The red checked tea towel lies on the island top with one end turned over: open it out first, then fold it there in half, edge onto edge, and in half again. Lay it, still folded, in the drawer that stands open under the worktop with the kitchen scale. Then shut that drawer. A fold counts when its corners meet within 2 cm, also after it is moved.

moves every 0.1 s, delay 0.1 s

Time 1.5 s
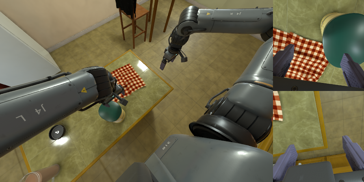C568 R551633353500600500576500565094e612541320 L467624289500600500424500435094e444506232 E458569

hold
R500498500 L500498500
R500494500e500494500 L500494500e500494500
R500488500e500487500 L500488500e500487501
R500482500e500481500 L500482500e500482501
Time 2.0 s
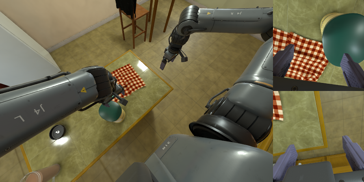C568 R551633353500600500576500565094e612541320 L467624289500600500424500435094e444505232 E458569

R500478500e500479500 L500478500e500479499
R500474500e500478499 L500474500e500477497
R500476500e500479499 L500476500e500478498
R500479500e500480500 L500479500e500480500
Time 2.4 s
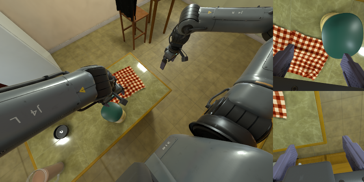C568 R551631353500600500576500565094e613541319 L467622289500600500424500435094e444505231 E458569

R500481500e500480500 L500481500e500480501
R500480501e500479500 L500480500e500480501
R500480500e500479500 L500480500e500480500
R500480500e500480500 L500480500e500480500
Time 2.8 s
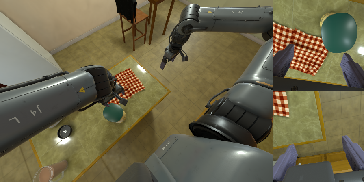C568 R551631353500600500576500565094e612541319 L467622289500600500424500435094e444505231 E458569

R500480500e500480500 L500480500e500480500
R500480500e500480500 L500480500e500480500
R500481500e500481500 L500481500e500480501
R500480500e500480500 L500480500e500479500
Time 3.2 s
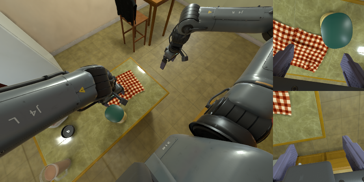C568 R551632353500600500576500565094e613541319 L467622289500600500424500435094e444505231 E458569

R500480500e500479500 L500480500e500480501
R500480500e500479500 L500480500e500480500
R500481500e500480500 L500481500e500481501
R500485500e499482501 L500486500e500483503
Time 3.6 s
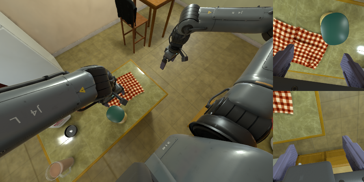C568 R551632353500600500576500565094e612541319 L467623289500600500424500435094e444505231 E458569

R500492500e499488501 L500492500e500489503
hold
hold
hold
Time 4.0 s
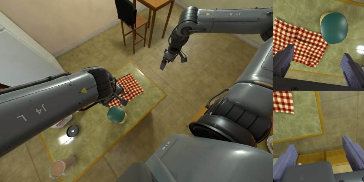C568 R551633353500600500576500565094e612541320 L467624289500600500424500435094e444506232 E458569

hold
hold
hold
B500496503
B500491507
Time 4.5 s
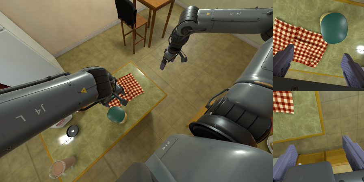C568 R551633353500600500576500565094e612541320 L467624289500600500424500435094e444505232 E458569

B499486511
B499481515
B499476519
B499472523
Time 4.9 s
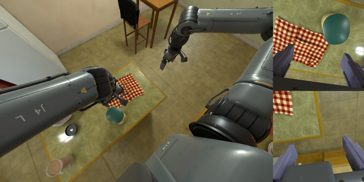C568 R551633353500600500576500565094e612541320 L467624289500600500424500435094e444505232 E458569

B499467526
B499463530
B499458533
B498454536
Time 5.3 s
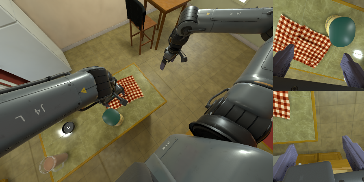C568 R551633353500600500576500565094e612541320 L467624289500600500424500435094e444505232 E458569

B498450540
B499447543
B499444545
B499441547
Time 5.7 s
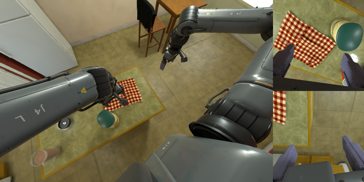C568 R551633353500600500576500565094e612541320 L467624289500600500424500435094e444505232 E458569

B499438550
B500435552
B500433553
B499431555
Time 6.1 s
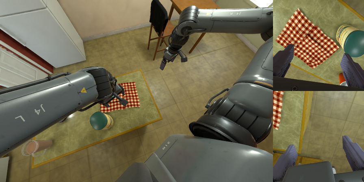C568 R551633353500600500576500565094e612541320 L467624289500600500424500435094e444505232 E458569

B499429556
B500428557
B500428558
B500428558
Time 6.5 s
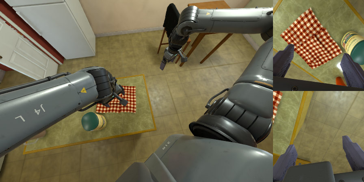C568 R551633354500600500576500565094e612541320 L467624289500600500424500435094e444505232 E458569

L500500500 B499427559
B499427558
B500427558
B500428557
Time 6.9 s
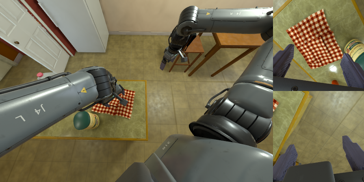C568 R551633353500600500576500565094e612541320 L467624289500600500424500435094e444505232 E458569

B499430556
B499432555
B500433553
B500435551
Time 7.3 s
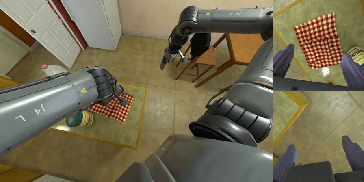C568 R551633353500600500576500565094e612541320 L467624289500600500424500435094e444505232 E458569

B499438550
B499441548
B499444545
B499447542
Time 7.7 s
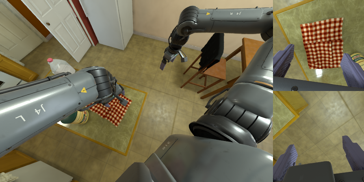C568 R551633353500600500576500565094e612541320 L467624289500600500424500435094e444505232 E458569

B499450539
B499455536
B498459533
B498463530
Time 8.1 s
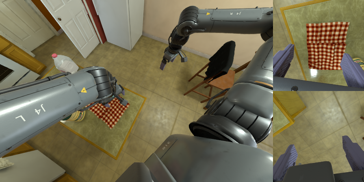C568 R551633353500600500576500565094e612541320 L467624289500600500424500435094e444506232 E458569

B499467526
B499472522
B499477519
B499482515
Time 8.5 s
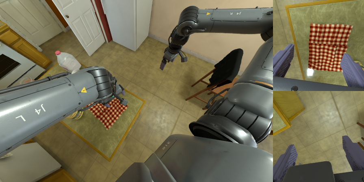C568 R551633353500600500576500565094e612541320 L467624289500600500424500435094e444505232 E458569

B499489511
B499496507
hold
hold
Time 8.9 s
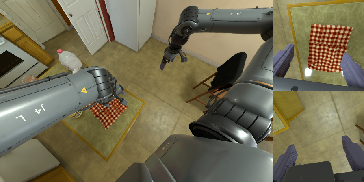C568 R551633353500600500576500565094e612541320 L467624289500600500424500435094e444505232 E458569

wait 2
E501500
E516500
E545500
E579500
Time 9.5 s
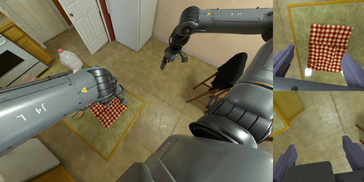C568 R555633351500600500578500562094e615541315 L468624290500600500422500438094e444505233 E461569

E606500
E618500
E611500
E587500
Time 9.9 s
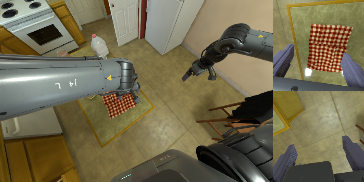C568 R598633315500600500597500522094e637541256 L493624296500600500403500478094e447505256 E486569

E553500
hold
hold
hold
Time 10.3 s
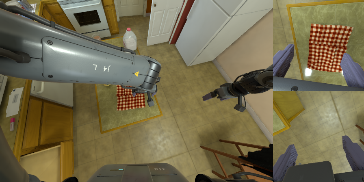C568 R614633288500600500600500499094e637541222 L507624295500600500400500501094e453505267 E500569

hold
hold
hold
R500500500500500500460 L496508500500497500460
R500500500500500500460 L492518500500494500460
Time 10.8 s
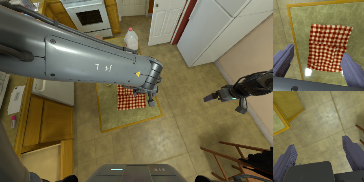C568 R614633287500600500600500498094e637541222 L507625295500600500400500500094e453506268 E500569

R500500500500500500460 L486531499500490500460
L482541499500487500500
L479546499500485500460e488533528
R500500500500500500460 L478548500500484500464e484539530
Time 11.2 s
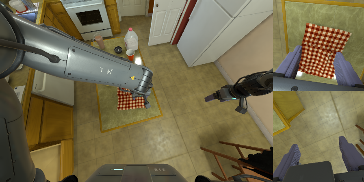C568 R614633287500600500600500498066e637541222 L500642295500600500402500482050e450517278 E500569

R500500500500500500463 L478549499500484500500e479545530
L478549499501483500500e474551528
L477550499501483500500e473554524
L477550500500484500500e470558519
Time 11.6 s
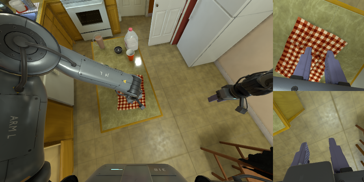C568 R614633287500600500600500498029e637541222 L490664295500600500410500457029e440539290 E500569

L478549500500484500500e466563514
L477548499501484500500e464562507
L476547499501483500500e465561500
Re500502500 L475544499500482500500e468554495
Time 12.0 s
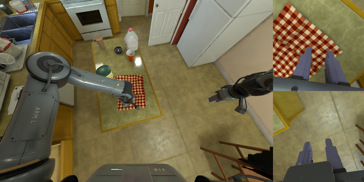C568 R614633287500600500600500498029e637541221 L479685295500600500423500436029e425566294 E500569

L478535499500482500500e471544491
L482526501501482500500e477533490
L483523499500482500500e483523492
L484519499500483500500
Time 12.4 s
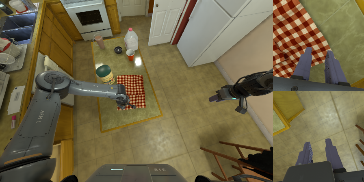C568 R614633287500600500600500498029e637541222 L470699295500600500444500417029e414582290 E500569

L485516500500483500500
L485515500500482500500
L484514500501482500500
L484513499501482500500
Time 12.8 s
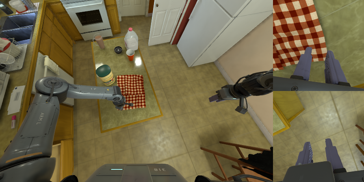C568 R614633287500600500600500498029e637542221 L463706295500600500469500405029e409587287 E500569

L484513499500482500500
L484513500500483500500
L485512500500483500500
L486511499500485500500
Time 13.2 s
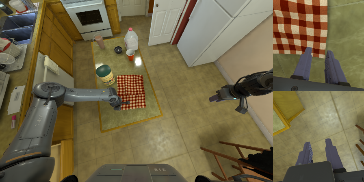C568 R614633287500600500600500498029e637541221 L456712294500600500495500400029e403592284 E500569

L489508500500489500500
L493505500500492500500
hold
L499501500
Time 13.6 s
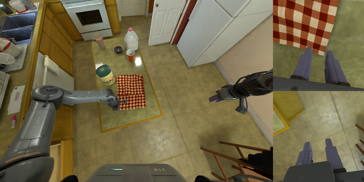C568 R614633287500600500600500498029e637541222 L453714294499600500508500400029e401593282 E500569

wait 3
R500501500
R501503499500501501500
R503506497500501502500
R505510496500501502500e504509493
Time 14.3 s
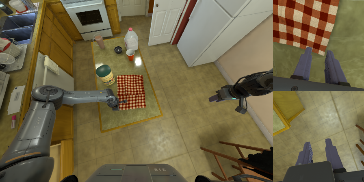C568 R614634287499600500600501497029e638543220 L453715294499600500508500400029e401594282 E500569

R505514495500502503500e504512493
R504517495501502504500e505516490
R503522493501502505500e506522488
R501526492500502506500e506525488
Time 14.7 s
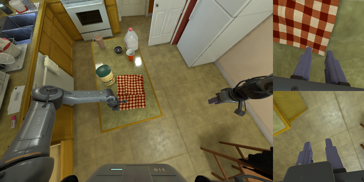C568 R616641285494600501600506495029e640550216 L453715294500600500508500400029e401593282 E500569

R497531492500501508500e504529491
R492535493500500508500e505533491
R486538494500499508500e502539493
R478542494500498509500e500541497 Le498502499
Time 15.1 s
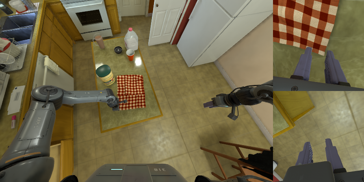C568 R614655281482598501598518494029e641565213 L453714294500600500508500400029e400594282 E500569

R470544495500496510500e497541500 L500499500
R462544498501494510500e493544507
R454546498500492510500e490545510
R446544500501490510500e487543515
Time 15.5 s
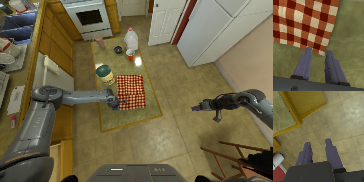C568 R599675280467594499594533501029e639585215 L453715294500600500508500400029e400594282 E500569

R439541502501487509500e483542522
R433538502502485508500e479540528
R430533503503483507500e475536532
R430528501503481506500e472531535
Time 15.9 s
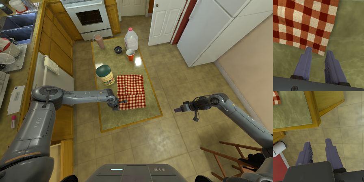C568 R572693281455589493587545521029e630603227 L453714294499600500508500400029e400594282 E500569

R430524501504479504500e469526539
R433521500505477502500e466521542
R438517500506476501500e465514542
R445515500507475500500e464508542
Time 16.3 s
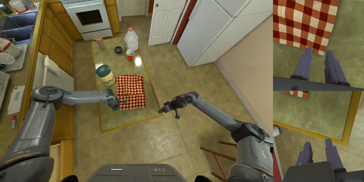C568 R541703282455588484572547551029e615612246 L453715294499600500508500400029e400594282 E500569

R453513500508475498500e463502541
R461511502509475496500e463497539
R469510504510476495500e463492537
R477509507510477494500e465489534
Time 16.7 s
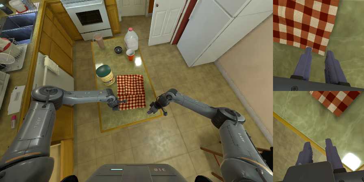C568 R521709283466592479548536580029e599611263 L453715294499600500508500400029e401594282 E500569

R485507510510478493500e466487531
R490506513510479492500e468485527
R494504515510481492500e470484523
R497503516509483493500e473484519
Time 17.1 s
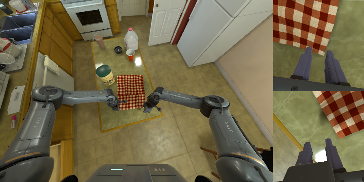C568 R515712288482597485521519596029e584605276 L453714294499600500508500400029e400594282 E500569

R501501517509485493500e477484516
R502500517508487493500e480485513
R502499516507489494500e483488510
R502499514505492495500e485490508
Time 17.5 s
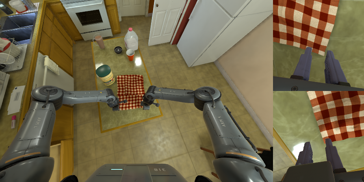C568 R515712295495600495500505600029e575599282 L453714294499600500508500400029e400594282 E500569

R503499510504494497500e490492506
R502499506503496498500
hold
R500500501
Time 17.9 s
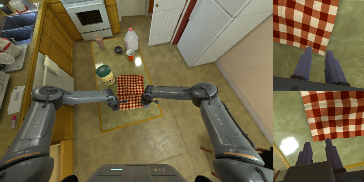C568 R516712299500600500492500600029e572596284 L453714294500600500508500400029e400594282 E500569

hold
hold
R499501499 L500501500
R499509499 L500506499
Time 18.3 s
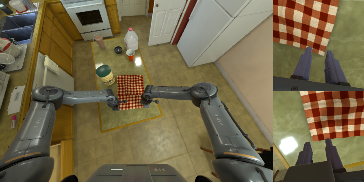C568 R516712299500600500492500600029e572597284 L453715294500600500508500400029e400594282 E500569

R498517499 L500512498
R498524498 L500515497500499499500
R499526498 L500514498
R500521499 L500513499
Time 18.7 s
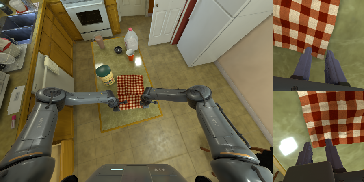C568 R515722299500600500492500600029e568603282 L453720294500600500509500400029e402598281 E500569

R501514500 L500511500
R500507500 L501510501
L500509500
L499505499
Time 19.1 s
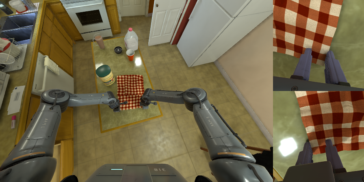C568 R516725299500600500492500600029e567605281 L453725294500600500509500400028e404600280 E500569

L499503499
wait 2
R500503499500500500490 L499503499500500501490
R500503499500500500490 L499503499500500501490
R500503499500500500490 L499503499500500500490
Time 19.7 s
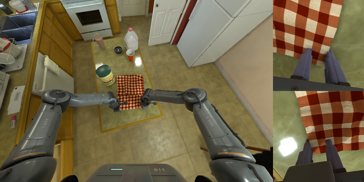C568 R516725299500600500492500600029e567605281 L453725294500600500509500400028e404600280 E500569

hold
L499503498500500500490
R500503499500500500490 L499503498500500500490
R500503499500500500490 L499503498500500500490
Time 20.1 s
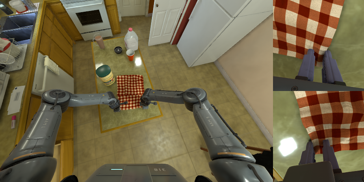C568 R515725299500600500492500600010e567605281 L453725294500600500509500400019e404600280 E500569

R501503498499500500495
R501503499499500500495
R501503499500500500495
hold
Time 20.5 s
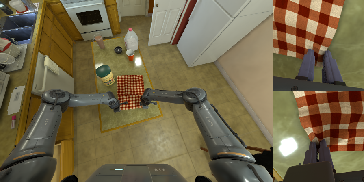C568 R515725299500600500492500600003e567605281 L453725294500600501508501400019e404600280 E500569

R501503498
L499503499499500500495
L499503499499500500495
L499503498500500500495
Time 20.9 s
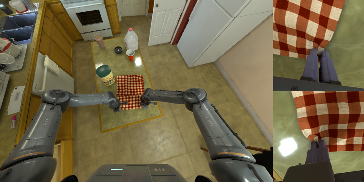C568 R515725299500600500492500600003e567605281 L453725294500600500508500400009e404600280 E500569

hold
hold
hold
hold
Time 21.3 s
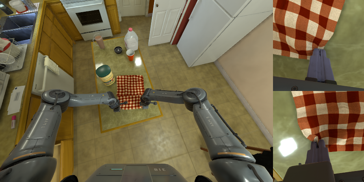C568 R515725299500600500492500600003e567605281 L453725294500600501508500400000e404600280 E500569

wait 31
R501498498 L499498497
R501490497 L500490497
R504480497e510485506 L504480497
R509473499500499500500 L509473497500499500500
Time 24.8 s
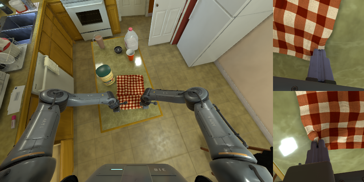C568 R516720298500600500492500600003e570601282 L454720293500600500509500400000e402598281 E500569

R519470498500497500500 L519470492500497500500e503485508
R529469496500496500500 L530469487500496500500
R536468496500495500500 L539469485500495500500
R538468495499494500500 L541469485499494501500
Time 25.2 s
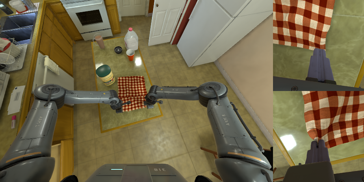C568 R528706297500600501486499599003e585591282 L466706288501600501514501401000e405592284 E500569

R537470495499495500500 L540469485499495501500
R535471496500495500500e534473491 L538471485500495500500
R529476497500495500500 L531476487500496500500
R520484498 L522484492500497500500
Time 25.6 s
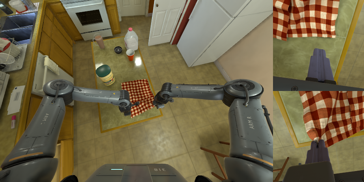C568 R543694295499600500478500598003e600580278 L482694281500600500522500402000e417590288 E500569

R511492499499499499500 L512491495
R504497499 L504497497
R500499500
hold
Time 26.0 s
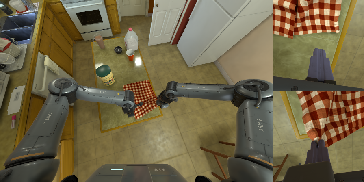C568 R545691294500600499477501597003e602578277 L485691280500600500523500403000e419590289 E500569

hold
L503508497500497500529
L508517494500494500500
L514529490500490500500
L518537487500486500500
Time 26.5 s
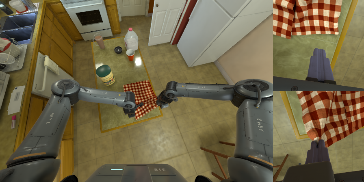C568 R545691294500600499477501597003e602578277 L487696278500600500529500404008e423596288 E500569

L520541485500485500500
L519539486500486500500
L514529490500490500500
L509519493500493500500
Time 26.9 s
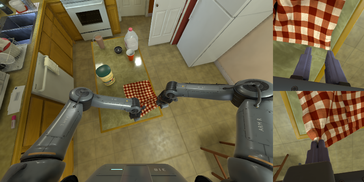C568 R545691294500600499477501597003e602578277 L495714272499600499549500413029e433608282 E500569

L504509497
hold
hold
L500500500
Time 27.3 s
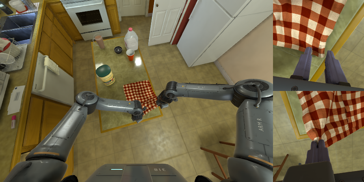C568 R545691294500600499477501597003e602578277 L497717271500600500553500415029e434610281 E500569

hold
L500503500
L501509501
L501513501
L502515501
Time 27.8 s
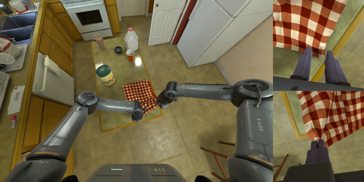C568 R545691294500600499477501597003e602578277 L497720271499600500553500415029e435612280 E500569

L501514501
L501511500
L500507500
hold
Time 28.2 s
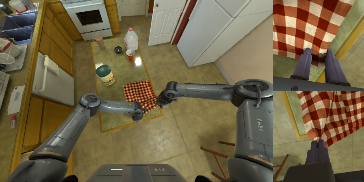C568 R545691294500600499477501597003e602578277 L498725271499600500553500415029e437614278 E500569

hold
hold
L500503500500500499490
L500503500500500499490
L500503500500500500490
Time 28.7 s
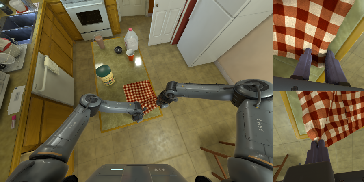C568 R545691294500600499477501597003e602578277 L498725271500600500553500415029e436614278 E500569

hold
L499503499500500500490
L499503499500500499490
L499503499500500499490
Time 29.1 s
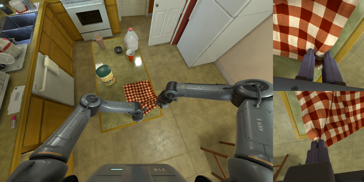C568 R545691294500600499477501597003e602578277 L498725271500600500552500415019e436614278 E500569

hold
L500503499500500500495
L500503499500500500495
L500503499500499500495
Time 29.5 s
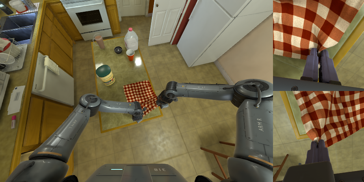C568 R545691294500600500477501597003e602578277 L498725271500600500552500415004e436614278 E500569

hold
hold
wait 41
L499500500
L499494501
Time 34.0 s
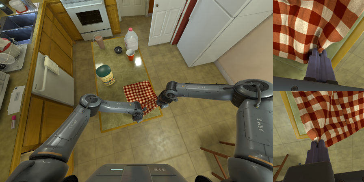C568 R545691294500600499477501597003e602578277 L498725271500600500553500415003e436614278 E500569

L498486502
L497479504500501500500
L494475505500503500500
L489471507500507500500
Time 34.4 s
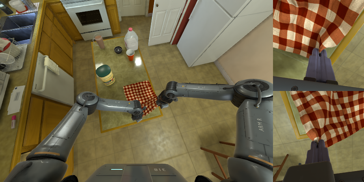C568 R545691294500600499477501597003e602578277 L496716272500600500551500414003e433609281 E500569

L485469508500511500500
L483467510500512500500
L482466510500512500500
L482467510500512500500
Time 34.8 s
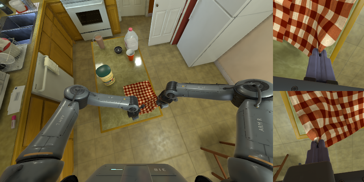C568 R545691294500600499477501597003e602578277 L489701277500600501536500407003e424598287 E500569

L484471508499511501500
L489479506499508501500
L494487504500505500500
L497495501
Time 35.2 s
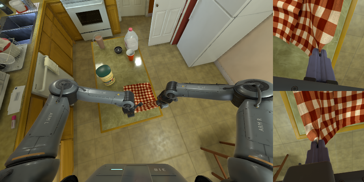C568 R545691294500600499477501597003e602578277 L484692280500600500523500403003e418591289 E500569

L499499500
hold
hold
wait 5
B496499500
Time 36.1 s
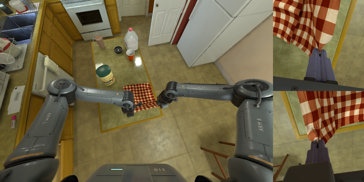C568 R545691294500600499477501597003e602578277 L484691280500600500523500403003e418590289 E500569

B488497500
B478495500
B469492499
B460490499
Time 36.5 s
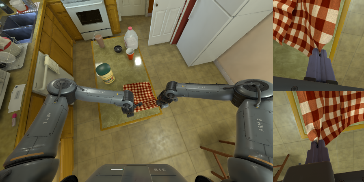C568 R545691294500600499477501597003e602578277 L483691280500600500523500403003e418590289 E500569

L501500499 B452488499
B446487499
B442486499
B438485499
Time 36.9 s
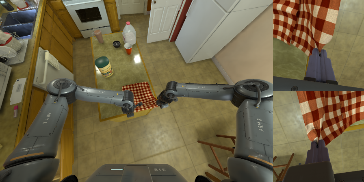C568 R545691294500600499477501597003e602578277 L484691280500600500523500403003e418590289 E500569

B436484499
B436484499
B437484500
B439485500
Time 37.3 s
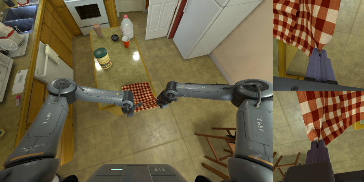C568 R545691294500600499477501597003e602578277 L484691279500600500523500403003e418590289 E500569

B443486499
B448487499
B455488499
B463491499
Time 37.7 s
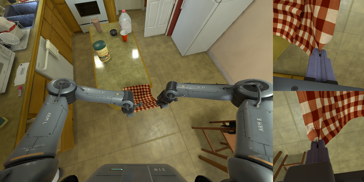C568 R545691294500600499477501597003e602578277 L484691279500600500523500403003e418590289 E500569

B472493500
B481495500
B490498500
hold
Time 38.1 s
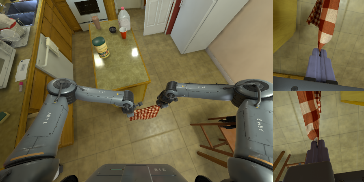C568 R546691294500600499477501597003e602578277 L484691279500600500523500403003e418590289 E500569

hold
hold
hold
hold
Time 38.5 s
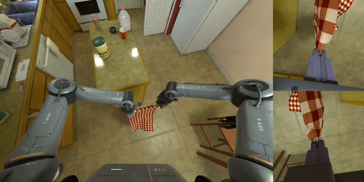C568 R545691294500600499477501597003e602578277 L484691280500600500523500403003e418590289 E500569

hold
hold
hold
hold
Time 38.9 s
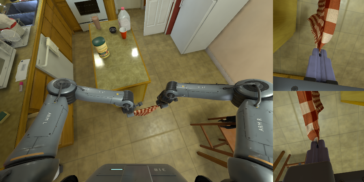C568 R545691294500600499477501597003e602578277 L484691280500600500523500403003e418590289 E500569

B501500500
B504501500
B508502500
B514504500
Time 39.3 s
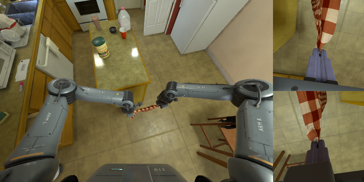C568 R545691294500600499477501597003e602578277 L484691279500600500523500403003e418590289 E500569

B520505500
B526506500
B531507500
B536509500
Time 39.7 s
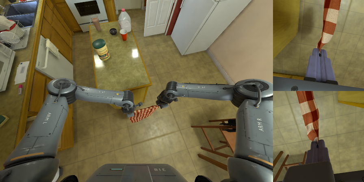C568 R545691294500600499477501597003e602578277 L484691279500600500523500403003e418590289 E500569

B541510500
B545511500
B549512500
B553513499
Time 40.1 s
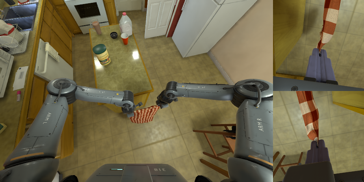C568 R545691294500600499477501597003e602578277 L484691279500600500523500403003e418590289 E500569

B557513499
B560514500
B562515500
B564517500
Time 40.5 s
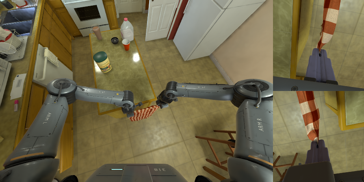C568 R545691294500600499477501597003e602578277 L484691279500600500523500403003e418590289 E500569

B566518500
B568518500
B569519500
B569519500
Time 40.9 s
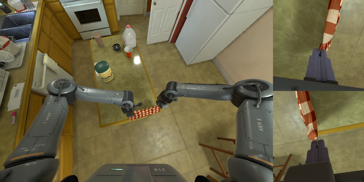C568 R546691294500600500477501597003e602578277 L484691280500600500523500403003e418590289 E500569

B570519500
B570519499
B569519499
B567518500
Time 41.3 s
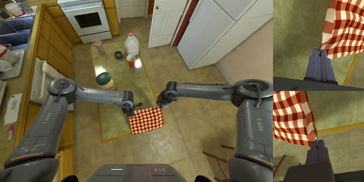C568 R545691294500600500477501597003e602578277 L484691280500600500523500403003e418590289 E500569

B565518500
B563517500
B561517500
B558516500
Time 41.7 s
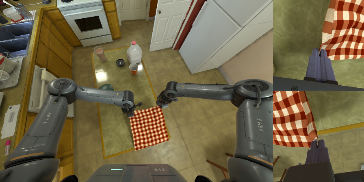C568 R545691294500600500477501597003e602578277 L484691280500600500523500403003e418590289 E500569

B554515500
B550514500
B547513500
B543512500
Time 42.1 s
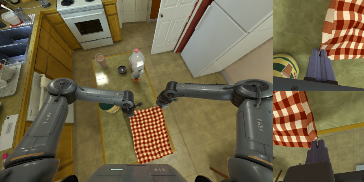C568 R545691294500600499477501597003e602578277 L484691279500600500523500403003e418590289 E500569

B538510500
B533509499
B528508499
B522506500
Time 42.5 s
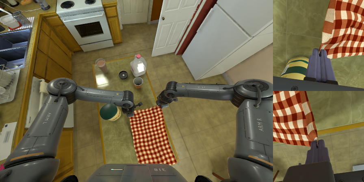C568 R545691294500600499477501597003e602578277 L484691280500600500523500403003e418590289 E500569

B517504500
B512503500
B506502500
hold
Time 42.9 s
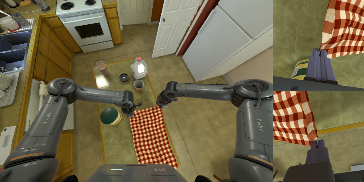C568 R545691294500600500477501597003e602578277 L484691280500600500523500403003e418590289 E500569

hold
hold
hold
hold
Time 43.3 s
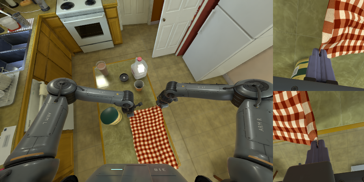C568 R545691294500600499477501597003e602578277 L484691280500600500523500403003e418590289 E500569

hold
R499506504 L499506504
R497514509 L497514509
R495524516500499500500 L494524514
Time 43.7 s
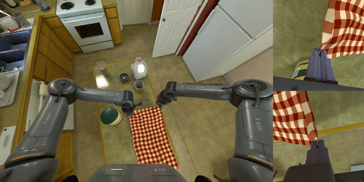C568 R545694296500600499477501597003e600580278 L483694281500600500523500403003e418592288 E500569

R494532521 L493532519500499500500
R493537526501499500500 L492537523
R493537528 L492537526
R493532528 L491532527
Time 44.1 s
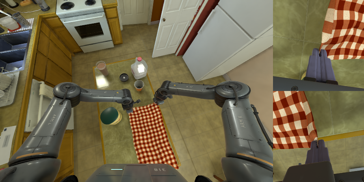C568 R542710307500600500476500597003e590590281 L480710291500600500524500403003e420598286 E500569

R492525527e471515505 L491525526
R492519528 L492519527
R492516529 L492516528500499500500
R493514527 L493514527
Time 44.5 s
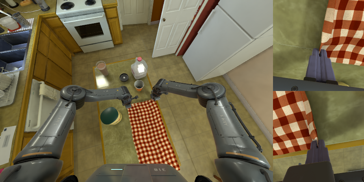C568 R539719319500600500476500597003e576597283 L476719303500600500525500403003e423602285 E500569

R494512523 L494512523
R496510518 L495510517
R497508512 L497507512
R499504506 L498504506
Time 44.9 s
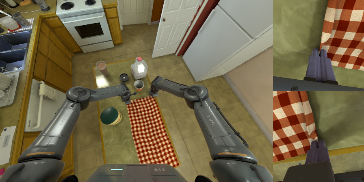C568 R537724328500600500476500597003e565602282 L474724312500600499525499403003e428604284 E500569

L499502502501500500500
hold
hold
R499501504 L499500504
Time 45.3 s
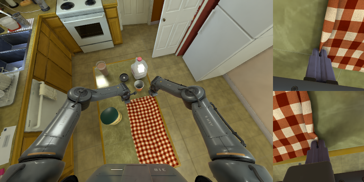C568 R537724328500600500476500597003e565602282 L474724312500600500525500403003e428604284 E500569

R498501507 L498500507
R497500508 L498500508
R498500507 L498501507
hold
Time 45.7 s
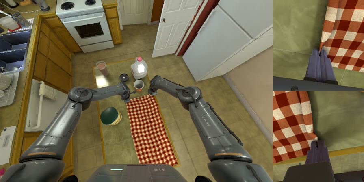C568 R536724331500600500476500597003e560603282 L474724315500600500525500403003e429604284 E500569

R500500501
hold
hold
R500501500500499500526 L500500500500500500526
hold
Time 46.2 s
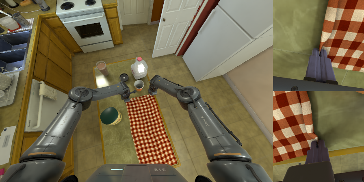C568 R536724331500600500475500597003e560604282 L473724315500600500525500403003e429604284 E500569

hold
L500501500
hold
hold
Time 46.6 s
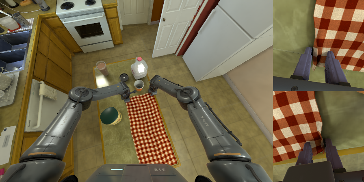C568 R536724331500600500475500597029e560604282 L473724315500600500525500403029e429604284 E500569

R500498500 L500498500
R500492499 L500492500
R501485499 L500486499
R501483500 L501483499
R500485499 L501485498
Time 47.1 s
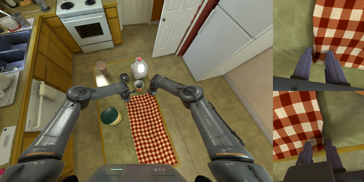C568 R536720331500600500475500597029e565599284 L473720315500600500525500403029e426601286 E500569

R500491498 L500491499
hold
R500500500
hold
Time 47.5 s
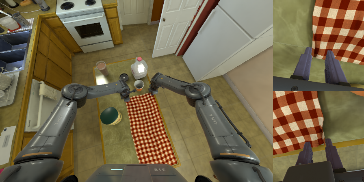C568 R536717330500600500475500597029e567597284 L474717315500600500525500403029e425599286 E500569

R499501501 L500501500
R498506503 L497506502
R496512505 L495512504
R496514504 L495513504
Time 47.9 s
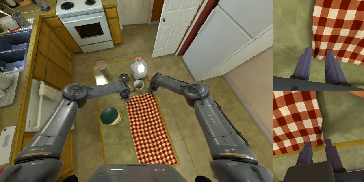C568 R536718332500600500475500597029e563600284 L473719316500600500525500403029e426601286 E500569

R497513502 L497513502
R499512502 L499512502
R500510501 L499510501
R500506500 L500506500
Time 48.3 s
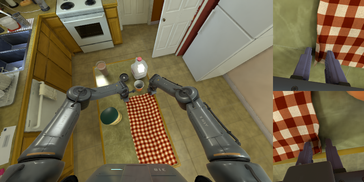C568 R534724333500600500475500597029e556605281 L472724317500600500525500403029e428604284 E500569

hold
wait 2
R500501499500500500471 L500502499500500500471
hold
hold
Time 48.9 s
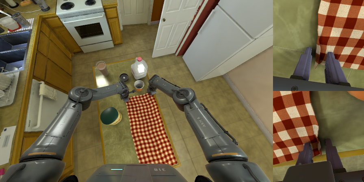C568 R534725333501600500475500597029e556605281 L472725317500600500525500403029e429604284 E500569

hold
hold
R501501500
hold
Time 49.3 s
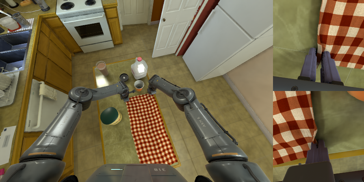C568 R534725333500600500475500597002e556605281 L472725317500600500525500403003e429604284 E500569

hold
R501498498 L500498498
R502492495 L501492495
R504483489 L503484489
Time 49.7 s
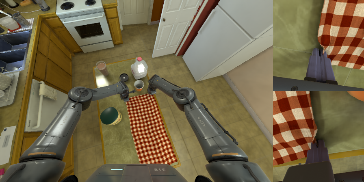C568 R535724332500600500475500597002e559603282 L472724316500600500525500403002e427603285 E500569

R506476482e541473508 L504476482
R507470475e544470506 L506470476
R509465470e546470502 L508466470
R509463468e543472498 L509463468
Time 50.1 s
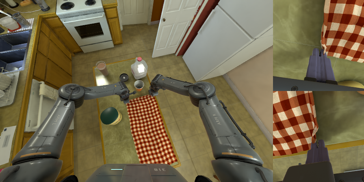C568 R537713323500600501475500597002e579591284 L474712307500600500525500403002e418596287 E500569

R509462466e539473495 L510462467
R508464468e535474493 L509464468
R508467470 L508467470
R507473475 L506473476
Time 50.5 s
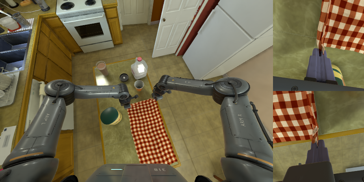C568 R541696309500600501475499597002e594580281 L478696293500600500525500403002e414590288 E500569

R505481483 L504481484
R503490490 L502490491
R501496497 L501496496
hold
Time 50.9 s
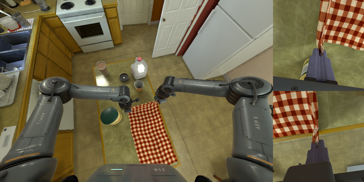C568 R542689302500600500475500597002e598577280 L479689286500600500525500403002e413587289 E500569

hold
hold
hold
B497499500
B490497500
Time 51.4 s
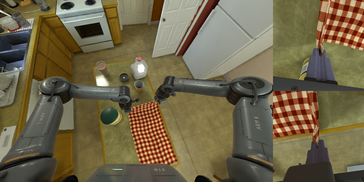C568 R542689303500600500475500597002e598577279 L479689286500600500525500403002e414588288 E500569

B480495500
B470492500
B462489500
B454487500
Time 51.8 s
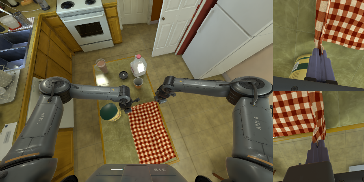C568 R542689303500600500475500597002e598577280 L479689286500600500525500403002e414588288 E500569

R500500499 B448486499
B443485499
B439483500
B436482500
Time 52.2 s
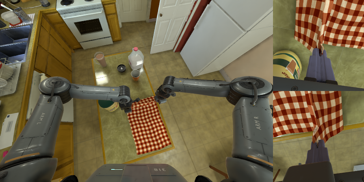C568 R542689303500600500475500597002e598577280 L479689286500600500525500403002e414588288 E500569

B436483500
B437483500
B439483500
B442484499
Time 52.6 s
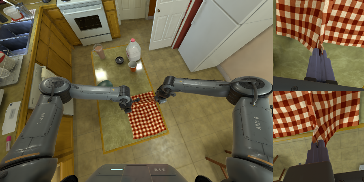C568 R542689302500600500475500597002e598577280 L479689286500600500525500403002e414587289 E500569

B447486499
B454488500
B462489500
B470491500
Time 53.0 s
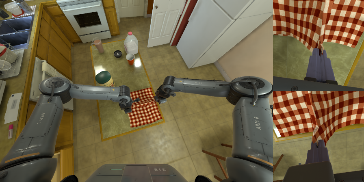C568 R542689302500600500475500597002e598577280 L479689286500600500525500403002e414587289 E500569

B479494500
B489497500
hold
hold
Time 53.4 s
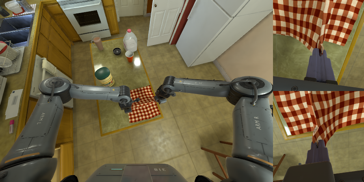C568 R542689302500600500475500597002e598577280 L479689286500600500525500403002e414587289 E500569

hold
hold
hold
hold
R501507495 L501507495
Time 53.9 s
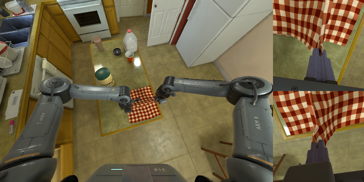C568 R542689303500600500475500597002e598577280 L479689286500600500525500403002e414587289 E500569

R503516489 L502516489
R506528482 L504527482
R508536477 L505536477
R509541473 L506541473
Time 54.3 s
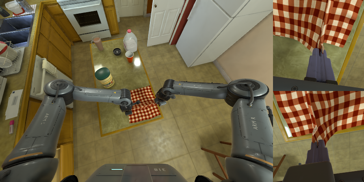C568 R544698297501600500475500597002e599584277 L481698281500600500525500403002e417595286 E500569

R508541472501501500500e502523491 L506541473
R507535476 L505535477
R506527482 L504528482500501499500
R505522486 L503522485
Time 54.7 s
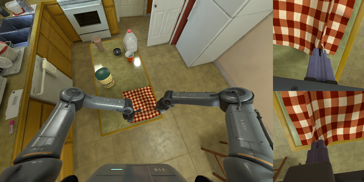C568 R547715286501600500476500597002e600594274 L483715270500600500525500403002e421606282 E500569

R504520487 L503520487
R503517489 L503517489
R502514491e504514490 L502513491
R501508495e505511491 L501508495
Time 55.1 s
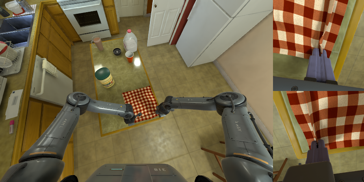C568 R548723280500600500476500597002e600600270 L484723264500600500524500403002e423612279 E500569

hold
hold
R501501500499500500500
hold
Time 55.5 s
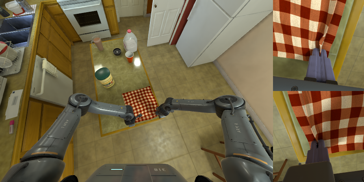C568 R548724279500600500476500597002e601601269 L484724263500600500524500403002e424612279 E500569

hold
R501501500500500500527 L500500500500500501527
hold
hold
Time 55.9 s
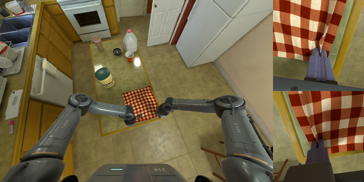C568 R548724280499600500476500597002e601601269 L484724263500600500524500403002e424612279 E500569

hold
hold
hold
hold
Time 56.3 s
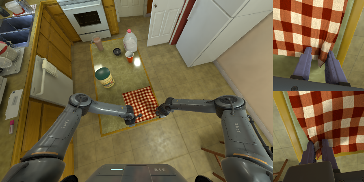C568 R549724279500600500476500597029e601601269 L484724263500600500524500403029e424612279 E500569

hold
R500499499 L500500499
R502499493 L502500493
R504499487 L503499486
R506497482 L505496482
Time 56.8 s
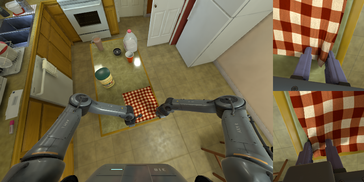C568 R549724278500600500476500597029e602601268 L485724261500600500524500403029e425613278 E500569

R504492483 L505492484
R501484495 L502484495
R498478507 L498478507
R496480514 L496481514
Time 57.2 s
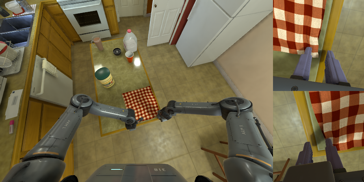C568 R550719273500600500476500597029e606597267 L486719257500600500524500403029e424611280 E500569

R497487512 L497487512
R498494506 L498494505
hold
hold
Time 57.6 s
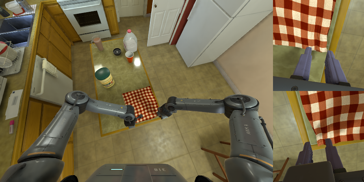C568 R549714277500600500476500597029e606595268 L485714261500600500524500403029e422608281 E500569

hold
hold
B502502496
B504505489
B507509481
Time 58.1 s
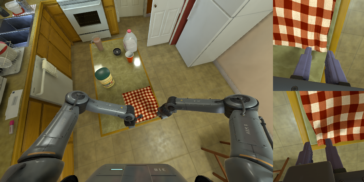C568 R549714277500600500476500597029e606595268 L485714261500600500524500403029e423608282 E500569

B509512473
B511516466
B514519459
R499500500 B517522452
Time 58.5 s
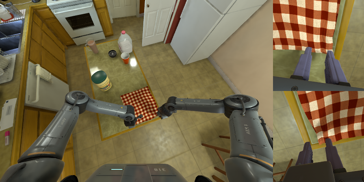C568 R549714277500600500476500597029e606595267 L485714261500600500524500403029e423608283 E500569

B519524446
B521526441
B523529436
B524531431
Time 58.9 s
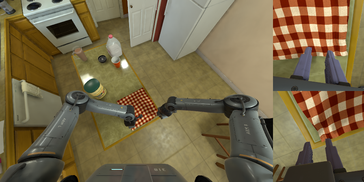C568 R549714277500600500476500597029e606595267 L485714261500600500524500403029e423608284 E500569

B526532427
B527533424
B528534421
B529535420
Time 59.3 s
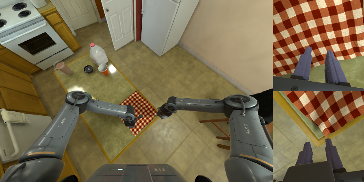C568 R549714277500600500476500597029e606595266 L485714261500600500524500403029e423608285 E500569

B529536418
B529536418
B529536419
B529535420
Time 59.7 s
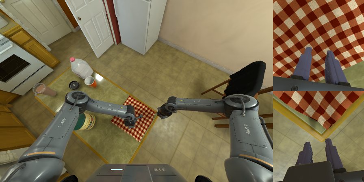C568 R549714277500600500476500597029e606595266 L485714261500600500524500403029e423608285 E500569

B528534422
B527533426
B525531429
B524530433
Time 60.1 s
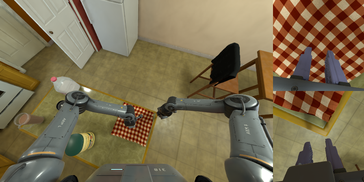C568 R549714277500600500476500597029e606595267 L485714261500600500524500403029e423608284 E500569

B522528438
B520525443
B518523449
B515520455
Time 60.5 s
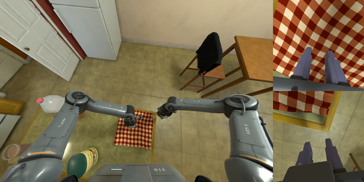C568 R549714277500600500476500597029e606595267 L485714261500600500524500403029e423608283 E500569

B513517462
L501500500 B510514469
B508510477
B505507485
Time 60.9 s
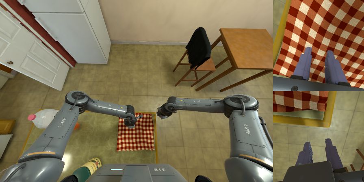C568 R549714277500600500476500597029e606595268 L485714261500600500524500403029e423608282 E500569

B502504493
hold
hold
hold
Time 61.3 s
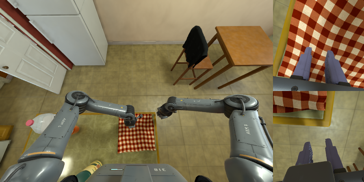C568 R549714277500600500476500597029e606595268 L485714261500600500524500403029e423608281 E500569

hold
R499500499 L499500500
R493501497500502500500 L495501501500502500500
R486503495500504500500 L489503502500504500500
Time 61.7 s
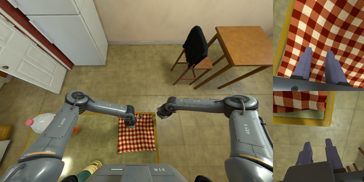C568 R548714276500600500477500597029e605596269 L484714261500600500523500403029e422608281 E500569

R481504493500505500500 L483504503500505500500
R479504492500506500500 L482505504500505500500
R478505491500506500500 L482505504500505500500
R477505491500506500500 L481504503500506500500
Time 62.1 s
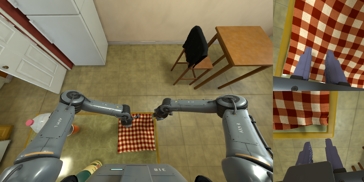C568 R539716273500600500485500599029e600601270 L477716263500600500515500401029e416606281 E500569

R477505492500506500500 L481504504500506500500
R478504492500506500500 L482504504500506500500
R479505491500506500500e481510504 L482505504500506500500
R478505491500506500500 L483506503500506499500
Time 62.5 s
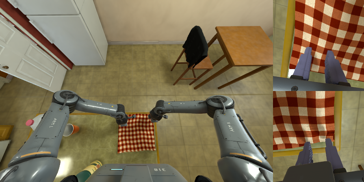C568 R529718269500600500494500600029e592606272 L469718265500600500506500400029e410604280 E500569

R481506493500505500500 L485506503500505500500
R485507494500504500500 L488506503500504500500
R492509497 L493509502
R495510498500501500500 L495511501500501500500e495507494
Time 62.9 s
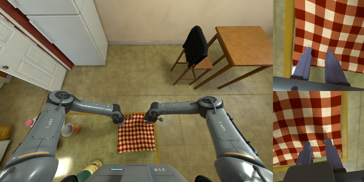C568 R522721267500600500500500600029e586611272 L463721266500600500500500400029e406603279 E500569

R499511499 L498511500e495510492
R500510500 L499510500e497510492
R500506500
L500502500
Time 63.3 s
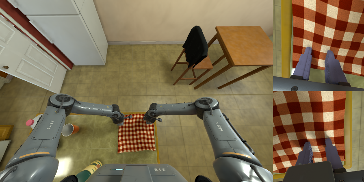C568 R522725267500600500501500600029e584613271 L462725266500600500499500400029e405607277 E500569

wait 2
R500502504 L500502505
R500502509 L500502511
R500502514 L500502517
R501502516 L500502518
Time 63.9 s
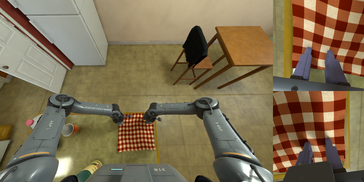C568 R522725269500600500501500600029e584612272 L463725269500600500499500400029e405606277 E500569

R501502514 L499502516
R501502511 L499502513
R501502507 L499502508
hold
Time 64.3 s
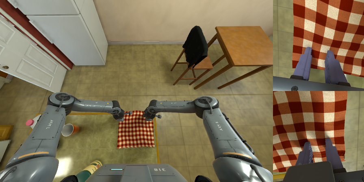C568 R522725274500600500501500600029e583611272 L463725275500600500499500400029e406605278 E500569

hold
hold
R501494501500500500507 L500494500500500500507
R501486501 L500486501
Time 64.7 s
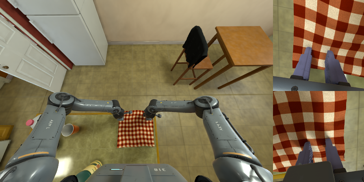C568 R522724275500600500501500600029e584611273 L463724275500600500499500400029e406605279 E500569

R500484505496500500500 L500484504496500500500
R499488507491500499500 L499488507491500500500
R498494511487500499500 L500494511487500500500
R499499512484500500500e481495510 L500498512484500500500
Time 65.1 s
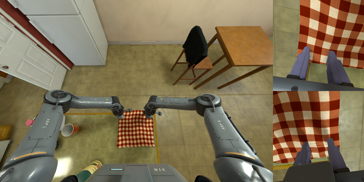C568 R522719278500599488501512599036e582608275 L462719278500599488499488401036e406601281 E500569

R499500513483500500500 L500500512482500500500
R499500513482500500500 L499500513482500500500
R499500513482500500500 L498500513483500500500
R499500512483500500500 L499501512483500500500
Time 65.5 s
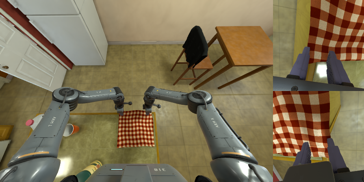C568 R522719283500592462501538592036e569608279 L462719284500593462499462407036e417602284 E500569

R499501509486500499500 L500501509485500500500
R501503505487500499500 L500502505488500500500
R500506503490500500500e441510488 L500505504490500500500
R498514502495501500500e449513482 L500514501
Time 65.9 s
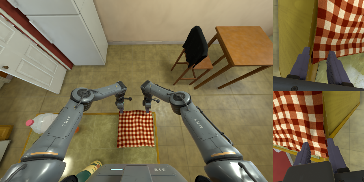C568 R521720286500583444500556583036e545611277 L462720287499583445499445417036e435607283 E500569

R500520498e468515481 L501521496499500500500
R500515488e501508494 L499516486
R501504483e528498509 L500504483
R501494490501500500500e534492513 L500494489
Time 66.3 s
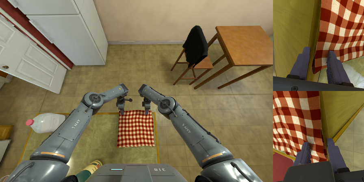C568 R521725282500582443501557582036e543614274 L462725282499583443499443418036e436611280 E500569

R499489496e526490511 L500490495
R500492499 L500493498
hold
R500500499
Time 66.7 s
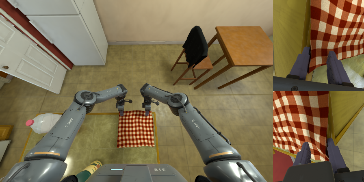C568 R521723280500583444501556583036e550611277 L462723281499583444499444417036e432609281 E500569

hold
R500500500500500500464 L500500500500500500464
L500500500
hold
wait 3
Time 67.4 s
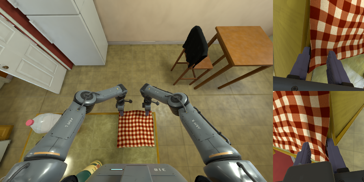C568 R521723280500583444501556583021e550612277 L462723281499583444499444417022e432609282 E500569

hold
hold
R500499499 L500499499
R500495496502500500500 L500495497502500500500
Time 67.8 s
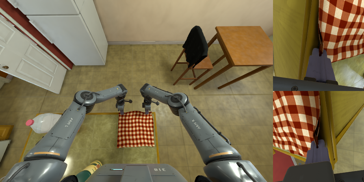C568 R521722280500583444501556583003e551611277 L462722281499583444499444417003e431609282 E500569

R500490493505500500500 L499490493505500500500
R501484490508500500500 L500484489508500500500
R500480487510500500500 L500480487510500500500
R500480486512500501500 L501480487511500500500
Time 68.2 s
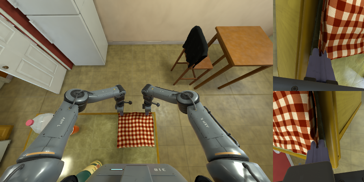C568 R521717277500588452501548588003e569607279 L462717277499588452499452412003e416603283 E500569

R499483486512500501500 L500483487512500500500
R500485485513500500500 L501485485514500500500
R499485485515499500500 L500485485515500500500
R500485484516499500500 L500484484515500500500
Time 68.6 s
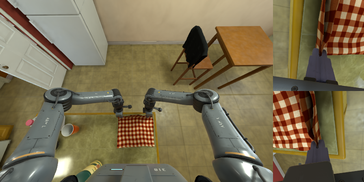C568 R521709271500596471501529596003e582603278 L462709271499596471499471404003e403598281 E500569

R500485484515500500500 L500485484515500500500
R500486485514500500500 L501486486514500500500
R500487488512500500500e504496501 L501488488512500500500
R501491492509500500500 L500491492509500500500
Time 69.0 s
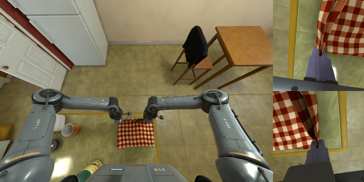C568 R521703264500600493501507600003e587601277 L462703265500600492499492400003e398597279 E500569

R500494495506500500500 L500494495506500500500
L500497498
hold
hold
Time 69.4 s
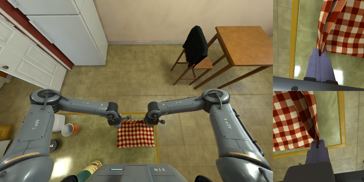C568 R521700262500600500501500600003e587601277 L462700263500600500499500400003e397597279 E500569

hold
hold
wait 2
B494500500
B481500500
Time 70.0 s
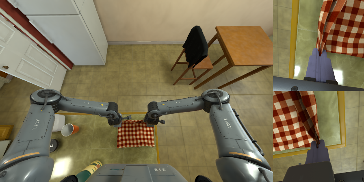C568 R521701263500600500501500600003e587601276 L462700263500600500499500400003e398597278 E500569

B466499500
B454499501
L500500498501500500500 B448499501
B448499500
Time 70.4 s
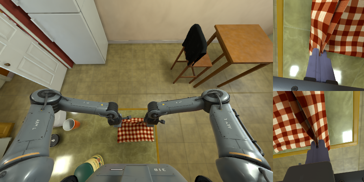C568 R521701263500600500501500600003e587601274 L462700263500600500499500400003e397597276 E500569

B455499500
B468500500
B484500500
hold
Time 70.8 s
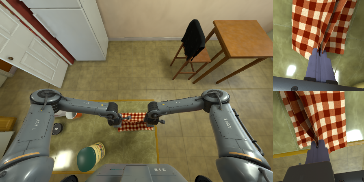C568 R521701262500600500501500600003e587601277 L462700262500600500499500400003e397597279 E500569

hold
hold
hold
hold
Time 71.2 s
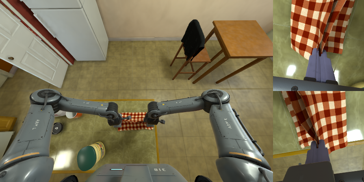C568 R521701262500600500501500600003e587601277 L462700263500600500499500400003e397597279 E500569

hold
hold
hold
hold
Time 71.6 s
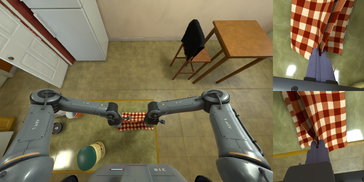C568 R521701262500600500501500600003e587601277 L462700263500600500499500400003e397597279 E500569

R500506497 L500506496
R501514492500499500500 L500514491500499500500
R502523486500498500500 L500523483500498500500
R501528484500498501500 L500529479500498500500
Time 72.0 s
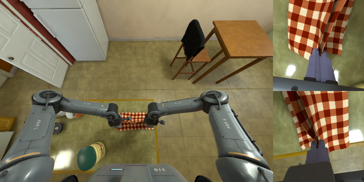C568 R521705260500600500500500600003e586605275 L462705260500600500500500400003e398601277 E500569

R501527483500498501500 L500528480
R502523485 L500524483500499500500
R501520486 L501520485
R501518487e495510495 L501518486
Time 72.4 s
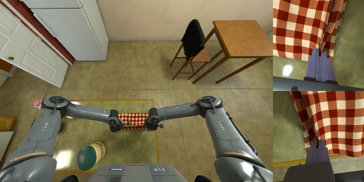C568 R521716253500600500498500600003e586612271 L462716252500600500502500400003e400609273 E500569

R501515489 L500515488
R500512491 L500511491
R500506494 L500506495
hold
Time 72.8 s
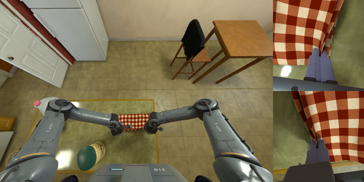C568 R521722248500600500498500600003e585614269 L462722247500600500502500400003e401612272 E500569

hold
hold
R500500500500500500526 L499501500500500500526
hold
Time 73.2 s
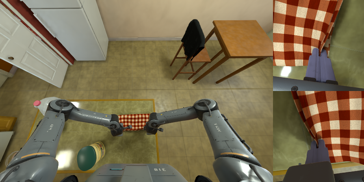C568 R521722248499600500498500600003e585614269 L462722247500600500502500400003e401612272 E500569

L500501500
hold
hold
hold
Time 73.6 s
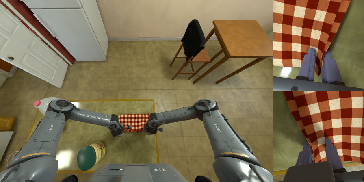C568 R522722248500600500498500600029e585614269 L462722247500600500502500400029e401612272 E500569

L500499500
R500498496 L500497496
R500494492 L500494492
R500488491 L500489491
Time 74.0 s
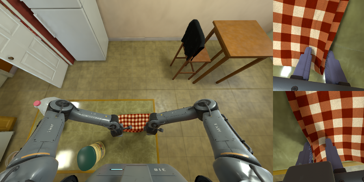C568 R521721246499600500498500600029e585614269 L462721245500600500502500400029e401612271 E500569

R500484493 L500484493
R500485496 L500485497
R500489498 L500488498
R500494500 L500494499
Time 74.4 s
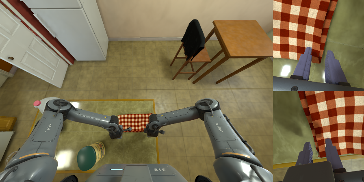C568 R521715244499600500498500600029e586613270 L462715243500600500502500400029e400611272 E500569

R500498500
L500500500
hold
R501501501 L500500501
R503504507 L500504507
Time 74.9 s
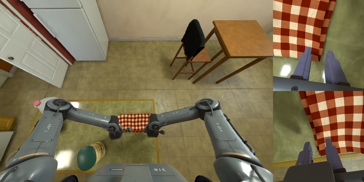C568 R521714244499600500498500600029e586613270 L462714243500600500502500400029e400610272 E500569

R505508514500501500500 L500508513500501500500
R506511519500502500500 L500511518500502500500
R506512518500502500500e502496502 L499512518500502500500
R504512514500502500500 L499512514
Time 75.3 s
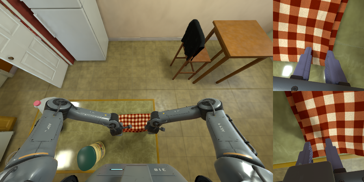C568 R524719251500600500500500600029e588612270 L462719250500600500500500400029e400610273 E500569

R502511508 L499512508500501500500
R501511503 L500512503
R501511500 L500510501
R500507500 L500506500
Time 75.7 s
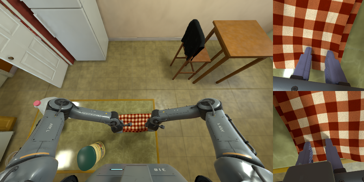C568 R525724254500600500501500600029e587613269 L462724252500600500499500400029e402611273 E500569

hold
hold
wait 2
B495500500
B484500499
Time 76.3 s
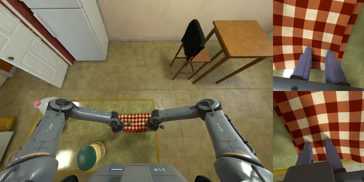C568 R525724254500600500501500600029e587613269 L462724252500600500499500400029e402611272 E500569

B472500498
B462500497
B453500497
B446500497
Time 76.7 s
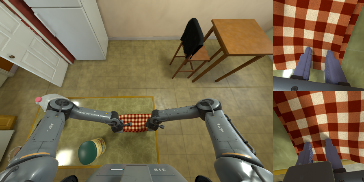C568 R525724254500600500501500600029e587613266 L462724253500600500499500400029e402611270 E500569

B440500496
B437500496
B435500496
R501502497 B436500496
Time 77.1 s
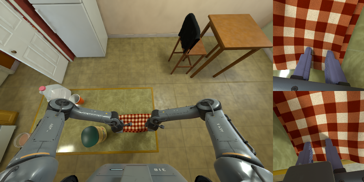C568 R525724254500600500501500600029e587613265 L462724252500600500499500400029e402611269 E500569

B439500496
B444500496
B450500497
B457500497
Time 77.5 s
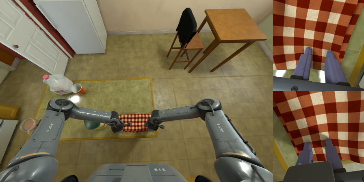C568 R525724254500600500501500600029e587613266 L462724252500600500499500400029e402611270 E500569

B467500498
B478500499
B489500499
hold
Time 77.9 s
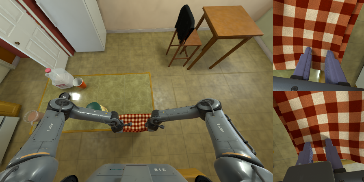C568 R525724254500600500501500600029e588613269 L462724252500600500499500400029e402611272 E500569

hold
hold
hold
R500499500500500500511 L500499500500500500511
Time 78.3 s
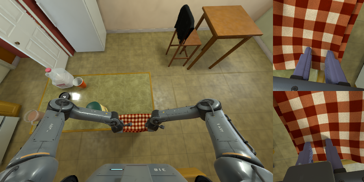C568 R525724253500600499501501600029e587613269 L462724252500600500499500400029e402611272 E500569

R500492500 L500492500
R500486499501500500500 L500485499501500500500
R500486497505500500500 L500486497505500500500
R500491494510500500500 L500492494510500500500
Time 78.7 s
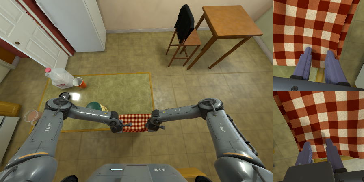C568 R525719253500600503501497600040e589612269 L462719252500600503499503400038e400610273 E500569

R500497491514499500500 L501497491514499500500
R499501491516499501500 L500500491516499501500
R499501492517499501500e491506499 L500501491517499501500
R500500491517499500500e481505505 L501501490518499500500
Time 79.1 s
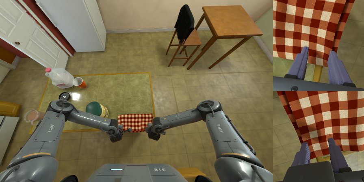C568 R524718249499597526500474597040e588614268 L462718248500597526500526403040e402614271 E500569

R499500491518500500500e471505508 L500500490518500501500
R500500490518500500500 L499500491517500501500
R501500490517500500500 L499500490517499501500
R500500491517499500500e459519494 L500500491517499501500e532523489
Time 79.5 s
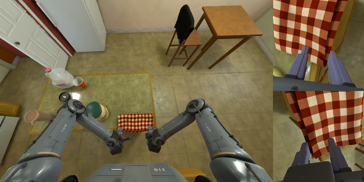C568 R524719245500586550499450586040e573618271 L462719244499586551501551414040e416619272 E500569

R499499490517499501500e469525483 L501499490517499500500e524527481
R497499490517499501500e482528475 L501499490517499500500e517527476
R500500491517500500500e490528471 L500500491517499501500e512526473
R499502493516500500500e491525472 L500502492516500501500e511523473
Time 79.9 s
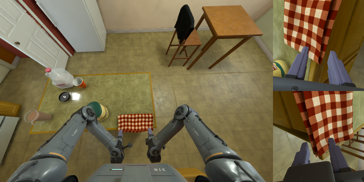C568 R524718241498570571499429570040e563629262 L462718239498570571502571430040e425630262 E500569

R499511496511499500500e489520475 L500511496511500500500e511519477
R499519500506499500500e487515480 L500519500505500500500e512513482
R499517510e488507490 L500517510e509505493
R500511517e492499501 L499511517
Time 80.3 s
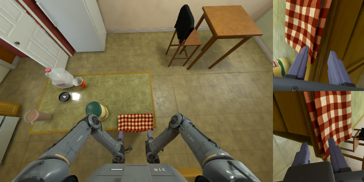C568 R523724241497562578498421562040e557635254 L462724240498562578502578438040e429636255 E500569

R500504522e495495508 L499504522
R499499521 L499499521
R499493513 L499493513500500500500
R500490505 L499490506
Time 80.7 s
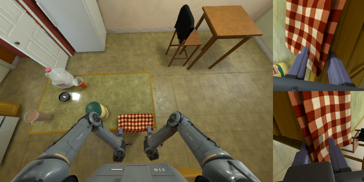C568 R523724249497562578498422562040e557633257 L462724248498562578502578438040e429633259 E500569

R501493501 L500493500
hold
hold
hold
R500500499500500500460 L500500500500500500460
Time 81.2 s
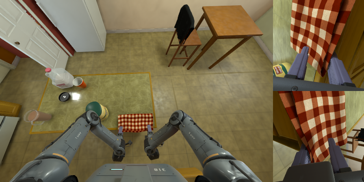C568 R523722250498562578498422562040e559632258 L462722248498562578502578438040e428632260 E500569

hold
hold
hold
hold
hold
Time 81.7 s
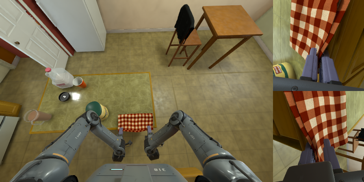C568 R523722249498562578498422562008e559632258 L462722248498563578502578438005e428632260 E500569

hold
hold
R499498501498500500500 L500498500499500500500
R499494503496500500500 L500494502496500500500
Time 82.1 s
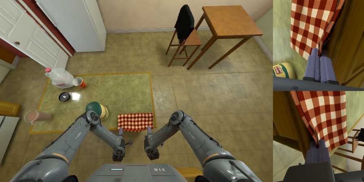C568 R523722250498563578498422563004e559632259 L462722248498563578502578437005e427632261 E500569

R500488506493500500500 L500488507493500500500
R500482509489500499500 L499482509489500500500
R499477516487500499500 L499477516487500499500
R499475524487501500500 L499475524487500499500
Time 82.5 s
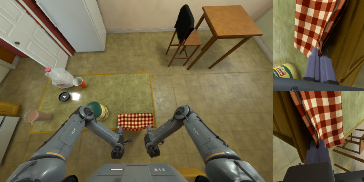C568 R523714254498574567498433574004e566623267 L461714252498574567502567426005e419623268 E500569

R499474532489500499500 L499474532489500499500
R498474538490500499500e496448537 L498474537490500500500
R498474540490500500500e494437537 L498474540490500500500
R498474542490500499500e514442526 L498474542490500500500
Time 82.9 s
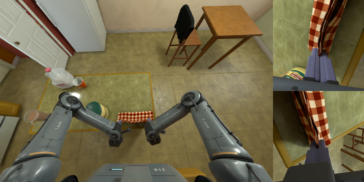C568 R523703270498584554498445584004e568601282 L461703268499584554502554416005e409606279 E500569

R500476540489500499500e535457511 L499475541490500499500
R498476538488500500500e544471500 L499477539489500499500
R497478536487500500500e538480496 L499479536487500500500
R500481533485500499500e522478499 L499481532484500500500
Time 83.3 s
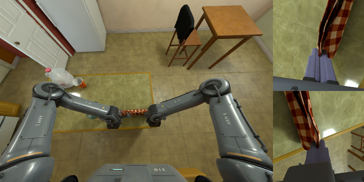C568 R522692287499592538497462592004e584587284 L461692285499592539502539408004e402587285 E500569

R500483530484500499500e510476503 L499482529483500499500
R499483528483500499500e503478504 L500483528483500499500
R500484526483500499500e499482504 L500484525483500500500
R500485524484501500500e495486504 L500485524484499499500
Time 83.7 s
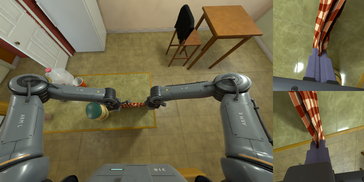C568 R523685300500599515497485599004e586578285 L461685298499599515502515401004e399576286 E500569

R499488519487500500500 L500488519487500499500
R499491513491500499500 L500492513491500500500
R500495507495500499500 L501495507495500500500
hold
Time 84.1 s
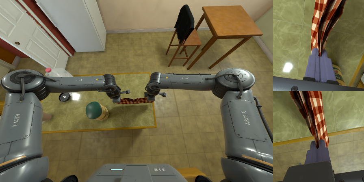C568 R522680306500600500497500600004e583574287 L461680304500600500503500400004e401572287 E500569

hold
hold
hold
hold
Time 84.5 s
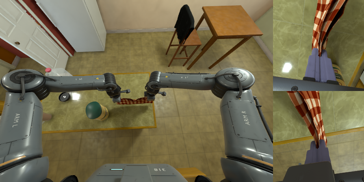C568 R522680306500600500497500600004e583574287 L461680304500600500503500400004e401572287 E500569

L500500500
hold
hold
hold
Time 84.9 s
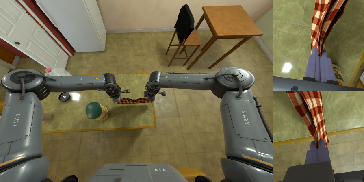C568 R522680306500600500497500600004e583574287 L461680304500600500503500400004e401572287 E500569

hold
hold
hold
hold
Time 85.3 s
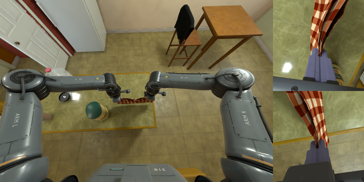C568 R522680306500600500497500600004e583574287 L461680304500600500503500400004e401572287 E500569

B500500499
B501499495
B503498488
B504497481
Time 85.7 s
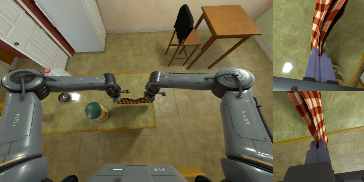C568 R522681306500600500497500600004e583574287 L461680304500600500503500400004e401572287 E500569

B505496475
B506495468
B507495461
B508494455
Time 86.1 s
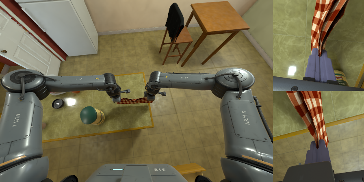C568 R522680306500600500497500600004e583574287 L461680304500600500503500400004e401572287 E500569

B509492450
B510491445
B511491440
B511490435
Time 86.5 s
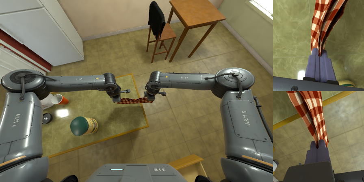C568 R522680306500600500497500600004e583574287 L461680304500600500503500400004e401572287 E500569

B512489431
B513488428
B514488425
B514488421
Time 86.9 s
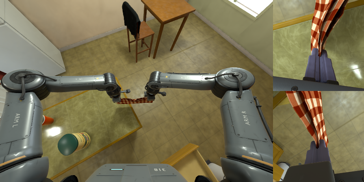C568 R522680306500600500497500600004e583574287 L461680304500600500503500400004e401572287 E500569

B514488419
B514487419
B515487418
B515487417
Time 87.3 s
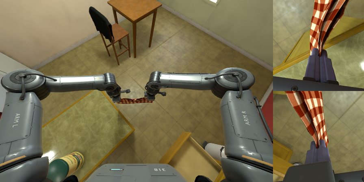C568 R522680306500600500497500600004e583574287 L461680304500600500503500400004e401572287 E500569

B514487417
B514487418
B514487420
B514488423
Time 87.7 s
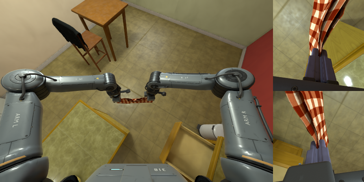C568 R522680306500600500497500600004e583574287 L461680304500600500503500400004e401572287 E500569

B514488425
B513489428
B512489431
B511490436
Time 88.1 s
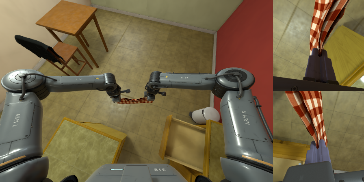C568 R522680306500600500497500600004e583574287 L461680304500600500503500400004e401572287 E500569

B511491441
B510492445
B509492450
B508493457
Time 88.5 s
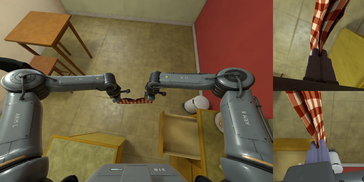C568 R522680306500600500497500600004e583574287 L461680304500600500503500400004e401572287 E500569

B507495463
B506496469
B504496475
B503497482
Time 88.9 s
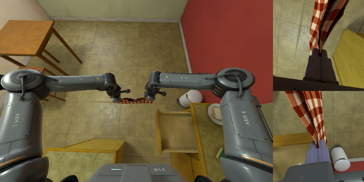C568 R522680306500600500497500600004e583574287 L461680304500600500503500400004e401572287 E500569

B502498489
hold
B501501496
B501502491
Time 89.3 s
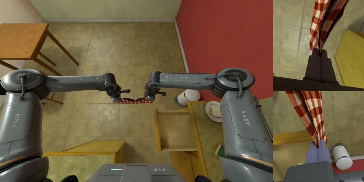C568 R522680306500600500497500600004e583574287 L461680304500600500503500400004e401572287 E500569

B502503484
B504504477
B505506470
B506507463
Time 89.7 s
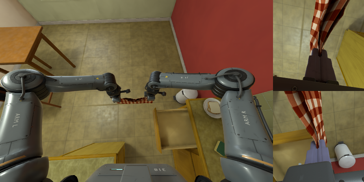C568 R522680306500600500497500600004e583574287 L461680304500600500503500400004e401572287 E500569

B507507457
B507508452
B508509447
B509510442
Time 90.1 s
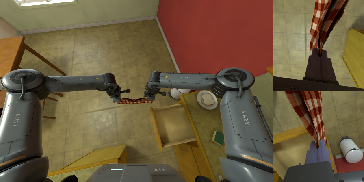C568 R522680306500600500497500600004e583574287 L461680304500600500503500400004e401572287 E500569

B510511436
B511512432
B512513429
B512513426
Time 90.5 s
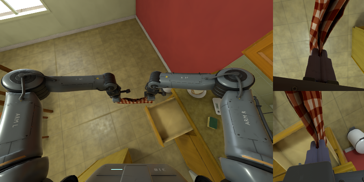C568 R522680306500600500497500600004e583574287 L461680304500600500503500400004e401572287 E500569

B512513422
B513513421
B513514419
B513514418
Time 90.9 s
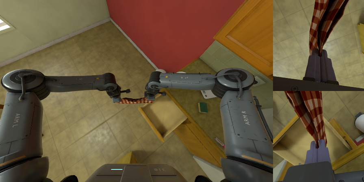C568 R522680306500600500497500600004e583574287 L461680304500600500503500400004e401572287 E500569

B513514417
B514514417
B514514418
B513514419
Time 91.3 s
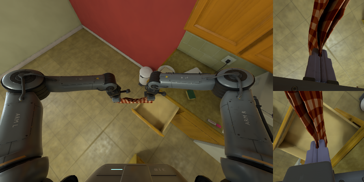C568 R522680306500600500497500600004e583574287 L461680304500600500503500400004e401572287 E500569

B512514421
B512513423
B512513427
B512512430
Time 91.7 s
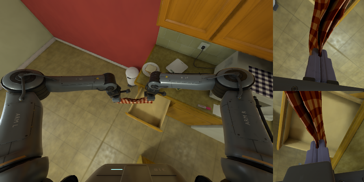C568 R522680306500600500497500600004e583574287 L461680304500600500503500400004e401572287 E500569

B511512433
B510511437
B509510442
B508509448
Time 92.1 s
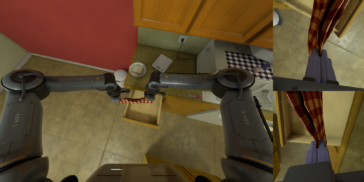C568 R522680306500600500497500600004e583574287 L461680304500600500503500400004e401572287 E500569

B507508453
B506507459
B505506465
B505505471
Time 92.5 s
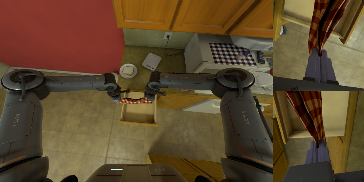C568 R522680306500600500497500600004e583574287 L461680304500600500503500400004e401572287 E500569

B504504478
B502503484
B501502491
hold
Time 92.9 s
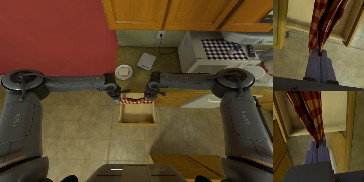C568 R522680306500600500497500600004e583574287 L461680304500600500503500400004e401572287 E500569

hold
hold
hold
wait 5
R500503500e500503500 L500503500e500503500
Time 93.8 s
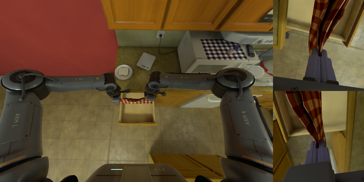C568 R522680306500600500497500600004e583574287 L461680304500600500503500400004e401572287 E500569

R500510500e500510500 L500510500e500510500
R500518499e500518500 L500518500e500518500
R500524499e500523500 L500524500e500523500
R500527500e499525500 L500527500e501525500
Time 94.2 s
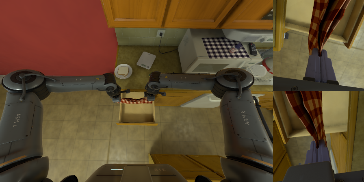C568 R522681306500600500497500600004e583575287 L461681304500600500503500400004e401573287 E500569

R500523501e499523500 L500523500e500522500
R500521500e500521500 L500521500e500521500
R500521500e500521500 L500520500e500521500
R500520500e500521500 L500520500e500520500
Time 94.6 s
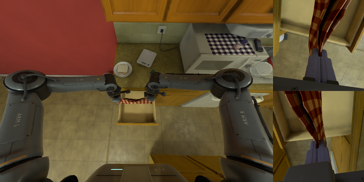C568 R522682306500600500497500600004e583575287 L461682304500600500503500400004e401573287 E500569

R500517500e501519500 L500518500e499518500
R500512501e502514500 L500512501e498514500
hold
R500500500
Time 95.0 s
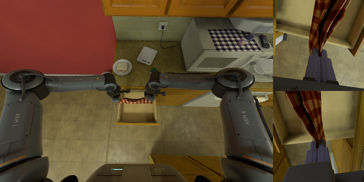C568 R522680306500600500497500600004e583574287 L461680304500600500503500400004e401572287 E500569

hold
L500501499
hold
hold
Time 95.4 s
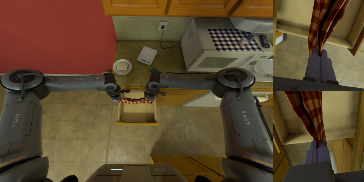C568 R522680306500600500497500600004e583574287 L461680304500600500503500400004e401572287 E500569

hold
R503505504500501500500 L503506507500501500500
R507512509500503500500 L507512514500503500500
R512521515500505500500 L511521522500504500500
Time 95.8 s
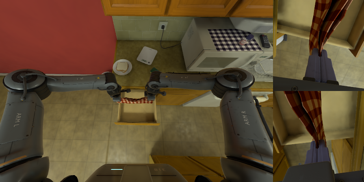C568 R524683308500600500499500600004e583576287 L463683307500600500501500400004e404573288 E500569

R513531518500505500500 L512531528500505500500
R509542516 L509542522
R504550511 L504549513
R500551502501501501500e483529496 L500551503
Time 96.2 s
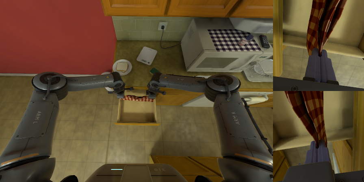C568 R528700315500600499503501600004e579586286 L467700317500600499497499400004e416584290 E500569

R499547495 L500548496
R500540485 L500541484
R500534475500500500500 L499534474
R499530469 L499530469
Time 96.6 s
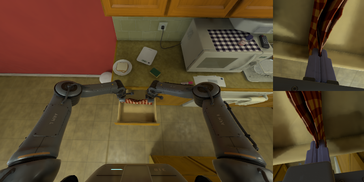C568 R528719308500600500504500600004e575598283 L466719310500600500497500400004e420597287 E500569

R499528469 L499528469
R499528469 L499528469
R499529469e497518491 L499529469
R499529469 L500529469e497525485
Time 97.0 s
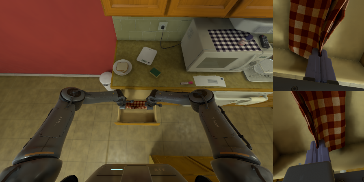C568 R527732294500600500504500600004e574607278 L466732297500600500497500400004e419605282 E500569

R500527471 L500527470e496525484
R500522474 L499523475e498519487
R500517480e501516488 L499518480
R500513485e504515487 L500513484
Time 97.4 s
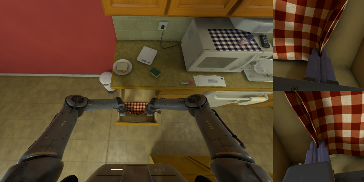C568 R527742283500600500504500600004e574614273 L465742285500600500497500400004e419614276 E500569

R500511487e503512490 L500510487
R500506493 L500506493
R500502498
hold
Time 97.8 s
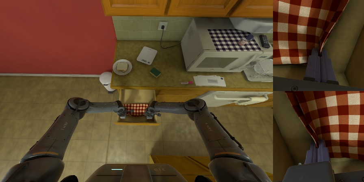C568 R526745280500600500504500600004e574617271 L465745282500600500497500400004e419616275 E500569

hold
L500501499
hold
R500500500500500500525 L500501499500500500525
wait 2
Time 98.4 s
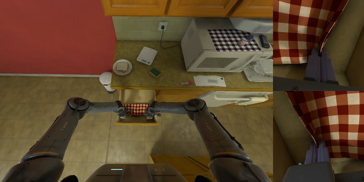C568 R526745280500600500504500600004e574617271 L465745282500600501497501400005e419616275 E500569

hold
hold
hold
R500497500 L500497500
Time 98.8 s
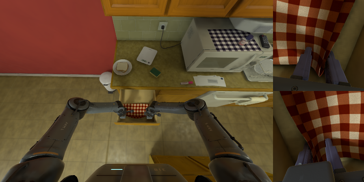C568 R526745280500600500504500600029e574617271 L465745282500600500497500400030e419616275 E500569

R500490500 L500491500
R500482500 L500482501
R500471499 L500470500
R500462498 L500462498
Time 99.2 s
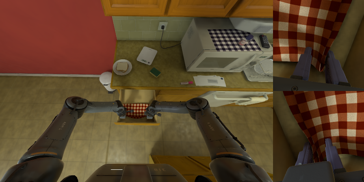C568 R526739279500600500504500600029e579613273 L465739282500600500497500400030e415611277 E500569

R500457496e517476510 L500457496
R500456494e515476510 L500456494
R500459493e513479507 L500459494
R500466494 L499466494
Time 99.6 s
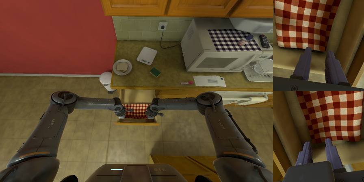C568 R526720278500600500504500600029e586603276 L465720280500600501497501400030e407601281 E500569

R500476496 L500476496
R500486497 L500486497
L500494498
R500499500
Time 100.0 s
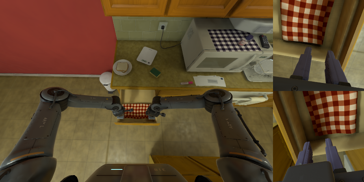C568 R526711276500600500504500600029e589599277 L465711278500600500496500400030e404597282 E500569

hold
hold
R498500493502500500471 L496497498
R495500485504500500500 L490492496
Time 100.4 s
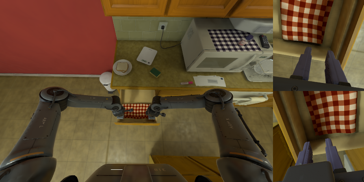C568 R526711275500600501504499600029e589600277 L465710278500600500496500400030e404597282 E500569

R491501475507500500500 L482488494
R488501468509500500500e488513498 L477484493
R486500460511500499500 L475482493
R485501459512500499500 L477483493
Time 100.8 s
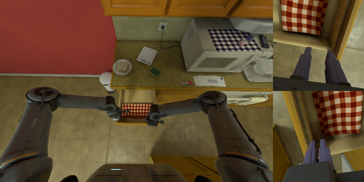C568 R521711262501599514504486599000e584606276 L455703275500600500497500400030e394591279 E500569

R485507460513500500500 L483488494
R488514465514500500500 L490492496
R492527479514500500500e467526488 L495496498
R496539494513500500500e461513497
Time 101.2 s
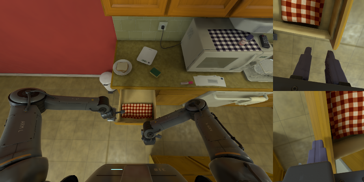C568 R515717247501594534504466594000e571619270 L450699273500600500497500400030e388588277 E500569

R499541504512500499500e461508498
R501537505510500499500
R500528504507500500500
R500517503504500501500
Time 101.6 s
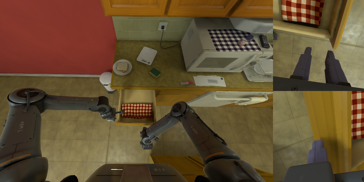C568 R515734249502588548503452588000e556624268 L450700273500600500497500400030e388588277 E500569

R501507502
hold
hold
R500500500
R500501501
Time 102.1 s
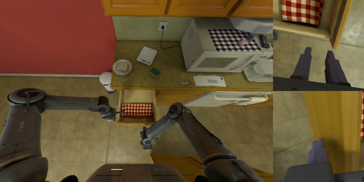C568 R515735249501587549504451587000e554624267 L450699273500600500497500400030e388588277 E500569

R500500508502500499500
R500500517503500499500
R501500525504500500500
R501500533505500500500e504492508
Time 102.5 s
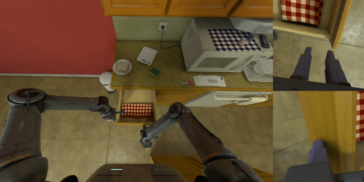C568 R515736255502585552503448585000e554622269 L450700273500600500497500400030e388588277 E500569

R501500543506500500500e509492508
R501500549507500500500e509492508
R501500551508500500500e508493506
R501500552508500500500e506494505
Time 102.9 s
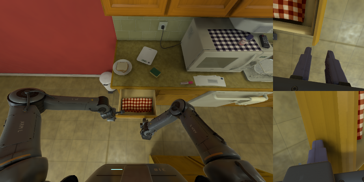C568 R516736274502580560503440580000e557619272 L450699273500600500497500400030e388588277 E500569

R501499551508500500500e504496504
R502499551508500500500e503497503
R501499551508501500500e501498501
R501499552508501499500e498500500
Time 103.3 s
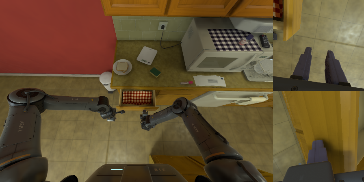C568 R517736295502573568503431573000e559618273 L450699273500600500497500400030e388588277 E500569

R501499551508500499500e496501499
R501499550508500500500e496503497
R501498549508500500500e498507494
R501498548508500500500e499511490
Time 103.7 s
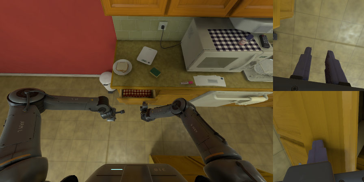C568 R518736317503565576502424565000e557619271 L450699273500600500497500400030e388588277 E500569

R501498542507500500500e499513488
R500499535505500500500e497512488
R500499526503500500500e497510491
R500500519e499507493
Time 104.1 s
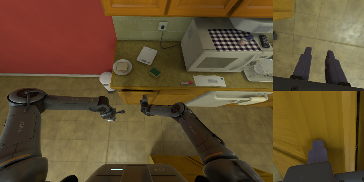C568 R518736332503559581502419559000e556625267 L450699273500600500497500400030e388588277 E500569

R500500515e499506493
R500500515e497506493
R500500515e495505494
R500500513e495504495
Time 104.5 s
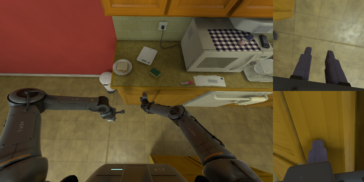C568 R519736339503558581502419558000e555627264 L450699273500600500497500400030e388588277 E500569

R500500507
hold
hold
R500500504
R500500505
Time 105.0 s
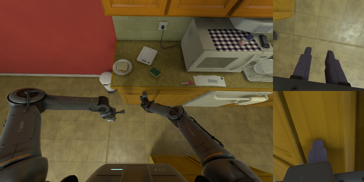C568 R519736340503558581502419558000e554628263 L450699273500600500497500400030e388588277 E500569

hold
hold
R500499499500500500540e506503497
R500498491500500500540e514503497
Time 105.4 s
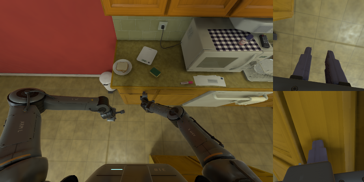C568 R519736340503558581502419558000e555628263 L450699273500600500497500400030e388588277 E500569

R500496477500500500540
R500493466500500500540
R500488461500500500528e527496502
R499484461
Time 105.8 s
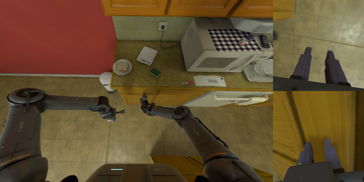C568 R518733329503558581502419558040e565627263 L450699273500600500497500400030e388588277 E500569

R499483463
R499484468
R500488477
R500493485
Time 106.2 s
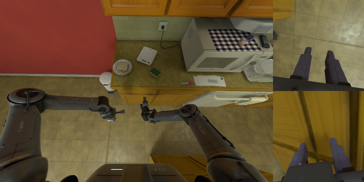C568 R518726314503559581502419559047e571624266 L450699274500600500497500400030e388588277 E500569

R500497493
hold
hold
hold
R499500500
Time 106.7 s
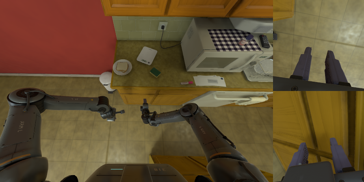C568 R518724311503558581502419558047e571623266 L450699274500600500497500400030e388588277 E500569

hold
hold
hold
hold
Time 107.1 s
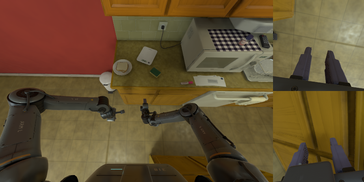C568 R518724311503558581502419558047e571623266 L450699274500600500497500400030e388588277 E500569

hold
hold
hold
hold
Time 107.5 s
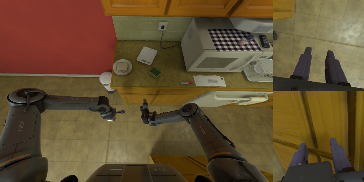C568 R518724311503558581502419558047e571623266 L450699274500600500497500400030e388588277 E500569

done
